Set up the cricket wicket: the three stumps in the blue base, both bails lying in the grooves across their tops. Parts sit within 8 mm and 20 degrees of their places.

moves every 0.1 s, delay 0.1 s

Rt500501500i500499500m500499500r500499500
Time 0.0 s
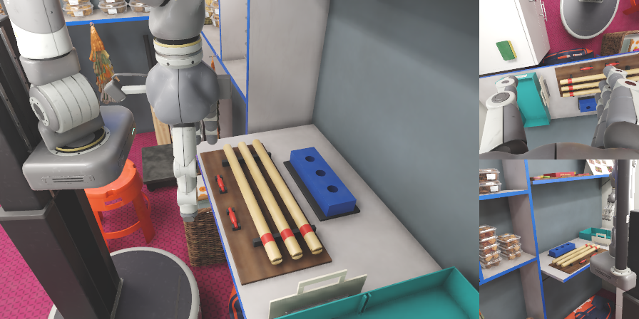C538 R485582350500600500494500600152t500408676i530590678m500590678r470590678e410492412

R502503505500502500500t500509500i500491500m500491500r500491500
R505507513500505500500t500512500i500488500m500488500r500488500
R507509519499511500500t500511499i500489499m500489499r500489499
R508510522499520500500t500508499i500490499m500490499r500490499
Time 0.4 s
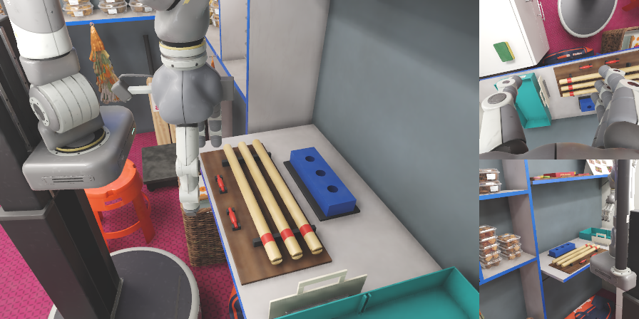C538 R486585355500600500504500600136t500419676i530578678m500578678r470578678e410492413

R508511521499527500500t500507500i500489500m500489500r500489500
R507510519499531500500t500506500i500488500m500488500r500488500
R507509518499532500500t500507500i500488500m500488500r500488500
R506509517499533500500t500507499i500488500m500488500r500488500
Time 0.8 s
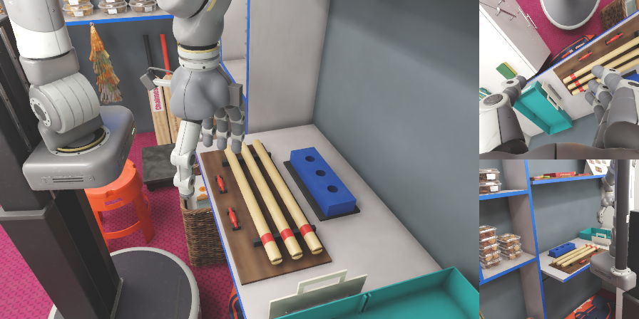C538 R489589363499600498541502591117t500426676i530566678m500566678r470566678e409492414

R506509516500533501500t500508499i500488500m500488500r500488500
R506509516500533501500t500509500i500488500m500488500r500488500
R506508516499533501500t500510500i500488500m500488500r500488500
R506508517499533501500t500511500i500488500m500488500r500488500
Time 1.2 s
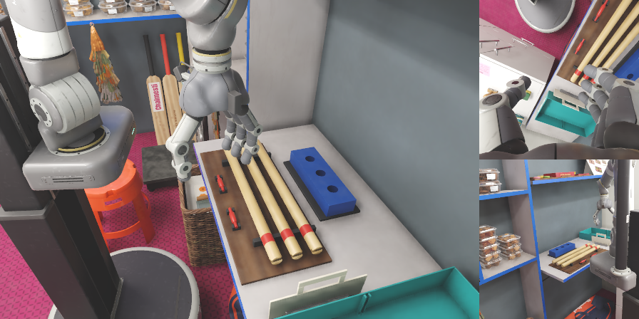C538 R492593371496600498584505554091t500436676i530550678m500550678r470550678e411492414

R507508517500533500500t500511500i500488500m500488500r500488500
R507509516500533500500t500511500i500488500m500488500r500488500
R506509516500533501500t500510500i500488500m500488500r500488500
R506509516500533501500t500512500i500489500m500489500r500489500
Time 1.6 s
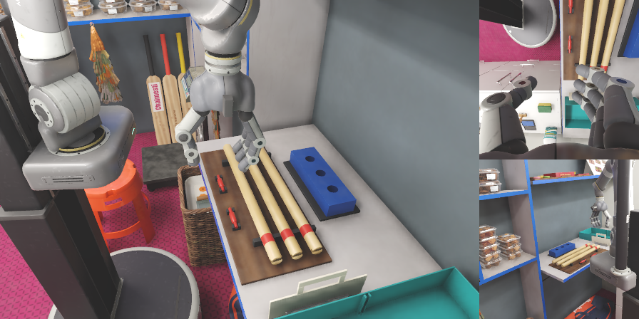C538 R495596377495600499599506513067t500447676i530537678m500537678r470537678e413492413

R506508516501532501500t500512500i500495500m500495500r500495500
R506508516501532501500t500512500i500496500m500496500r500496500
R506509516501533501500t500512500
R506509516501533501500t500512500
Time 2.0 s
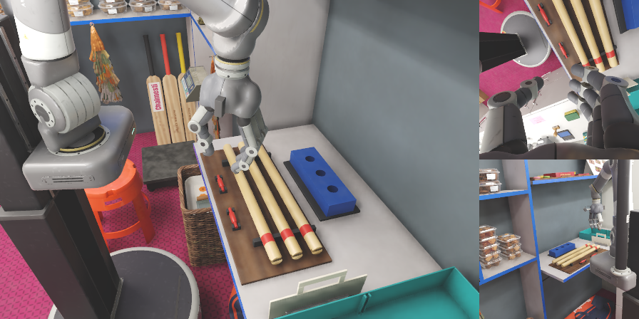C538 R498601385493600503590508458044t500461676i530529678m500529678r470529678e417493412

R506509516501533501500t500504499i500497500m500497500r500497500
R506509516501533501500t500511496i500493498m500493498r500493498
R506510515501533500500t500503499i500499500m500499500r500499500
R505510515501533500500t500510498i500496499m500496499r500496499
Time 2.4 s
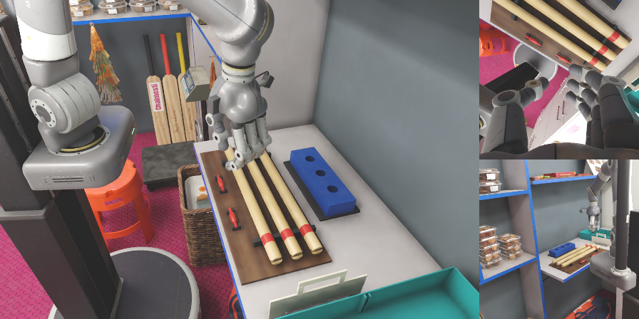C538 R501605393494600508559510420030t500471674i530524677m500524677r470524677e419493412

R505510515501533500500t500499502i500503501m500503501r500503501
R505511514501533500500i500503501m500503501r500503501
R505512514501533500500
R505512514501533500500
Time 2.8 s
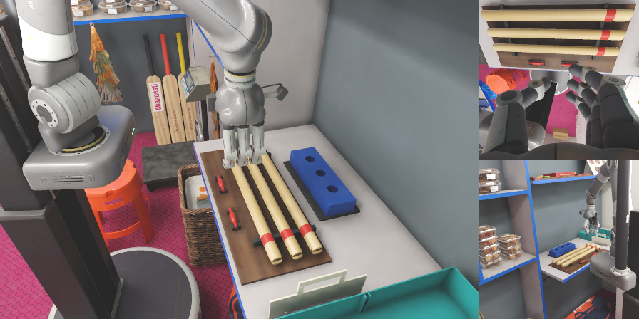C538 R503610399498599511512511401033t500471676i530527678m500527678r470527678e421493413

R504513513502533500500
R504514512502533499500
R503515511501533499500
R503515511501533499500
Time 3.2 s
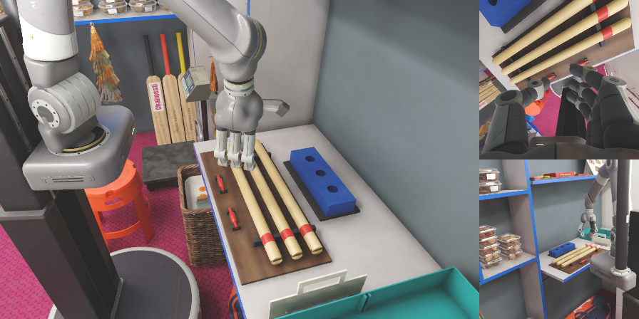C538 R505616405505599512463513408033t500470676i530527678m500527678r470527678e421493413

R503516511501533499500
R503517509501533499500
R503518508501533499500
R502520508500533499500
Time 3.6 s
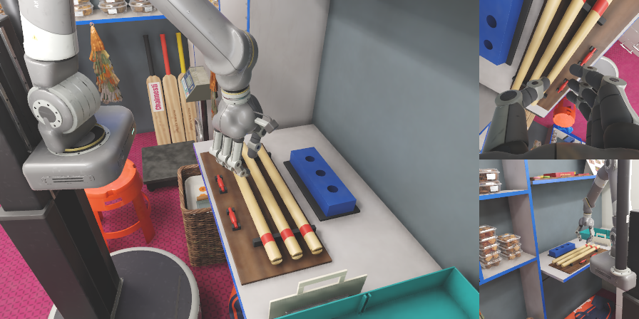C538 R507624409511599510423515438033t500470676i530527678m500527678r470527678e423494414

R502524508500530499500
R502529507500526498500
R501529505500518499500e518505497
R501523503500508499500
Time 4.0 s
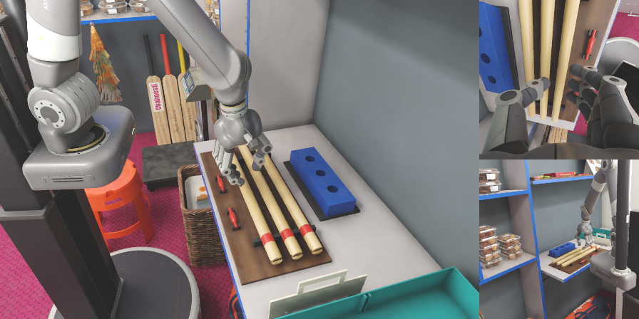C538 R508636412515599505406516471034t500470676i530527678m500527678r470527678e430496414

R500514501
R499506500500500500500
hold
hold
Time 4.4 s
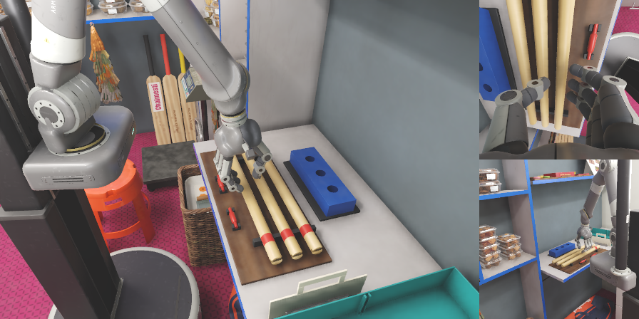C538 R508640412516599504405516473034t500470676i530527678m500527678r470527678e433497413

R500500500
R500507500
R499515499
R500520498
R499521499
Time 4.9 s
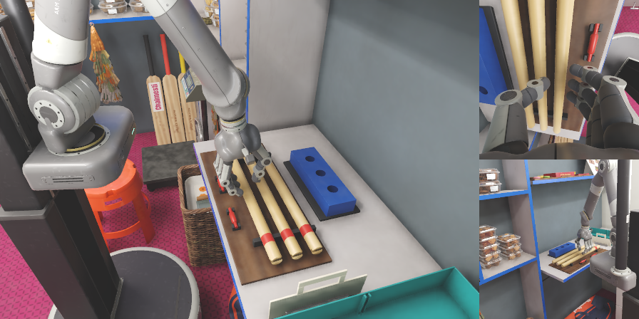C538 R508645411516599504405516473034t500470676i530527678m500527678r470527678e437498413

R499518500
R499514500
R500511500
R500509500
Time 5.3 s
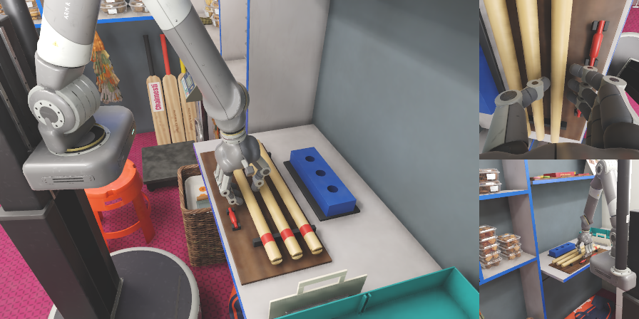C538 R507652411516599504405516473034t500470676i530527678m500527678r470527678e443501412

R500506500
hold
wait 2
Ri500495500m500495500r500495500
hold
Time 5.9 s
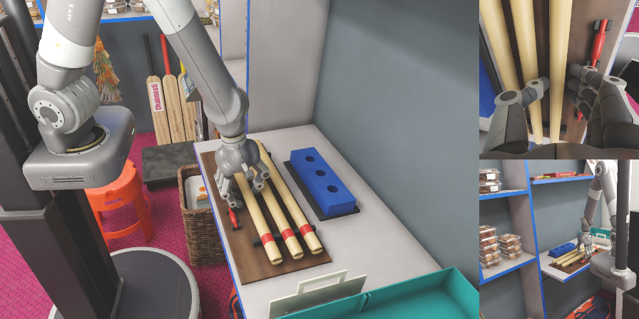C538 R507654411516599504405516473034t500470676i530527678m500527678r470527678e445501411

Ri500494500m500494500r500494500
Ri500495500m500495500r500495500
Rt500507498i500497499m500497499r500497499
Rt500516494i500494497m500494497r500494497
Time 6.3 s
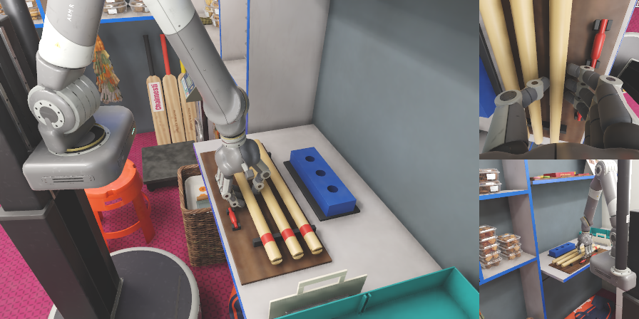C538 R507654411516599504405516473028t500470676i530521678m500521678r470521678e445501411

Rt500525490i500490495m500490495r500490495
Rt500526490i500489496m500489496r500489496
R499494500t500526490i500488496m500488496r500488496
R498484500
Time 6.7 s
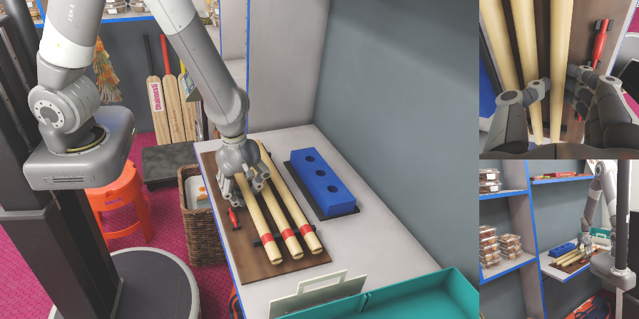C538 R508654412516599504405516473022t500474675i530519677m500519677r470519677e444501412

R502474501500498498500
R509468503500494495500t500524490
R514467505500490491500
R516471508500486487500
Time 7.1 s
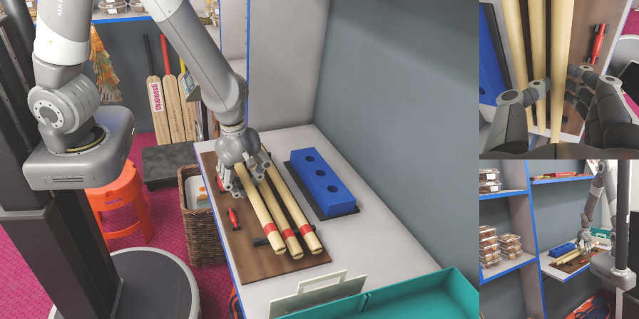C538 R510642412521598505408521467022t500475675i530520677m500519677r470519677e433497413

R516474510499484485500
R516474510499484484500
R516474510498485485500
R514475508497488487500
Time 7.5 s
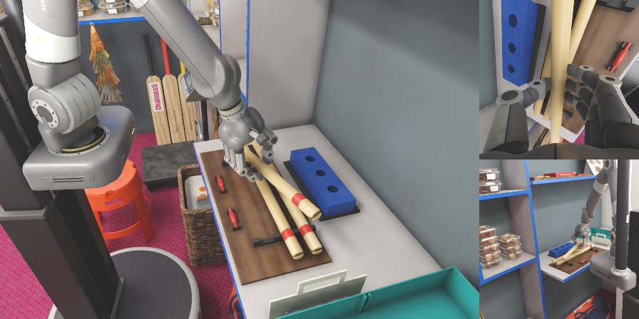C538 R517630417540591511425539447022t500475675i530520677m500520677r470519677e423494412

R513477509497489488500
R512479509498490489500
R511481508498491490500
R511482508497492490500
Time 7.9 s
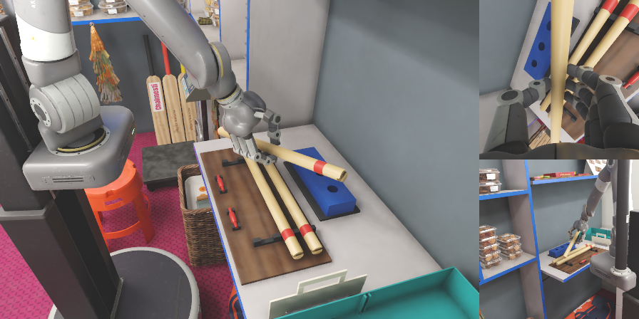C538 R523621421553583514442548434022t500475675i530520677m500520677r470519677e417493414

R511482508497492490500
R511482509497492490500
R512481509496492490500
R512481509496492489500
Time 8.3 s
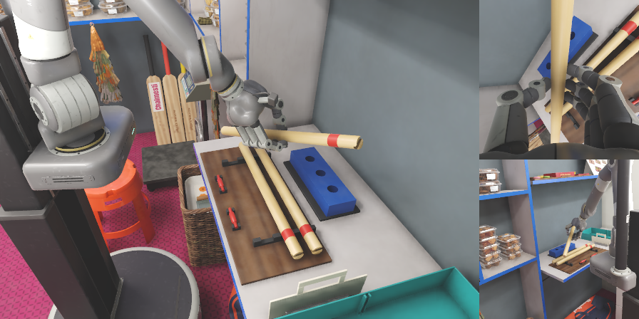C538 R528613424563576517458552425022t500475675i530520677m500520677r470519677e413492417

R512481510496492489500
R512480510495492488500
R512480510494492487500
R512481510494493487500
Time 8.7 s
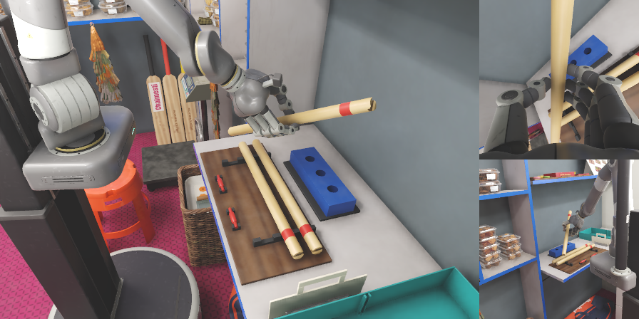C538 R534605429573565520477551417022t500475675i530520677m500520677r470519677e411492419

R513482510493493486500
R514482510492492486500
R514483510492492485500
R514484511492493484500
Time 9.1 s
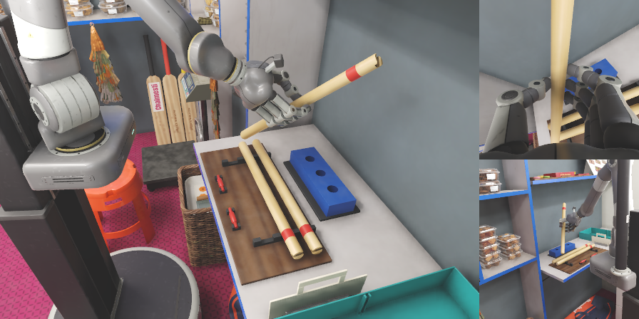C538 R540596433582552522496545411022t500475675i530520677m500520677r470519677e413492418

R514486511491494484500
R514487511489494483500
R514489511488494481500
R513493510487494480500e533508478
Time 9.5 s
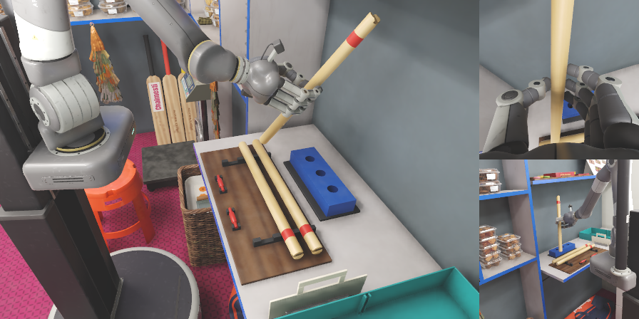C538 R547590438591534524515529405022t500475675i530520677m500520677r470519677e420493413

R512496509487495480500
R511499507489497481500
R510501507492498482500
R509502504495499486500
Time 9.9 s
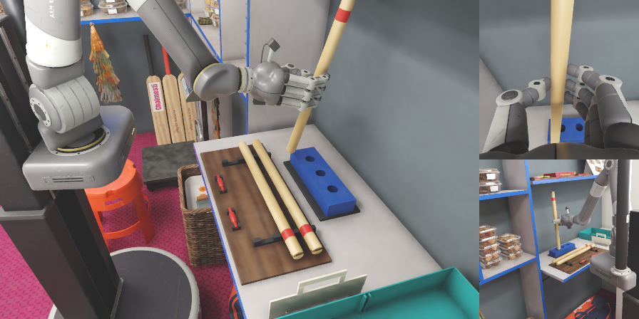C538 R552588442596511526525506403022t500475675i530520677m500520677r470519677e437499404

R508503502498500490500
R504501501
hold
hold
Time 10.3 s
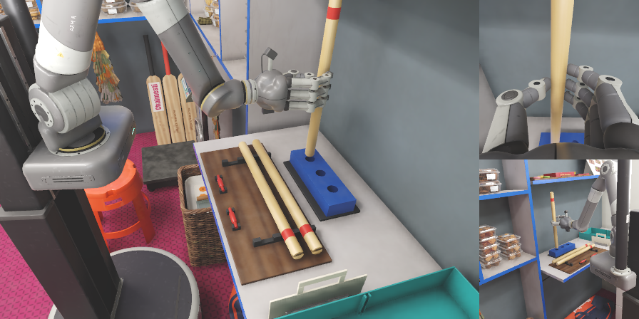C538 R555589443597501526526500403022t500475675i530520677m500520677r470519677e445503401

hold
R501505499
R501509499500500499500
R501511499
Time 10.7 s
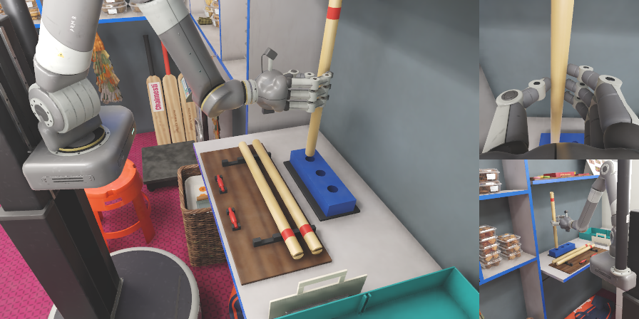C538 R555590443597500526526500403022t500475675i530520677m500520677r470519677e446504401

R500510500
R499510501
R499511500
R500515500e514511492
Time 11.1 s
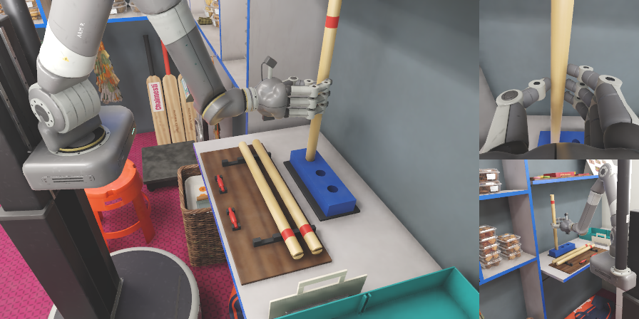C538 R555595443597500526526500403022t500475675i530520677m500520677r470520677e453508398

R500517500e517514491
R500517500
R500514500
R500508500
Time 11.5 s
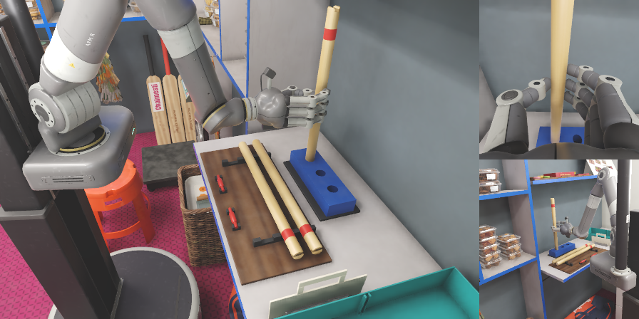C538 R555602443597500526526500403022t500475675i530520677m500520677r470519677e460514395

hold
hold
Rt500518494i500490497m500490497r500490497
Rt500506498i500497499m500497499r500497499
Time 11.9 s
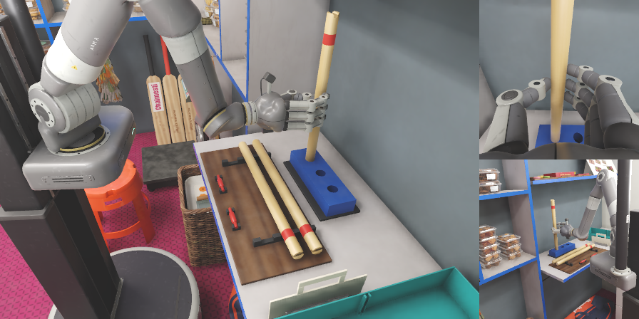C538 R555604443597500526526500403022t500475675i530520677m500520677r470519677e460514395

Rt500499500i500501500m500501500r500501500
Rt500498500i500502500m500502500r500502500
Rt500498500i500503500m500503500r500503500
hold
Rt500499500
Ri500503500m500503500r500503500
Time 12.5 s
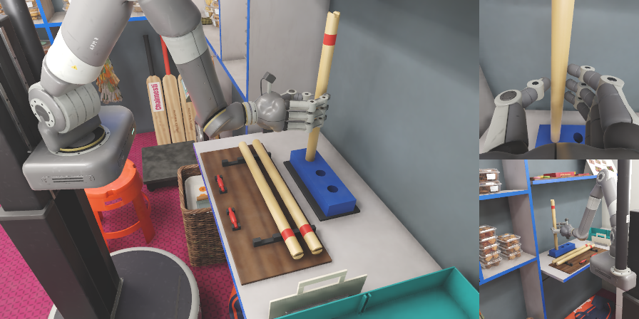C538 R555603443597500526526500403029t500471675i530523678m500523678r470523678e460514395

R499501500i500503500m500503500r500504500
R494504498i500503500m500503500
R489507497500499501500i500502500m500502500
R485512495502498504500t500499500
R483515493504497507500t500499500
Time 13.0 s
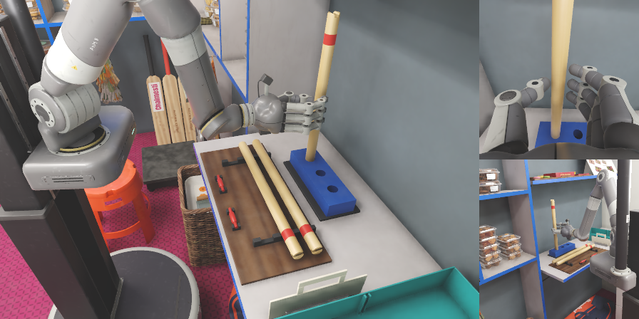C538 R552606442596501527527501404032t500471675i530527678m500527678r470527678e460514394

R487515494507496513500t500499501
R493513494510497518500
R494511493511500521500i500501500m500501500e470481499
R494511493511502522500
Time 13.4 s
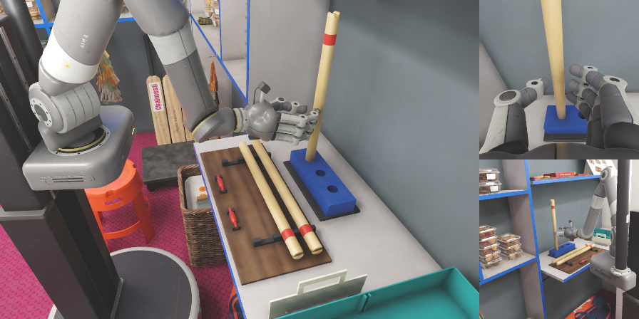C538 R547613439593517532529519406034t500470676i530527678m500527678r470527678e451509392

R493510492511505522500
R492510491511507522500
R490509491511509521500
R489509490510510521500
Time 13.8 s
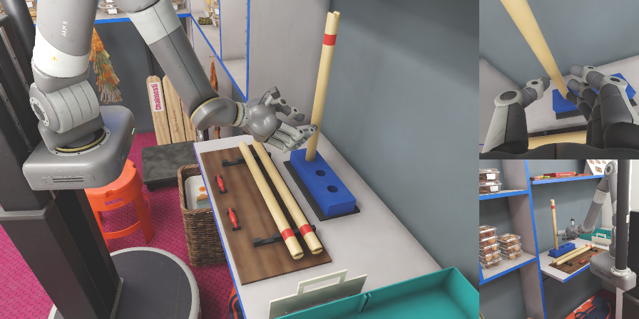C538 R544618436586541530511542410035t500470676i530528678m500528678r470527678e440502396

R487509490509511521500
R487509490509512520500e480490514
R487509490509513519500e484491516
R487509490508514520500e487493514
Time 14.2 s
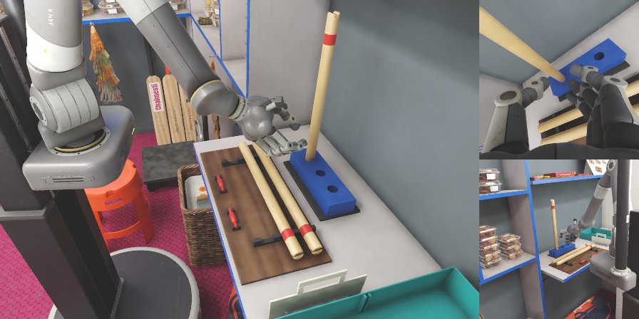C538 R538622431575562523481554418035t500470676i530528678m500528678r470527678e432498402

R486509490507514520500e490495508
R487510490507514519500e494499498
R488511489506515519500e499502488
R489510489506516519500e503505480
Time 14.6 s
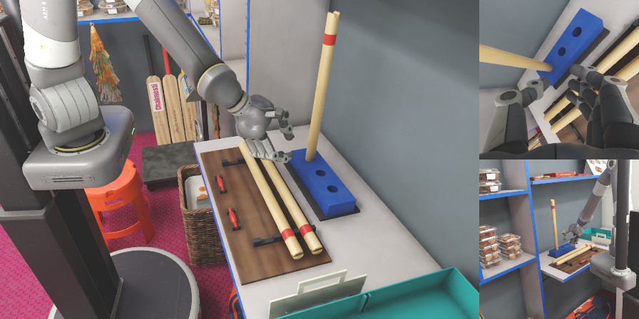C538 R531627426559579517449552432035t500470676i530528678m500528678r470527678e429497401

R489510490505516519500e507506478
R490510491504516519500e512509477
R491510491503517519500e516511478
R492511491502517518500e519514478
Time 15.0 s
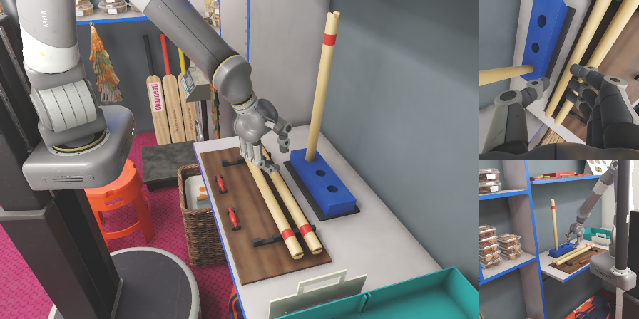C538 R526632422538592511421538451035t500470676i530528678m500528678r470527678e433500392

R491513490500515516500e520515479
R491514489500513514500e519516479
R490514489500509509500e512513480
R490513490499504505500e505510483
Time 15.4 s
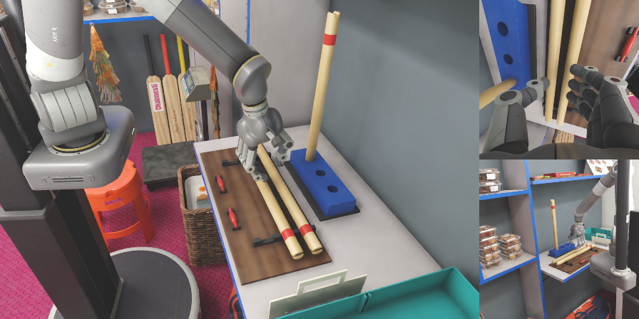C538 R522637417518598506406519471035t500470676i530528678m500528678r470527678e440506382

R493507494499501502500e502505491
hold
R500500500
hold
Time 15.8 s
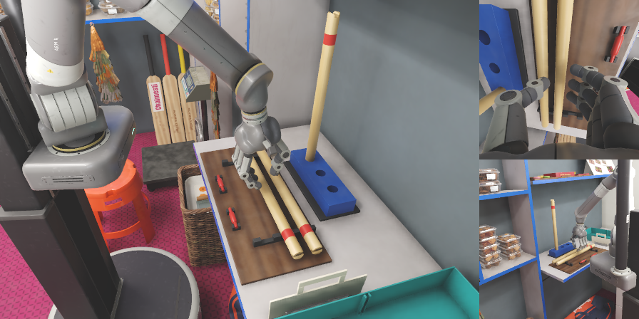C538 R520640415516599504405516473035t500470676i530528678m500528678r470527678e441508380

R500501500
R499508500
R499515500
R500519500
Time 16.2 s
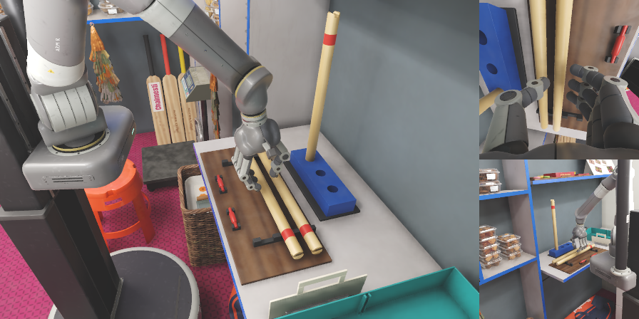C538 R519643415516599504405516472035t500470676i530528678m500528678r470527678e443509380

R500520500
R499517500
R500514500
R500511500
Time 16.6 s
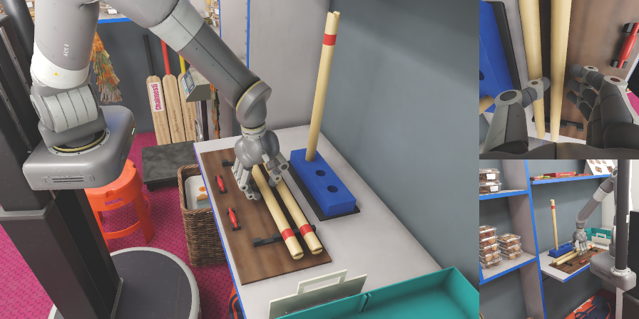C538 R519651415516599504405516472035t500470676i530528678m500528678r470527678e448512379

R500509500
hold
hold
hold
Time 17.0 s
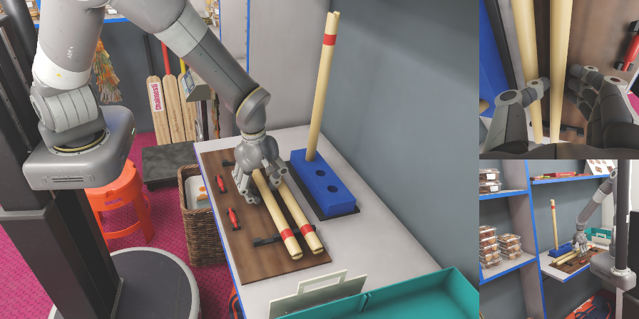C538 R519654415516599504405516473035t500470676i530528678m500528678r470527678e449513380

R500500500t500505499i500497500m500497500r500497500
Rt500505500i500491500m500491500r500496500
Rt500501500i500496500m500496500
Rt500499500i500496500m500496500r500496500
Ri500496500m500496500r500496500
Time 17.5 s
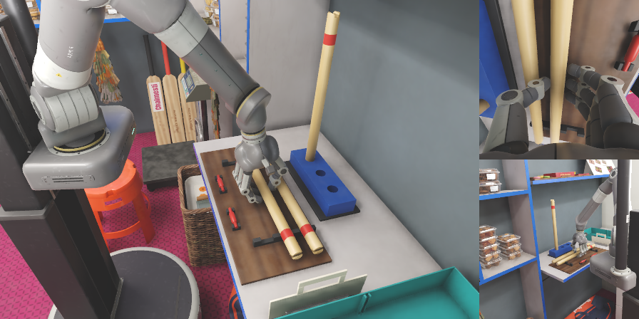C538 R520654415516599504405516473027t500471676i530522678m500522678r470524678e450513380

Rr500496500
Rt500504499i500500499m500500499r500501500
Rt500514495i500496498m500496498r500496498
Rt500524491i500491496m500491496r500491496
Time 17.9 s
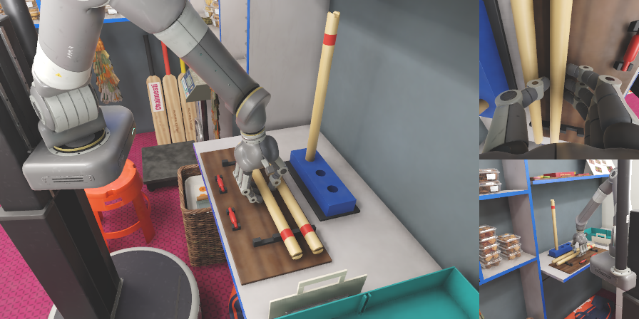C538 R519654415516599504405516473025t500472676i530520677m500520677r470520677e450513380

Rt500527489i500487496m500488496r500488496
R499498499m500487496
R499490499
R499481500i500487495
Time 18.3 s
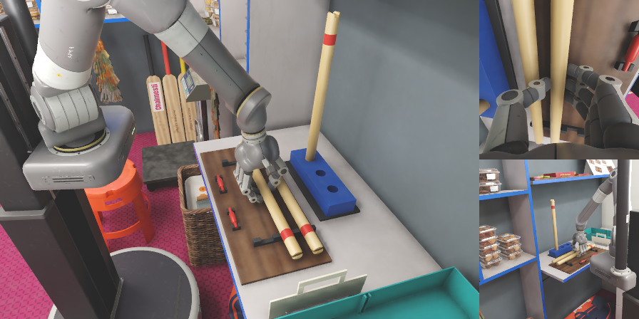C538 R520652415516599504405516473022t500475675i530520678m500520677r470520677e449512379

R504471501500497497500m500486495r500488496
R509465503500493493500
R511468503499488489500
R512472504499484485500
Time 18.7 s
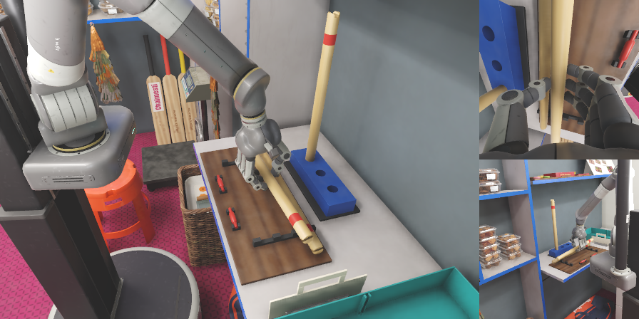C538 R522640416523597505409523466022t500475675i530520677m500520677r470520677e441508380

R514472504498483483500
R515469504497484483500
R515467505496485483500
R516467505495485483500
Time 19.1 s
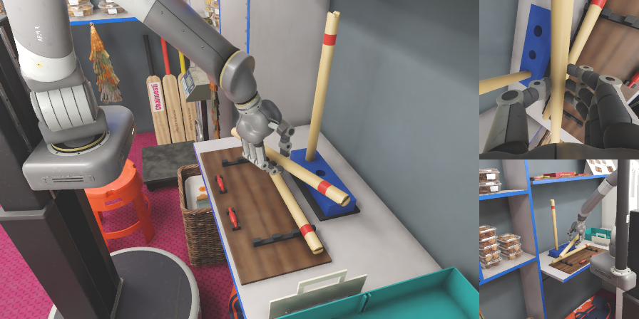C538 R530625418547588510432543441022t500475675i530520677m500520677r470520677e427501384

R517467505494486483500
R517468505494486482500
R517468505493487482500
R516470505492488483500
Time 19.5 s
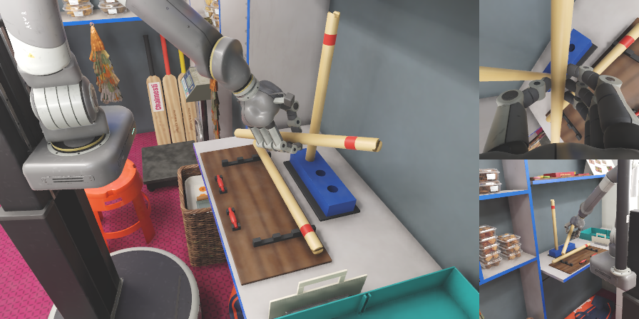C538 R538611420566574514459551424022t500475675i530520677m500520677r470520677e419496395

R514475506492489484500
R513477505493491485500
R514476503493492485500
R513478502492492485500
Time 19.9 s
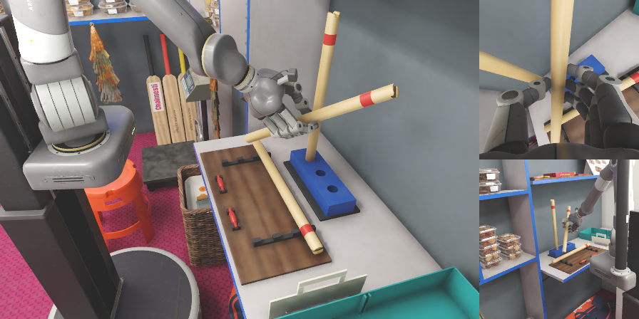C538 R544601422577561517480549415022t500475675i530520677m500520677r470520677e417493409

R513481503491492484500
R514483504489492483500t500524491i500486495r500487495
R514484504488493482500
R514486503487494481500
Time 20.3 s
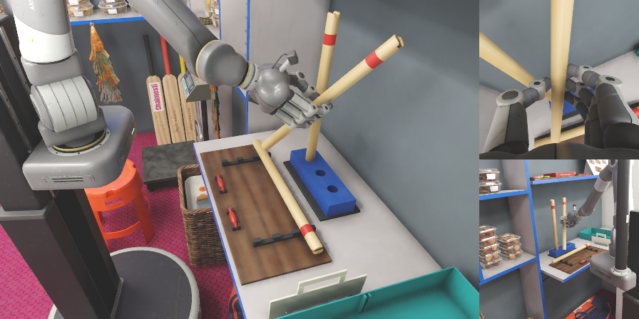C538 R551592424589541519503535407022t500475675i530520677m500520677r470520677e419493409

R513490503487494481500
R512494503487495481500
R510497503487496481500
R509499503489497482500
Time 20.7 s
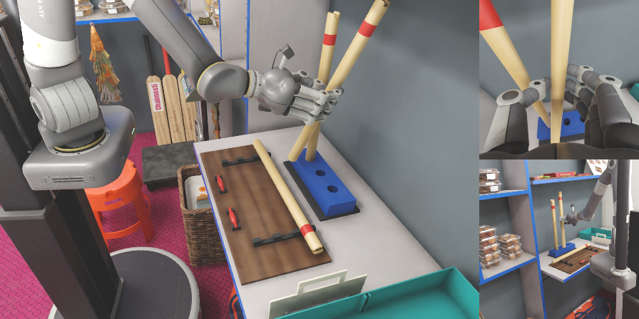C538 R556588425596519520517513402022t500475675i530520677m500520677r470520677e430497402

R508501503491498483500
R507502502495500487500
R506503501498500491500
R503501502499500495500
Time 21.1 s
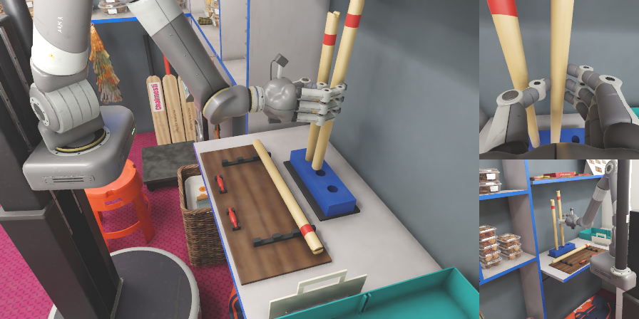C538 R559589426598503520520501402022t500475675i530520677m500520677r470520677e441502396

hold
hold
hold
hold
R500505499
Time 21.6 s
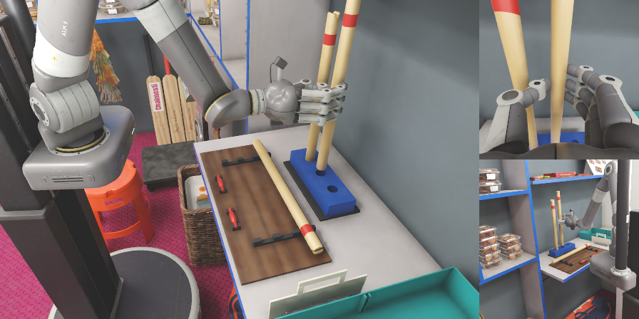C538 R560589427598500520520500402022t500475675i530520677m500520677r470520677e444504394

R500509499
R500511499
R500510500
R500510501
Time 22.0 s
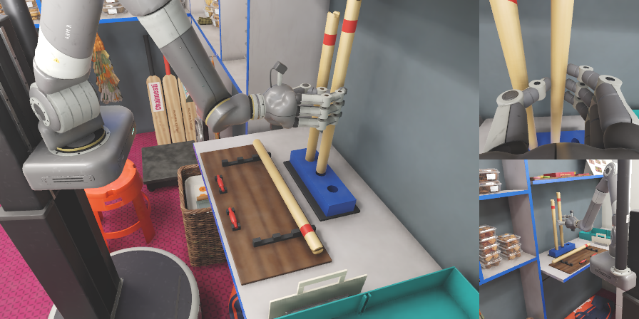C538 R560593426598500520520500402022t500475675i530520677m500520677r470520677e448507392

R500512500
R500515499
R500517500
R500517501
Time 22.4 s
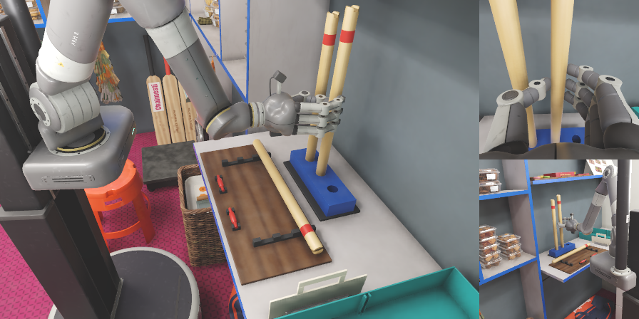C538 R560599426598500520520500402022t500475675i530520677m500520677r470520677e454512389

R500514500
R499508499
R499502500
hold
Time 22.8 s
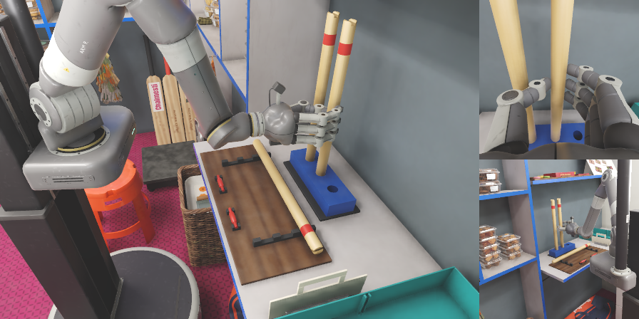C538 R560604426598500520520500402022t500475675i530520677m500520677r470520677e458514388

hold
hold
Rt500513496i500492497m500492497r500492497
Rt500501500i500499500m500499500r500499500
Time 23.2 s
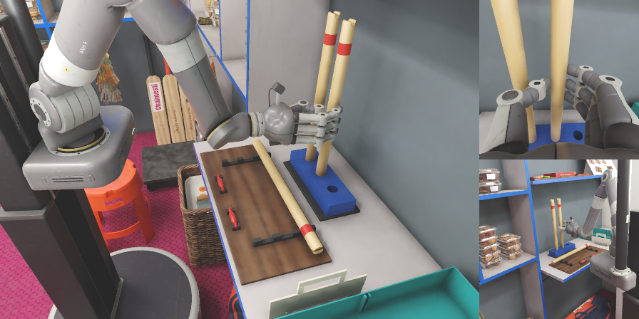C538 R560604426598500520520500402022t500475675i530520677m500520677r470520677e458514388

Rt500499500i500501500m500501500r500501500
Rt500498500i500503500m500503500r500503500
Rt500498500i500503500m500503500r500503500
hold
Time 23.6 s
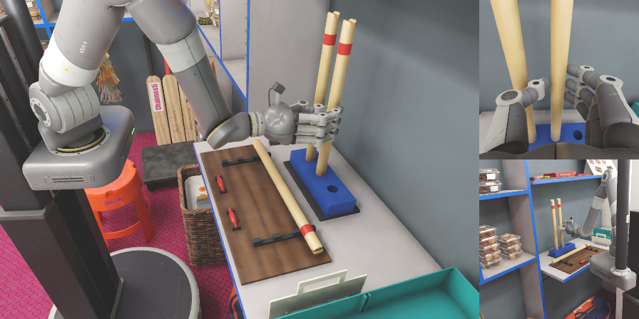C538 R560604426598500520520500402027t500472676i530522678m500522678r470522678e457514388

hold
Rt500501500i500503500m500503500r500503500
R498502499t500500499i500503500m500503500
R493505498t500499500i500503500m500503500r500503500
R487508497502500501500
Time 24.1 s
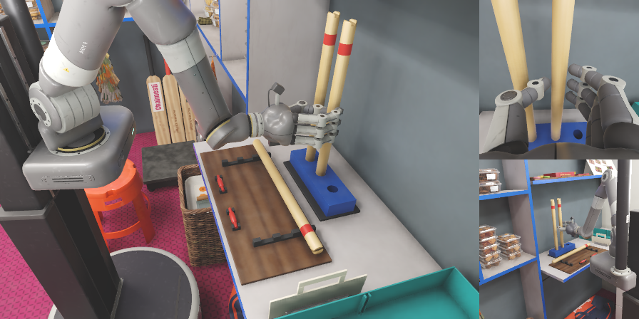C538 R558605426598500520520500402032t500471675i530526678m500526678r470526678e458515388

R482511497504500504500
R482512496506500508500i500501500
R486511497509501514500e480486500
R489509498512502518500
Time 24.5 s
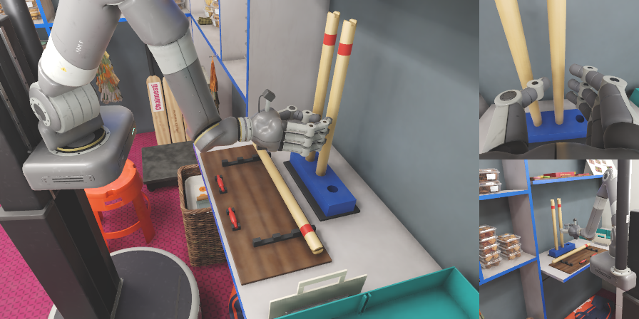C538 R551610425597510520518512402033t500471676i530527678m500527678r470527678e453512387

R490508497513503519500
R491508497513503519500
R492509498513504520500
R493509498513506520500
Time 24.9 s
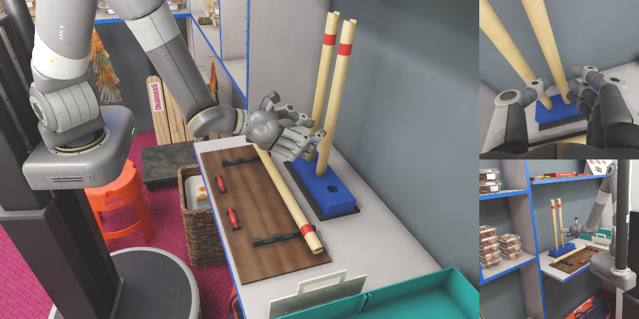C538 R547615424592534519507535407033t500471676i530528678m500527678r470527678e442504391

R493510498512507520500
R494510498511507520500e482490515
R494510498511509519500e486491518
R494510499511510519500e490493517
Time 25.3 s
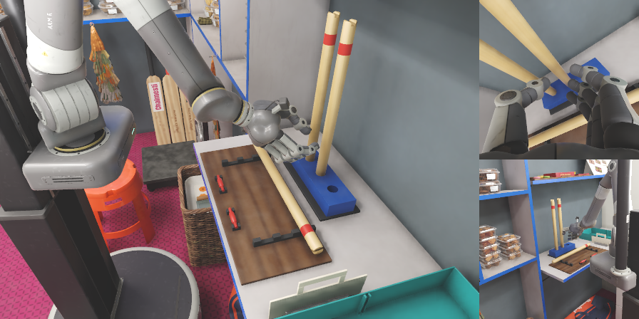C538 R544620422581556517483551415033t500471676i530528678m500527678r470527678e434499398

R494510499510510519500e494495513
R494510497509511519500e497497508
R494510497508512519500e501499503
R494511498508513519500e504502498
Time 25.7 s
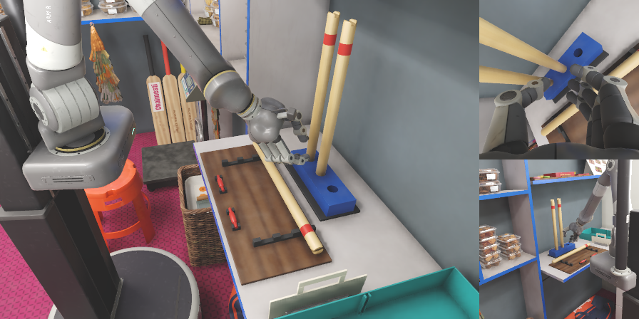C538 R541624422566574514455554429033t500471676i530528678m500527678r470527678e433498401

R495511498507513519500e508504494
R495511498506514519500e511506491
R494511498505515518500e514508489
R494511498504515518500e516510488
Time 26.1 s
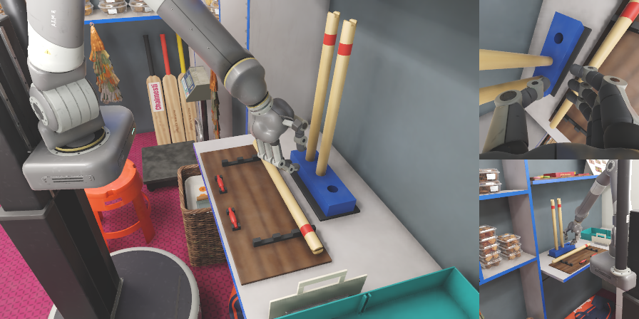C538 R538630421545588510428543446033t500471676i530528678m500527678r470527678e437500397

R495511498504516518500e519512487
R495512498503516517500e521513487
R494513498501514514500e520513488
R493514498500510511500e517512489
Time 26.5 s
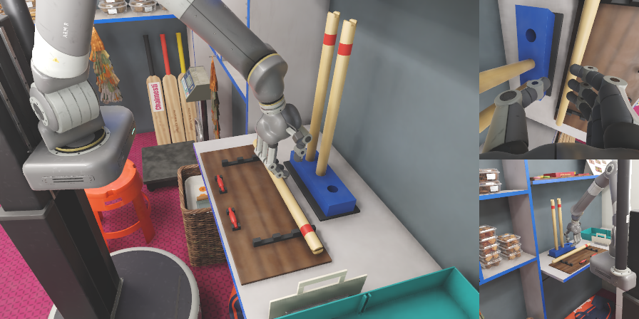C538 R535635420524597506409525467033t500471676i530528678m500527678r470527678e446506392

R492514497500506507500e512510489
R493512498500503503500e506507490
R496506499e502503495
hold
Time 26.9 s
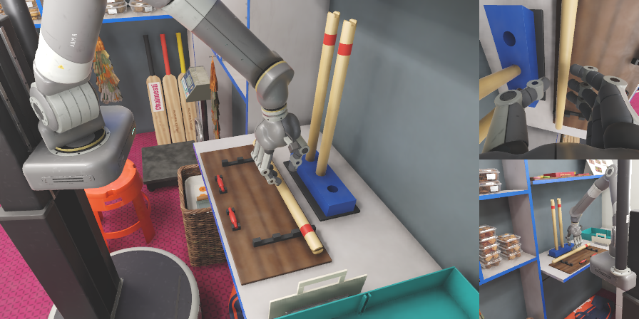C538 R533640419518598505406519473033t500471676i530528678m500527678r470527678e449509388

R500500500500500500500
R500500500
R500503500
R500510500e506506493
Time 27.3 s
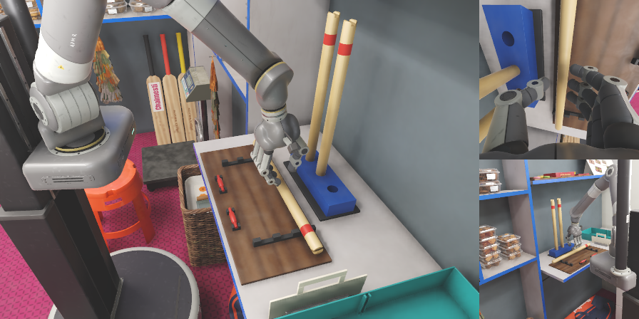C538 R533640419518598505406519473033t500471676i530528678m500527678r470527678e449509388

R499517500e510511488
R499521499e512514487
R500520500e512512490
R500516501e510509495
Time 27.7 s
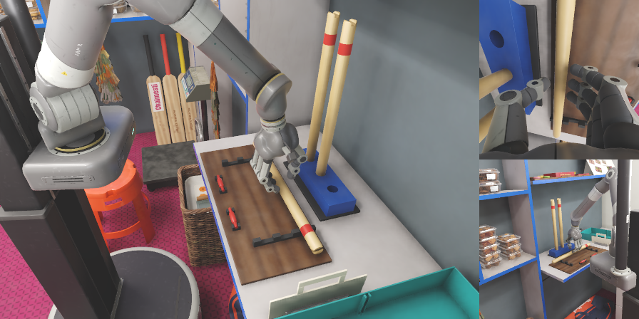C538 R532649419518598505406519473033t500471676i530528678m500527678r470527678e454514383

R500513500
R499511500
R500507500
R500503500
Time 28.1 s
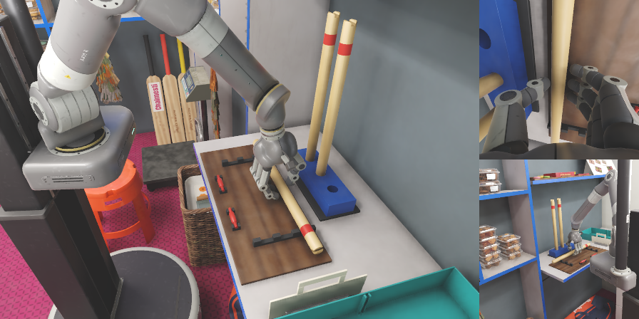C538 R532653419518598505406519473033t500471676i530528678m500527678r470527678e457516383

hold
hold
hold
Rt500504500i500495500m500495500r500496500
hold
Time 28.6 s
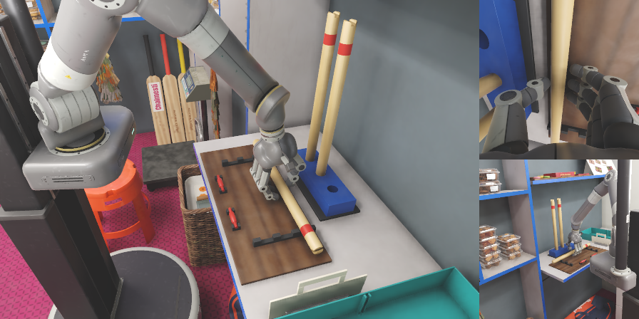C538 R532654419518598505406519473032t500471676i530527678m500526678r470527678e457516383

Rt500504500i500495500r500496500
Rt500499500i500495500m500495500r500496500
R500500500i500495500r500496500
Ri500499500m500500501r500496500
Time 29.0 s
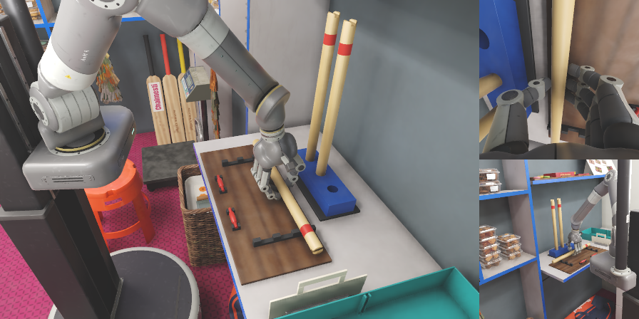C538 R532654419518598505406519473026t500472676i530521678m500521678r470522678e457516383

Rt500510497i500497499m500497499r500498499
Rt500521493i500493497m500491496r500494497
Rt500529488i500487495m500486494r500488495
Rt500526489
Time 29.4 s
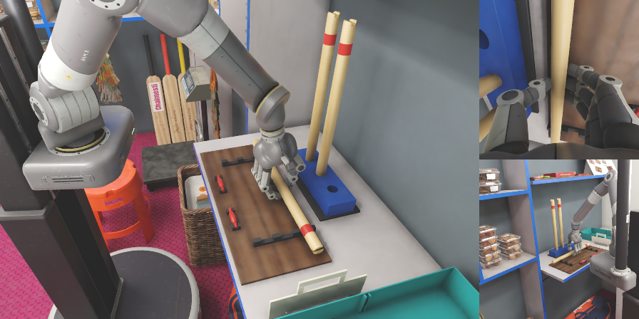C538 R532654419518598505406519473022t500476675i530521678m500521678r470521677e457517383

R500495500i500486495m500485495r500486495
R500486500
R501476500500499498500
R504468501500495496500
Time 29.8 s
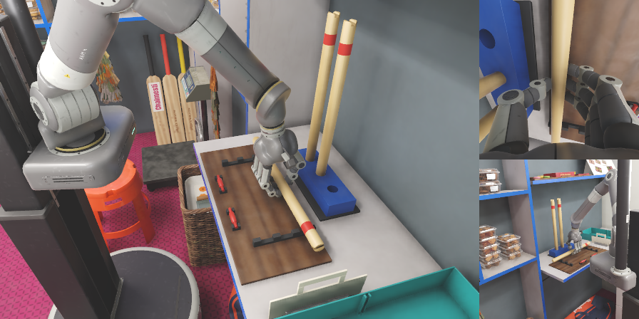C538 R533648419520598505406520472022t500476675i530521678m500521678r470521677e454514383

R507466501500490492500
R509470499499486487500
R509472498498484485500
R510470498497484484500
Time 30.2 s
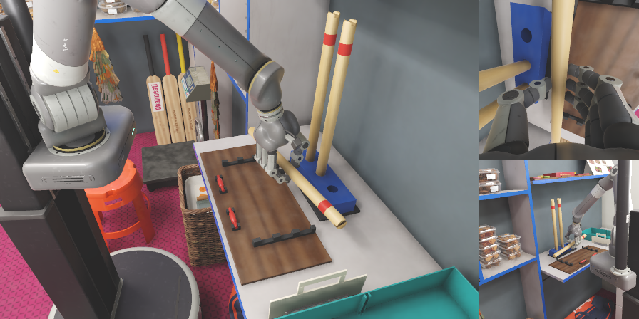C538 R537634419535593509418535454022t500476675i530521678m500521678r470521677e442508382

R511469497497484483500
R512468496496485483500
R513467495495485483500
R513467495494485483500
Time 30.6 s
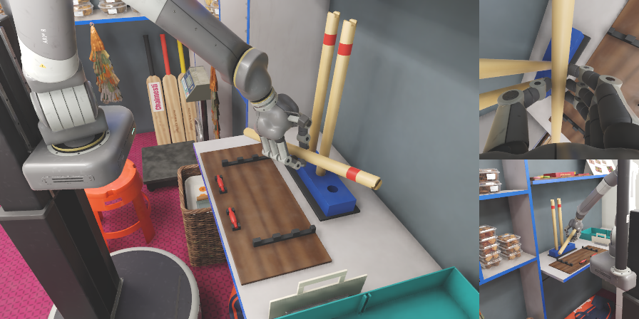C538 R542622417552584513439548437022t500476675i530521678m500521678r470521677e433504382

R513468494493487482500
R514468494493487482500
R514470496492487482500
R513472493491489482500
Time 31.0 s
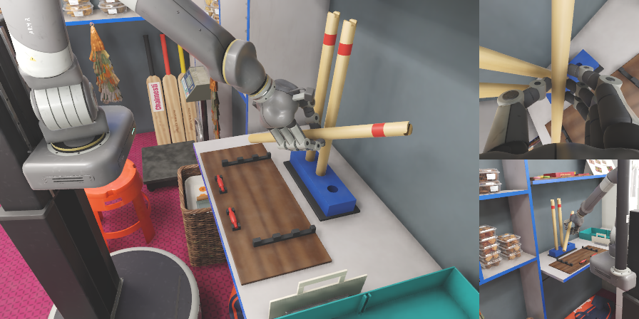C538 R549606415572567518471552419022t500476675i530521678m500521678r470521677e423498390

R513472495490489482500
R514473495490490481500
R513478492490492481500
R512482493489492481500
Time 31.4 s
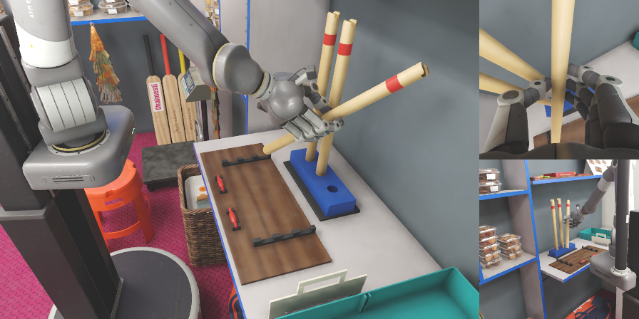C538 R555595412585548521498543410021t500476675i530521678m500521678r470521677e423495401

R512484496488493481500
R511488495487494481500
R510492495487495480500e517509481
R509495496487496480500
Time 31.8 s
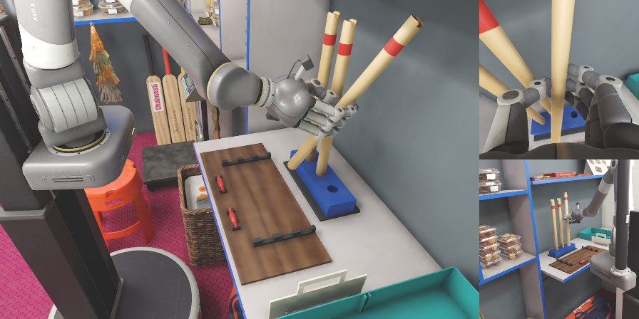C538 R560589410594527522516522404021t500476675i530521678m500521678r470521677e429498397

R508498497488497481500
R507500499490498483500
R506502500493499486500
R505502501496499489500
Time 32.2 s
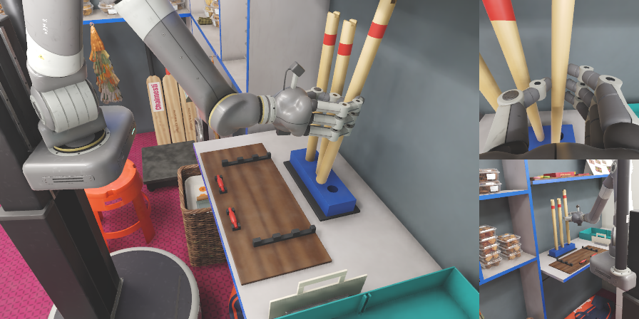C538 R564588409597506523523503403021t500476675i530521678m500521678r470521677e439504388

R503502501499500493500
R501501501500500497500
hold
hold
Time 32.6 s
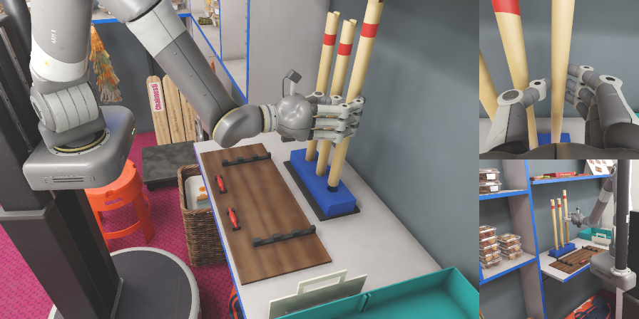C538 R564589410597500523523500403021t500476675i530521678m500521678r470521677e443507385

hold
R501505500
R501510500
R501511500
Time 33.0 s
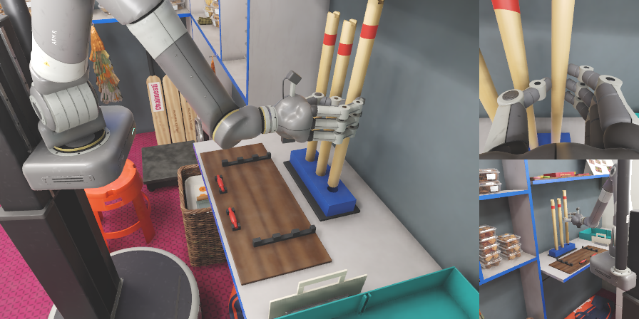C538 R565591410597500523523500403021t500476675i530521678m500521678r470521677e445508384

R500510500
R500510500
R500511500e508509490
R500515500
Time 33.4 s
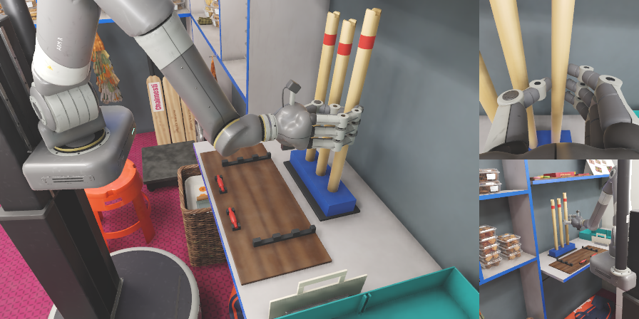C538 R565596410597500523523500403021t500476675i530521678m500521678r470521677e448511381

R500517500
R500517500
R500514500
R499508500
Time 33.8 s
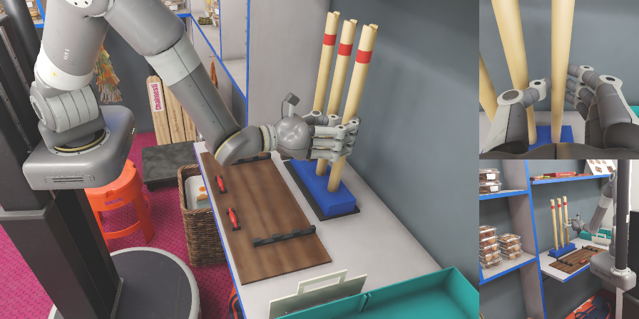C538 R565603410597500523523500403021t500476675i530521678m500521678r470521677e453517377

hold
Rt500524490i500485494
hold
hold
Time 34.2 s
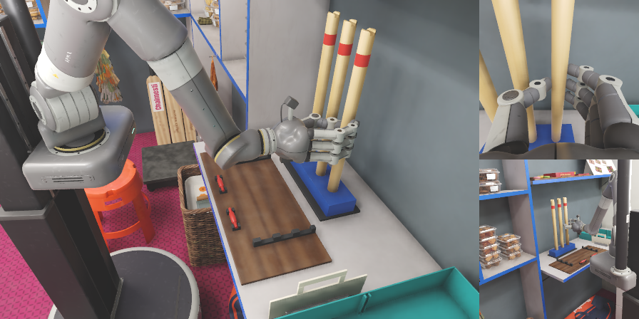C538 R565604410597500523523500403021t500476675i530520678m500520678r470521677e453517377

R500500500t500514495i500492497m500492497r500492497
Rt500501500i500499500m500499500r500499500
Rt500499500i500501500m500501500r500501500
Rt500498500i500503500m500503500r500503500
Rt500498500i500503500m500503500r500503500
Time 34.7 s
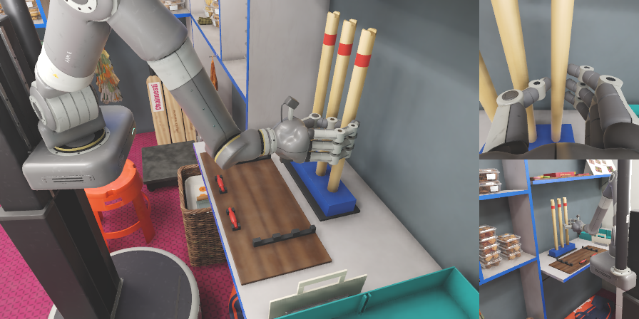C538 R565604410597500523523500403025t500474675i530522678m500522678r470522678e453517377

hold
hold
Ri500503500m500503500r500502500
R497500499t500499500m500503500r500502500
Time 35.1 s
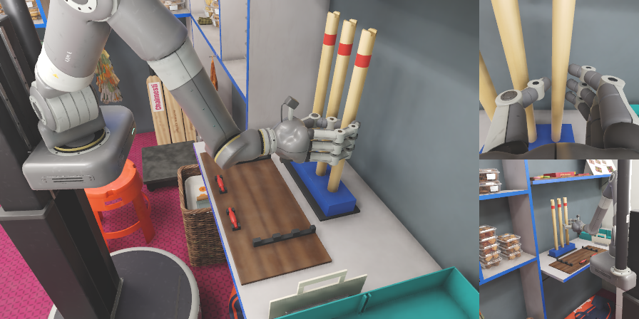C538 R565604410597500523523500403030t500472675i530525678m500525678r470525678e453517377

R492500498r500502500
R485501496t500499500
R478504495500500501500t500499500i500501500
R474510493499500505500e486492498
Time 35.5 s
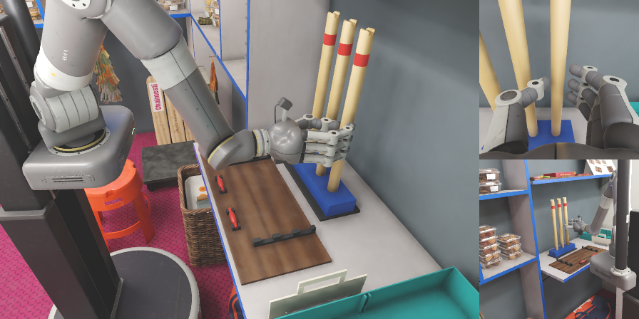C538 R559605408597501523523500403033t500471675i530527678m500527678r470527678e451515377

R472517491497500510500
R475519492497500511500r500501500
R482516495498500508500
R489511497498500505500
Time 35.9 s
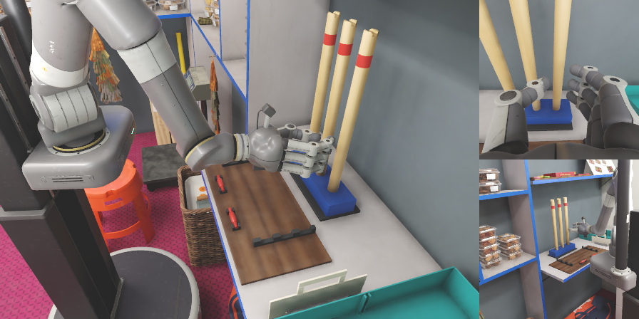C538 R548612405596515522523500403033t500471675i530527678m500527678r470527678e445511378

R496505498
hold
R500500500
hold
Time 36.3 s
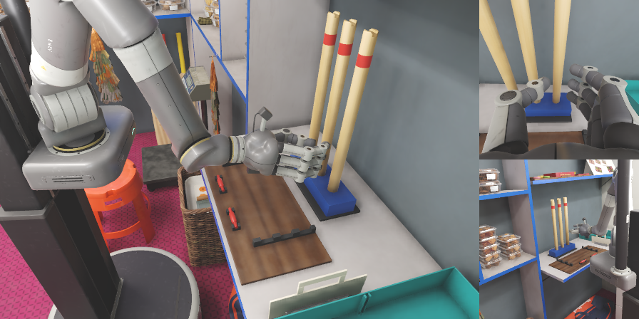C538 R547614405596517522523499403033t500471675i530527678m500527678r470528678e445511378

Rt500497502i500504501m500503501r500504502
Rt500483505i500524505m500516504r500519504
Rt500461506i500562499m500538505r500562499
Rt500447501i500574489m500551501r500575489
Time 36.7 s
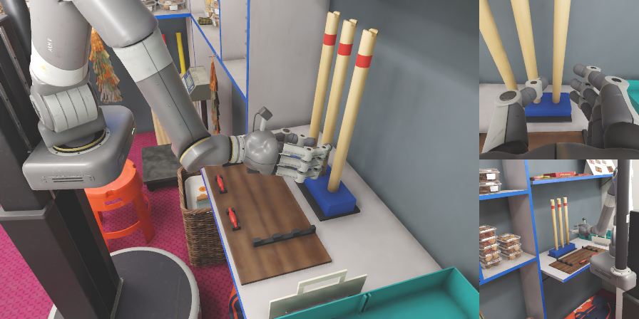C538 R547614405596517522523499403065t500456680i530554683m500544683r470551683e445511378

Rt500453496i500568476m500547495r500571476
Rt500471494i500540479
Rt500484495i500520486
Rt500491497i500508493r500508493
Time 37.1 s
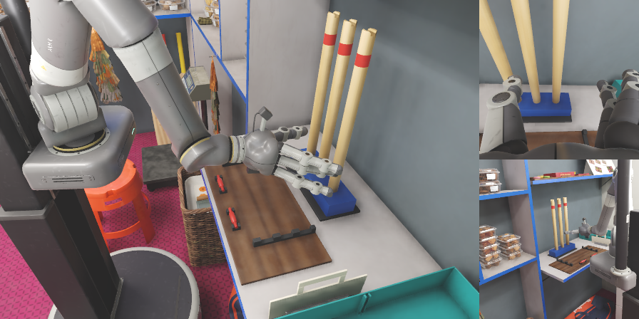C538 R547614405596517522523499403152t500412678i530621660m500589678r470620660e445511378

Rt500496499
Rt500501499i500502498m500497500r500503498
R495502498501500502500t500511500m500489500
R489505496503500504500t500511499m500488500
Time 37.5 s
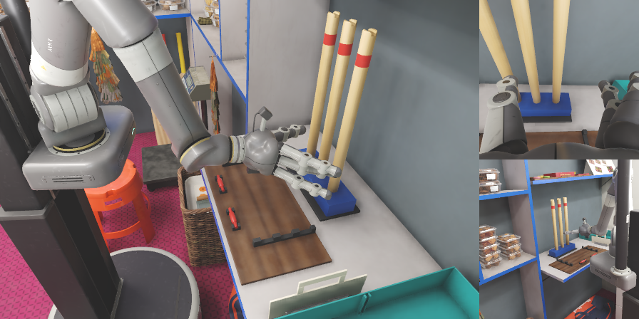C538 R546614404596518522523500403151t500411677i530624657m500585678r470626656e444510378

R486506494505500508500t500510499m500489500
R488506493507501512500t500508499m500489499
R488506494509502515500t500508500m500489500
R487505495510504517500t500507500m500488500
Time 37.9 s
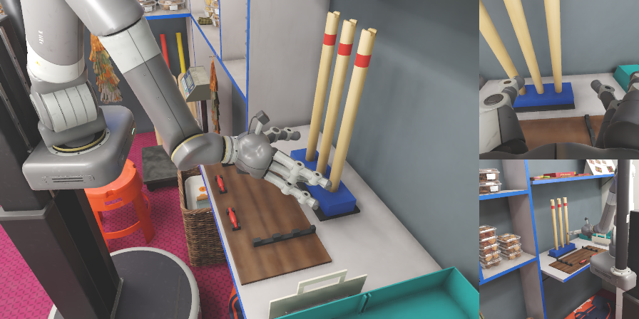C538 R540617402592531524520514403123t500423676i530624657m500570678r470625657e437505382

R486505495510505518500t500507500m500488500
R485505496510506518500t500507500m500488500
R485505496510507518500t500508500m500488500
R484505496509508518500t500508500m500488500e479489518
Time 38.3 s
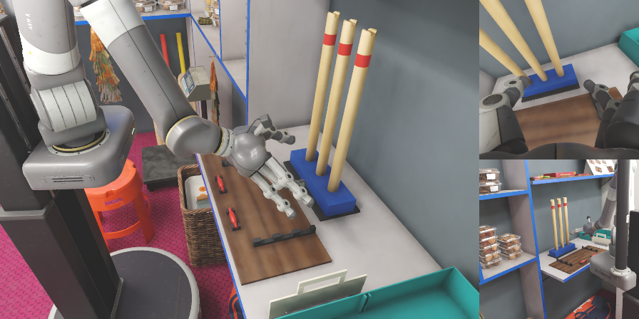C538 R534620400583551522505533406101t500431676i530624657m500556678r470625657e428499391

R484505496508509518500t500509500m500488500
R484505496508510517500t500510500m500488500
R486505497507509515500t500510500m500488500
R488505498506508513500t500510500m500488500e490497506
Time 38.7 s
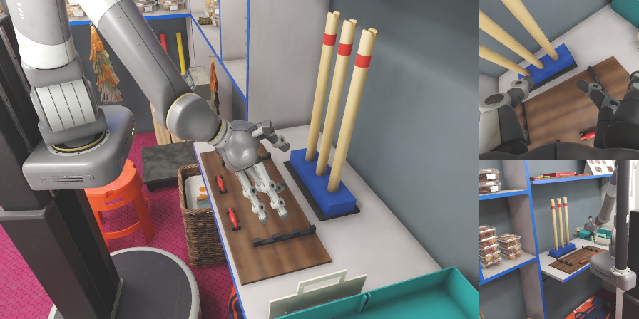C538 R526623398572567518482543411077t500441676i530624657m500541678r470625657e421495398

R490504498505508512500t500509500m500488500
R490503497504508511500t500510500m500488500
R490504498504508511500t500511500m500489500
R490505499504508510500t500512500m500495500
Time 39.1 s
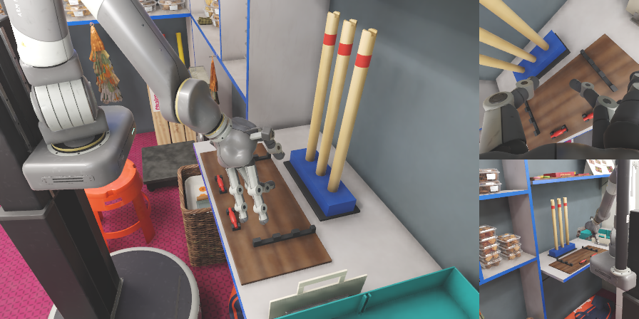C538 R521625397561578515465544417051t500452676i530624657m500527678r470625657e418494401

R491504498504508510500t500512500m500495500e501498512
R491504498504508511500t500513499e503498514
R490505499503509511500t500513499m500498500e503499511
R489505498503510511500t500513500e503499509
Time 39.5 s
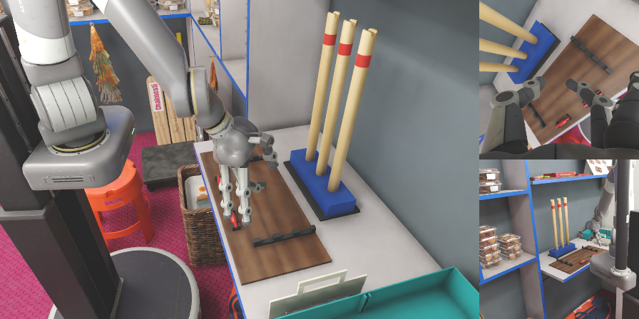C538 R517627396551585512448542425033t500466676i530624657m500523678r470625657e419494406

R489505497503510511500t500506499i500498502m500490497r500499501e504500508
R489506497502511512500t500502500i500501500m500499500r500499500
R487508497502512514500t500505499i500500501m500495499
R487508497502514515500t500503500i500500499m500505501r500501498
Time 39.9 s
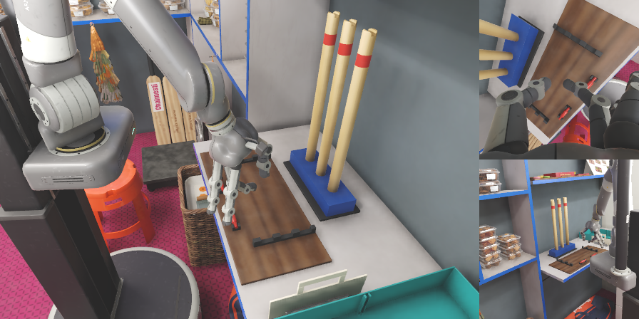C538 R512629395536593509430534437022t500473676i530625657m500519677r470621660e421494409

R487509496501515515500t500502500r500503497
R487509496500515515500i500501499r500503497
R487511496499515515500
R488512496499515515500r500503497
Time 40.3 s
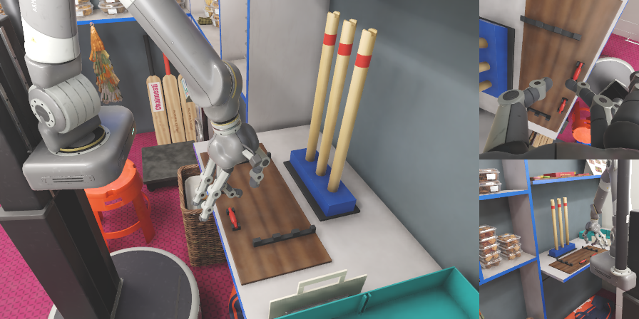C538 R506633393519598504414519453024t500475675i530625656m500522678r470619662e425495409

R487516496499514513500r500503497
R487519496498512511500r500503497
R490520497498508507500r500503497
R494519499499503503500r500505496
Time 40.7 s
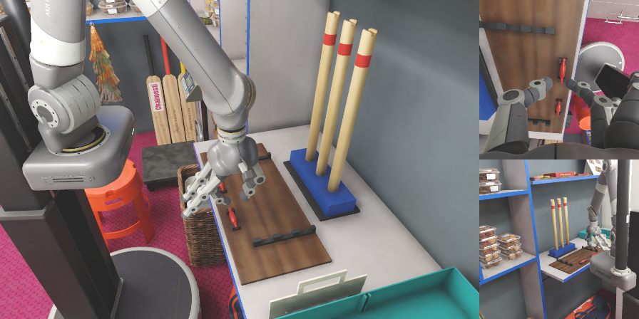C538 R500641391501600500404501472024t500475675i530625657m500522678r470616664e436498407

R496512500
Rr500505496
Rr500505496
R500500500r500504496
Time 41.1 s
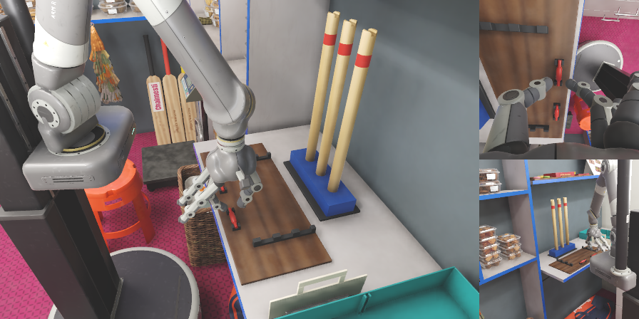C538 R499644391500600500404500472024t500475675i530625657m500522678r470621660e438499407

hold
R500507500r500504496
R500515500
R500520500
R500519500
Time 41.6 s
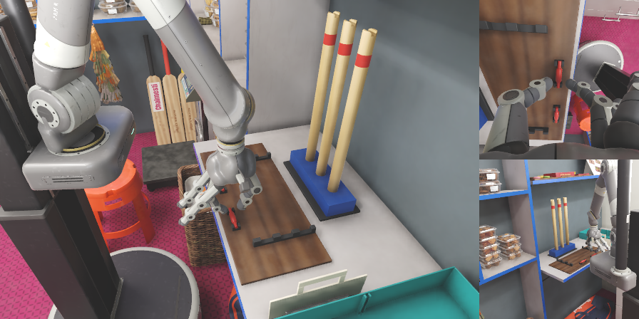C538 R499649391500600500404500472024t500475675i530625657m500522678r470621660e442501406

R499516500
R499512500
R500507500
hold
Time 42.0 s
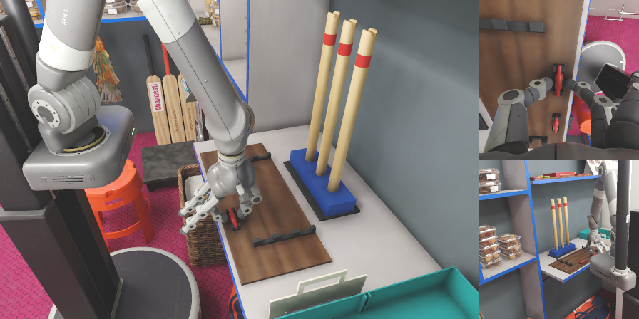C538 R499655391500600500404500472024t500475675i530625657m500522678r470621660e447503405

hold
Rt500504500m500496500r500503497
hold
hold
Rt500504500m500495500
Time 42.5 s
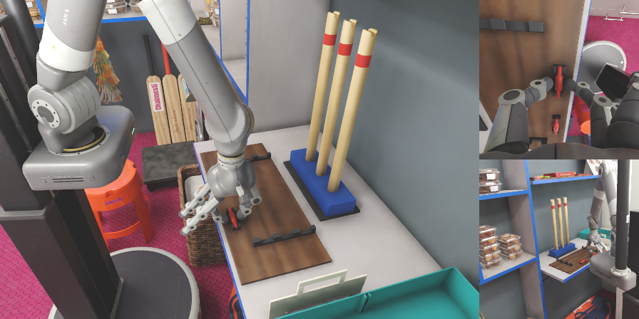C538 R499655391500600500404500472020t500477676i530625657m500520678r470621661e447503405

Rt500504500m500496500
Rt500504500m500496500
Rt500505500m500496500
Rt500501500m500499500
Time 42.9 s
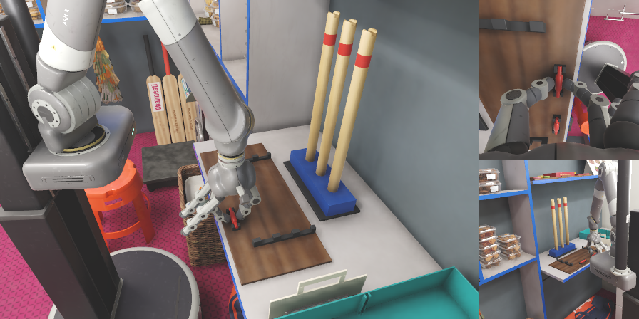C538 R499655391501600500404501472013t500479676i530625657m500516678r470620661e447503405

Rt500504498i500498502m500495498r500503497
Rt500506497i500493506m500491496r500499500
R499498500t500508497i500493506m500489496r500495504
R499489500i500492506r500494505
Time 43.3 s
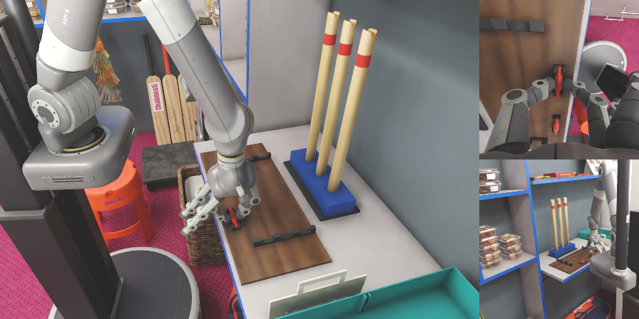C538 R499655391501600500404501472010t500481675i530621660m500514677r470617664e446503405

R502476501i500492506r500495504
R507463503501500499500i500492506m500490496r500496502
R515455506502500495500i500492505r500497502
R525452510503500489500i500492505r500498501
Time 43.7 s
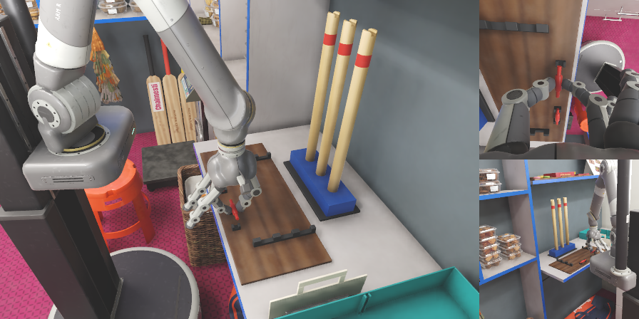C538 R501643392502600501404502472009t500481675i530612667m500514677r470608670e435498408

R532452513504500484500i500492505
R536454515506501481500i500492505
R538455516506501480500i500492504
R538455515506500479500
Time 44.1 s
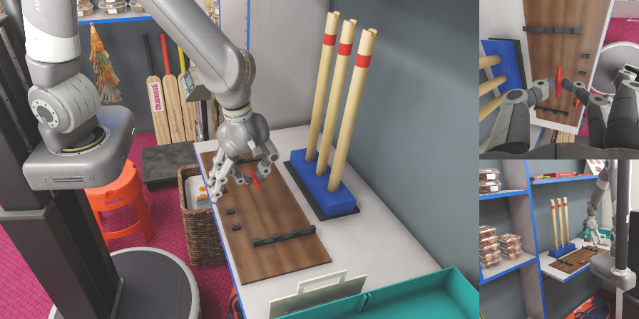C538 R516622398527596507407528474009t500481675i530602673m500514677r470603673e421494412

R536454515506500479500
R533452514506500479500i500496501
R531449514506500479500
R527447513506500479500
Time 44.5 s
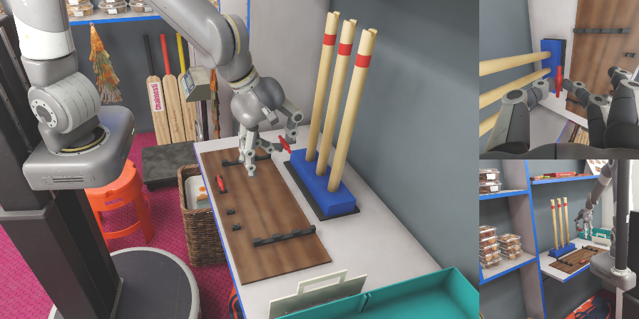C538 R532601405555583514420556478009t500481675i530595676m500514677r470603673e411492416

R523445511507500478500
R519443510507500478500
R515442509506500479500
R512441507506501479500
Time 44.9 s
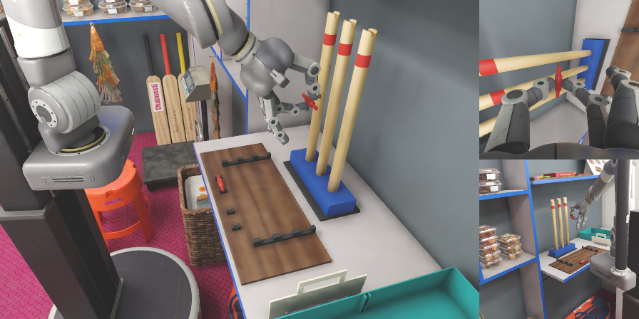C538 R542576410577560521442580484009t500481675i530594676m500514677r470603673e402491420

R510444506506501480500
R509450506504500485500
R511459505503500490500
R514468506502500494500
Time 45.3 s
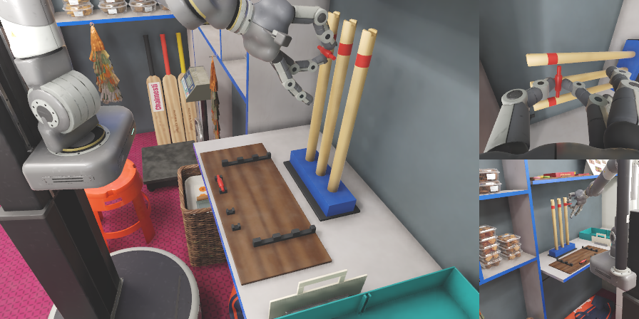C538 R547552413589538523463593490009t500481675i530594676m500514677r470603673e395492421

R516478506
R516486505
R512492504
R506496502
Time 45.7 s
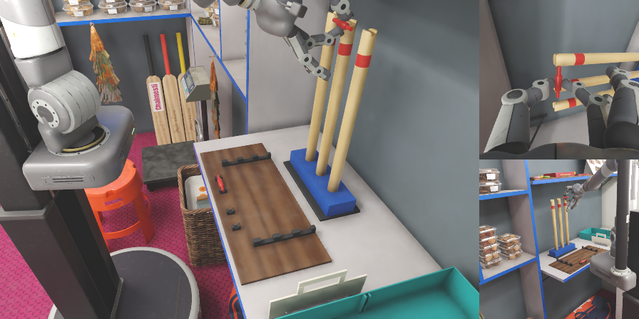C538 R553543415591535524466594491009t500481675i530594676m500514677r470603673e399492420

hold
R500500500500500499500
hold
hold
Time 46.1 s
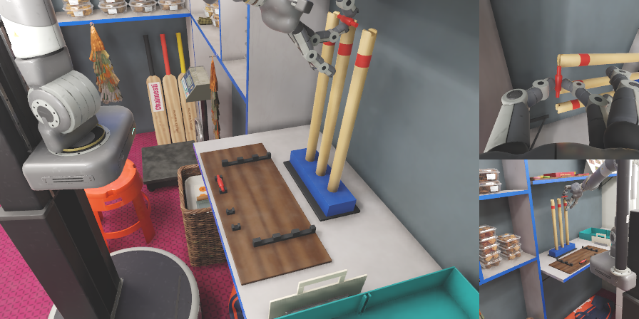C538 R554543416591534524467594491009t500481675i530594676m500514677r470603673e399492420

R507500502
R514500504500499500500
R516501505
R514503504
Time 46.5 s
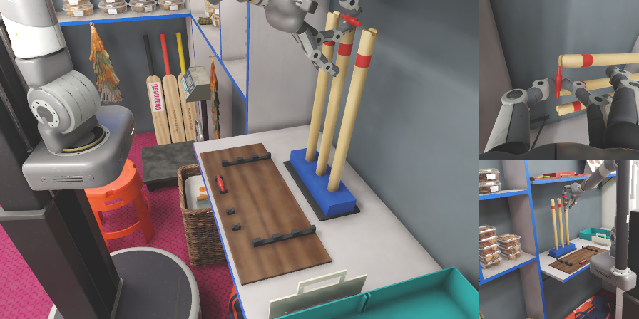C538 R557543417591534525467594491009t500481675i530594676m500514677r470603673e402491419

R509504503
R505507502
R502508501
R500507500
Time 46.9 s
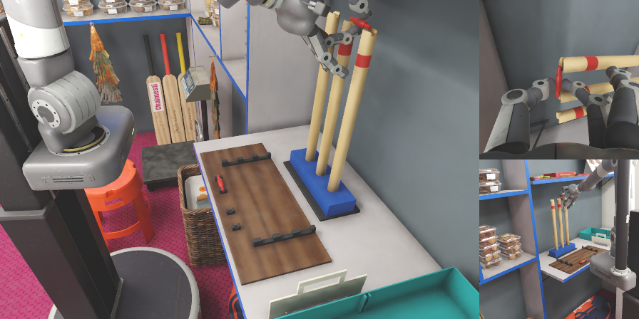C538 R562546418591534525467594491009t500481675i530594676m500514677r470603673e407492418

R499504500
hold
hold
hold
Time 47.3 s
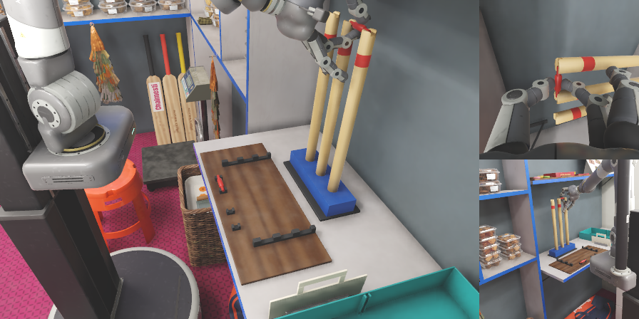C538 R562547418591534525467594491009t500481675i530594676m500513677r470603673e407492418

Rt500504499m500495498r500503499
Rt500501500m500500501r500501500
Rt500499500m500502500
Rt500497500m500503500r500499501
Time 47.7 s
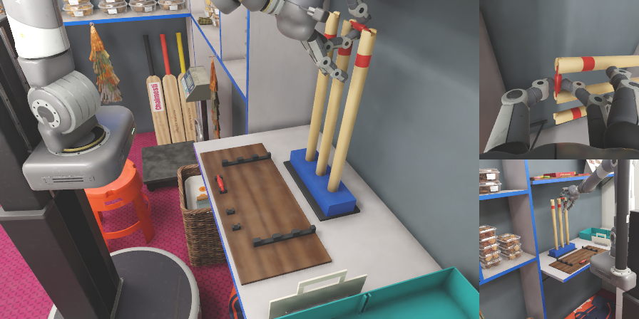C538 R562547418591534525467594491011t500480676i530594676m500514678r470604673e407492418

Rt500496499m500504499
Rt500495499i500509496m500506500r500506496
Rt500496500i500519490m500506501r500514490
Rt500499500r500514490
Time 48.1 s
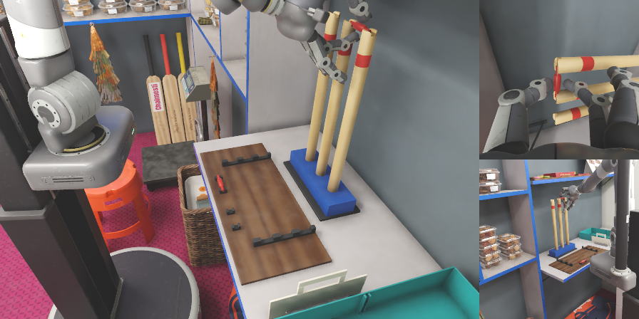C538 R562547418591534525467594491022t500475675i530603672m500520678r470608670e407492418

R497498499i500519488r500514489
R490496497i500513491r500510492
R480494494i500509492m500501500
R471493492i500504496r500503497
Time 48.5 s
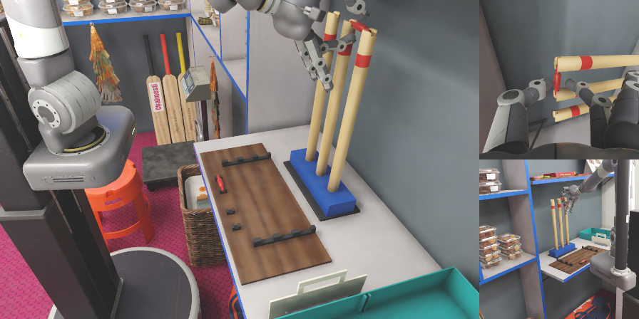C538 R559546417591534525467594491024t500475676i530621660m500522678r470622659e405492419

R468506493499499503500i500503497r500501499e475501512
R471529498498499507500r500501499
R479548504496500513500r500504496
R485557509495500518500i500505496
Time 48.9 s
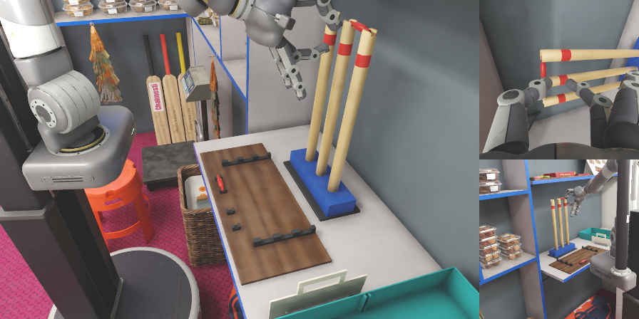C538 R545556416587544524458590488024t500475675i530621660m500522678r470622659e395492423

R487558509494500520500
R487558509494500521500
R484558509494500521500i500501499r500504496
R480557508494500521500
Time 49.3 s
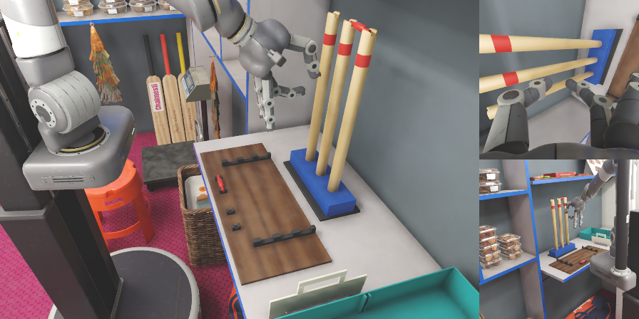C538 R538583420569569519433572481024t500475675i530625657m500522678r470622659e402492421

R474554507494500521500r500503497
R469551506494500521500
R464548505494500521500
R460545504494500521500r500503497
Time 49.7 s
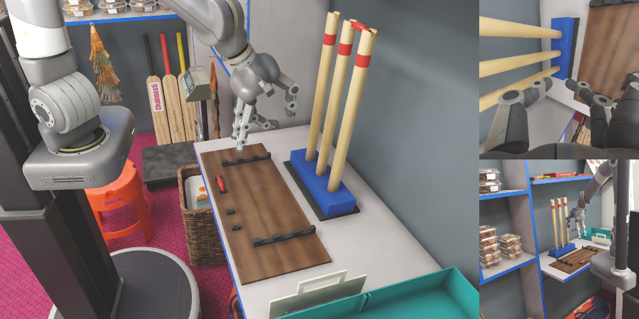C538 R524606423545589513415546475024t500475675i530625657m500522678r470621660e410492419

R457541504494500521500
R454539503494500521500
R453538502494500520500r500503497
R453538502495500519500
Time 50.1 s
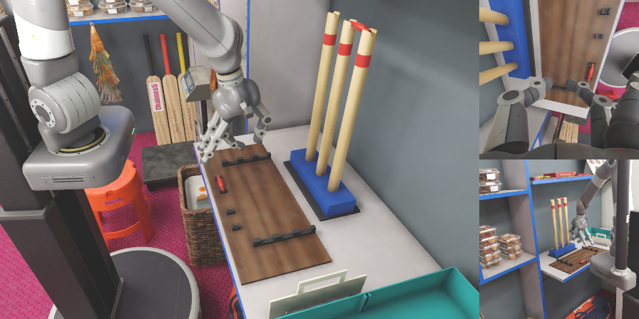C538 R504624424516599504405517473024t500475675i530625657m500522678r470620661e417493417

R459538502496500516500
R470539501497500510500r500503497
R482535501499500505500
R492526501r500503497
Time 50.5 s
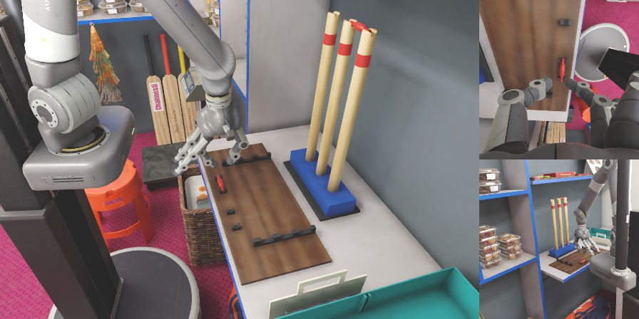C538 R490640425500600500404500472024t500475675i530625657m500522678r470619662e428495413

R498515501r500503497
R500506500r500503497
Rr500503497
Rr500504496
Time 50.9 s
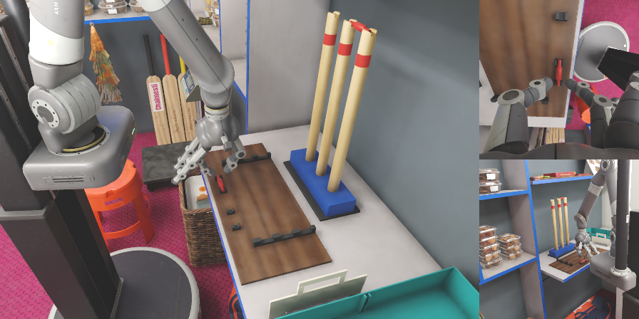C538 R489644425500600500404500472024t500475675i530625657m500522678r470616665e432496412

hold
R500504500r500506495
R501512500
R501519500
R501520500r500505496e520507503
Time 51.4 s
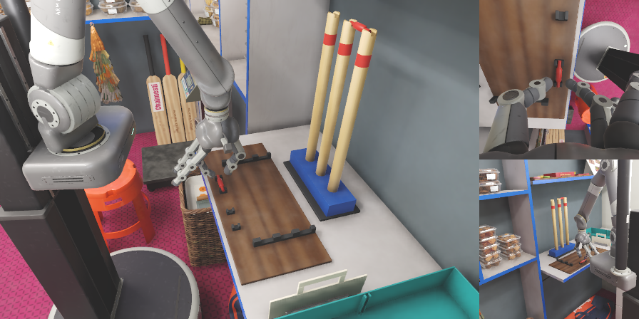C538 R490648425500600500404500472024t500475675i530625657m500522678r470618663e436498412

R500518499r500505496
R500514500r500505496
R500509499r500504496
R499503499499500500500
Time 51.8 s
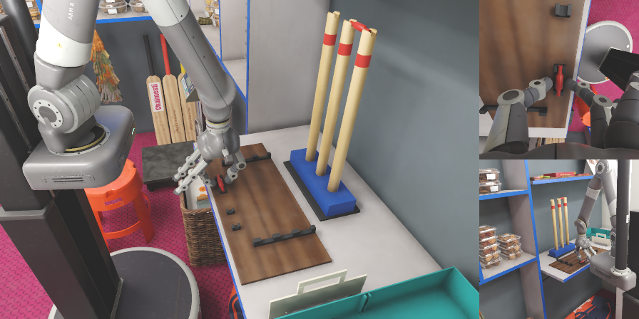C538 R490655425500600501404500472024t500475675i530625657m500522678r470622659e443500412

hold
hold
R500501500500500500500t500503500m500496500
Rt500509500m500495500
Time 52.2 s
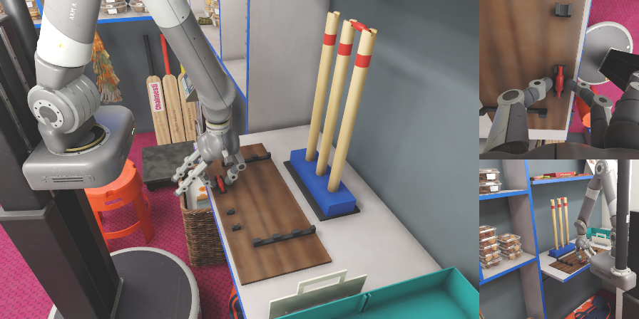C538 R490655425500600500404500472024t500475675i530625657m500522678r470624657e442500413

hold
Rt500504500m500494500
Rt500504500
Rt500499500m500494499
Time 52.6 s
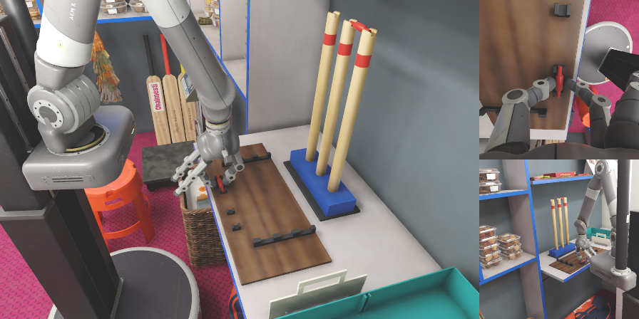C538 R489655424500600500404500472016t500481676i530625657m500520679r470624657e442500413

R501502500t500501500m500496499
Rt500503499i500499501m500493498r500499501
Rt500506498i500495504m500489496r500494505
Rt500507497i500493506m500488495r500493506
R499500500i500493506m500490496r500492506
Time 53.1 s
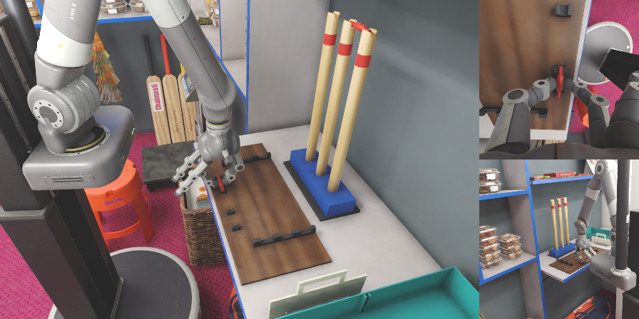C538 R490655425500600500404500472010t500483675i530622660m500516678r470621660e442500413

R499492500i500492506r500492506e491496506
R501480500t500506498i500492506m500490497r500492506e480491509
R506466502501500498500i500492506r500492505
R512457502501500496500i500492505r500492505
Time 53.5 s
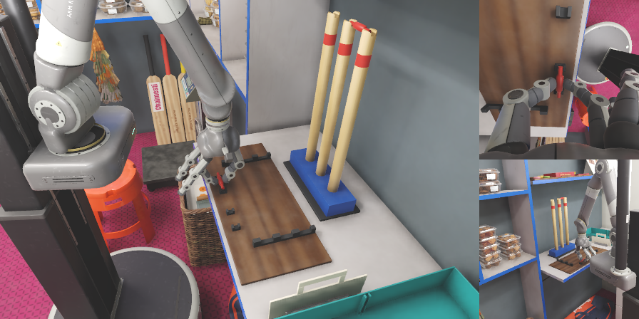C538 R490649425500600500404500472009t500483675i530613667m500516677r470612667e434497416

R523453503503500491500i500493504m500490496r500492505
R533453506504500486500r500492505
R538453507505500483500i500494503r500492504
R540454507506500480500t500507498i500494503r500493504
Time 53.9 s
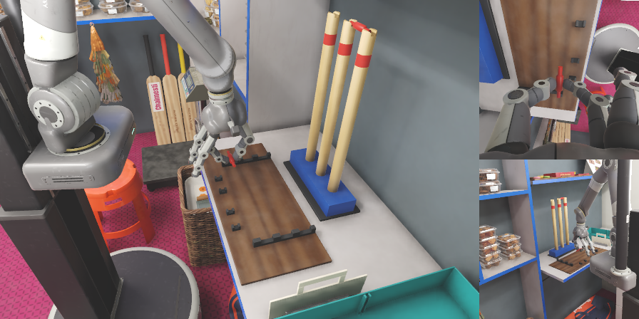C538 R502629427517598504405518473009t500483675i530605672m500516677r470602673e417493418

R540455507506500479500i500494503r500494503
R539454506506500479500i500495502
R537453505507500479500i500495502
R534451504507500479500
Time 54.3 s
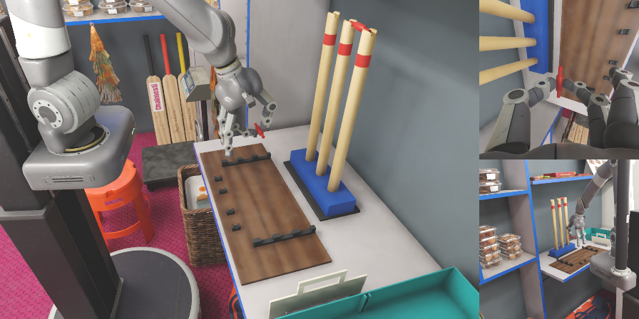C538 R520608430546588513416548476009t500483675i530597675m500516677r470595676e406492420

R529450503506500480500
R525450503505500481500
R520452502505500481500
R515453500505500482500
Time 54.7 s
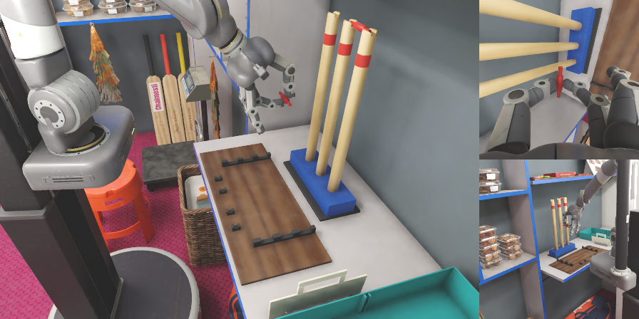C538 R533586432569569520433572481009t500484675i530595676m500516677r470595676e397492419

R512455499505500484500
R511455500505500484500
R509455500505500484500e484502495
R509455499504500486500
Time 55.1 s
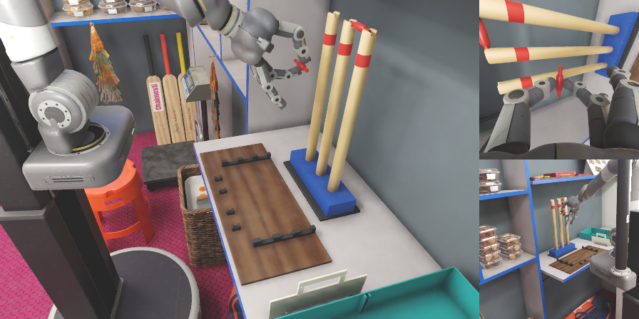C538 R539566432584549524453587487009t500484675i530595676m500516677r470595676e389492416

R510456499503500488500
R513463502502500492500
R517471503501500496500
R518480504501500498500
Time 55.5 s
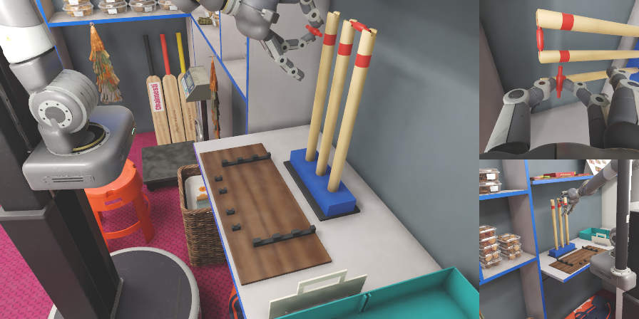C538 R544548432590535525466594490009t500484675i530595676m500516677r470595676e389492416

R516487504
R510493503
hold
hold
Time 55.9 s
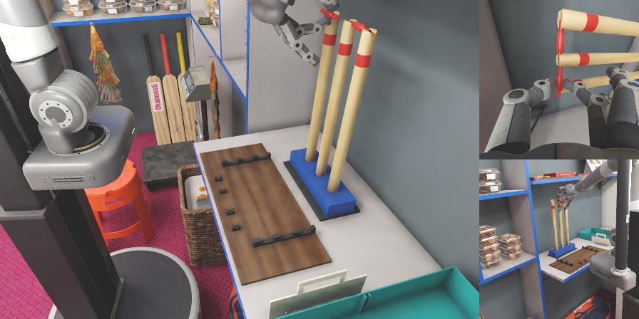C538 R550543433590534526467594491009t500484675i530595676m500516677r470595676e392492417

R500500500
hold
R504500501
R510499503500499500500
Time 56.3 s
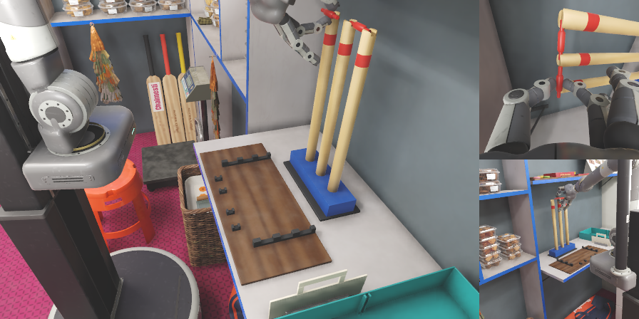C538 R550543433590534526467594491009t500484675i530595676m500516677r470595676e393492417

R515500505
R515502505
R511503504
R506504502
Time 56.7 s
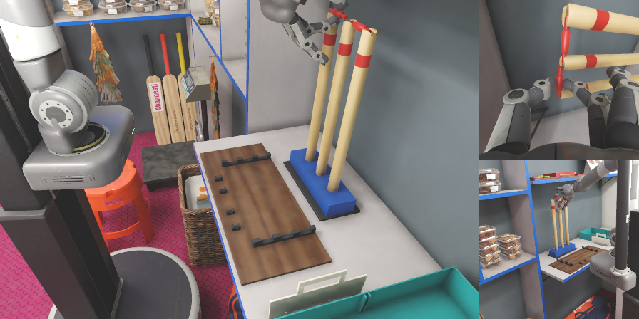C538 R556544435590534526467594490009t500484675i530595676m500516677r470595676e399491417

R503506501
R501506500
R500504500
R500502500
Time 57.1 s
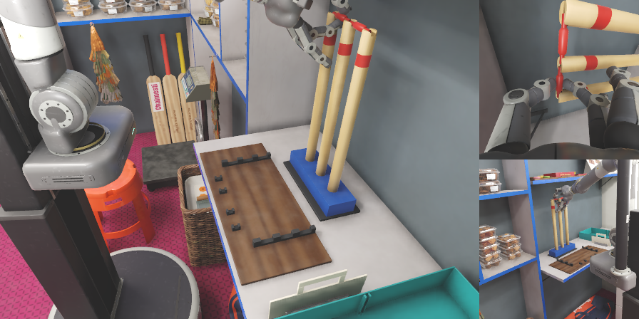C538 R557546436590534526467594490009t500483675i530595676m500516677r470595676e401491417

hold
hold
Rt500505498m500494498
Rt500501499m500498499
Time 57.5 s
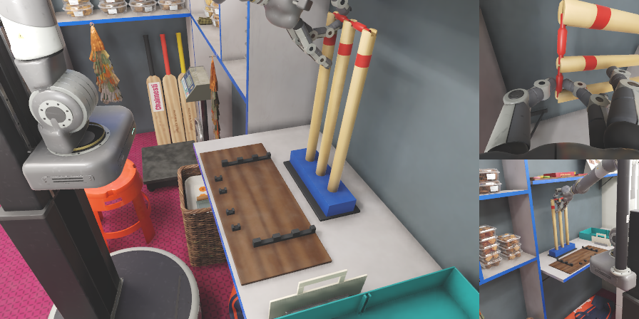C538 R557546436590534526467594490009t500483676i530595676m500516677r470595676e401491417

Rt500499500m500501500
Rt500498500m500502500
Rt500497500m500504500
Rt500495500i500502499m500505500r500502499
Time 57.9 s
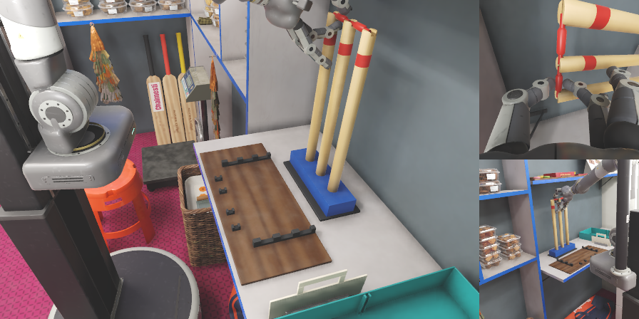C538 R557546436590534526467594490014t500480676i530595676m500518677r470595676e401491417

Rt500494500i500515492r500515492
Rt500496500i500517491r500522487
R498499499i500516490r500522486
R493497498i500515489m500501501r500514490
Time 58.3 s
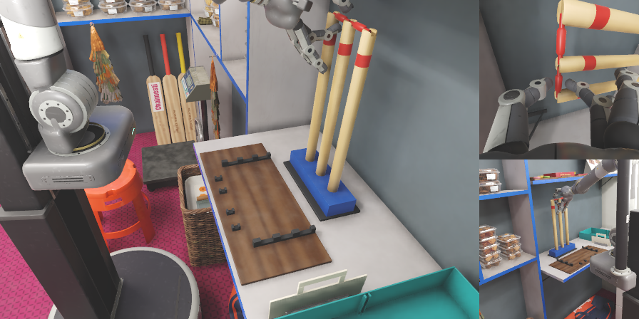C538 R557546435590534526467594490023t500475676i530611668m500521678r470615665e401491417

R486496495i500513490r500508493
R477499492500500501500r500505496
R473505490499500504500i500505496r500504496
R479509492498500507500
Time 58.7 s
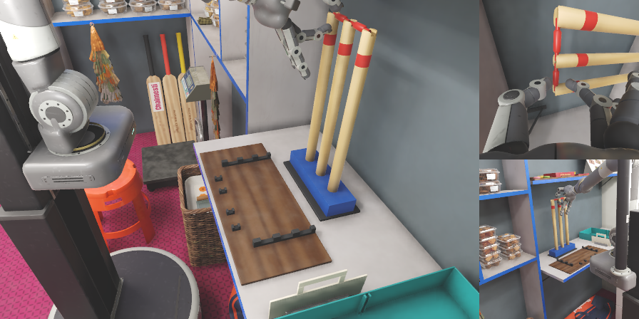C538 R548546432589536526465593490024t500475676i530623658m500522678r470621660e392492417

R487512494498500509500r500505496
R492514495497500510500
R491514495497500510500r500503497
R488516494497499512500
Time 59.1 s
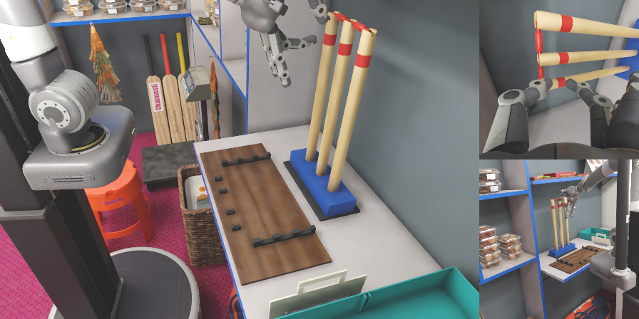C538 R543552430584549524453587487024t500475676i530624657m500522678r470625657e390492419

R486520493496499514500
R485523492495500516500
R485523491495500517500
R485521491495500516500
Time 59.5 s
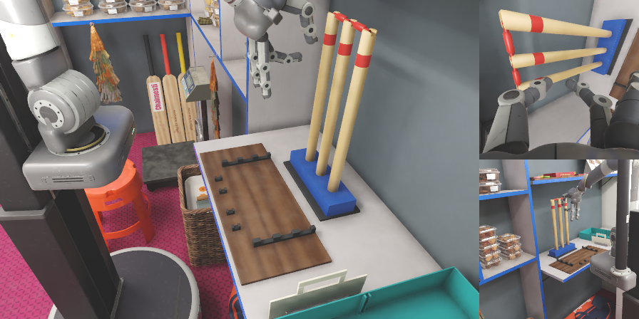C538 R536562427570568521434573481024t500475676i530624657m500522678r470625657e392492422

R487518492496500511500
R489515495498500507500
R494508498
hold
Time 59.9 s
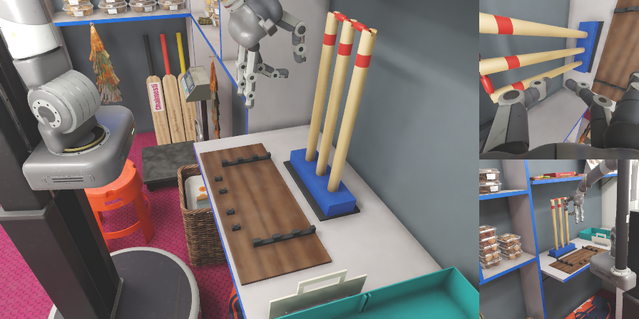C538 R531568424562576519426564479024t500475676i530624657m500522678r470625657e393492422

R500501500
R500500500
hold
hold
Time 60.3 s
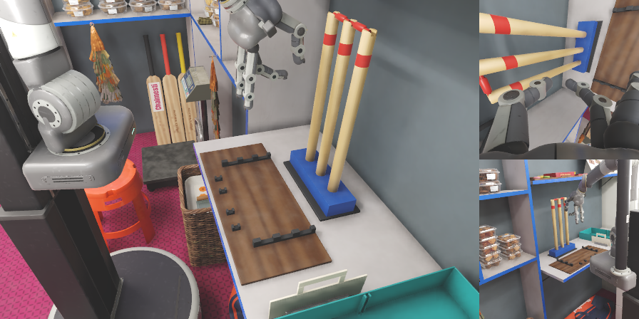C538 R531568424562577519426564479024t500475676i530624657m500522678r470625657e393492422

hold
hold
hold
hold
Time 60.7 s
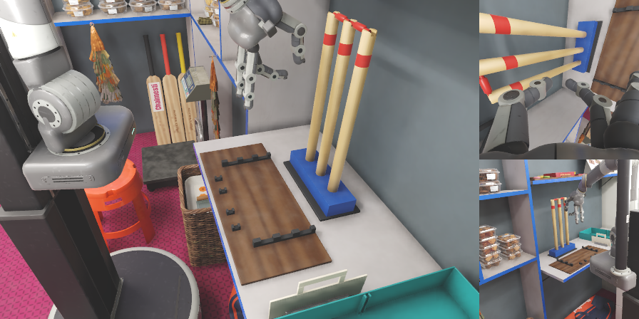C538 R531568424562577519426564479024t500475676i530624657m500522678r470625657e393492422

done
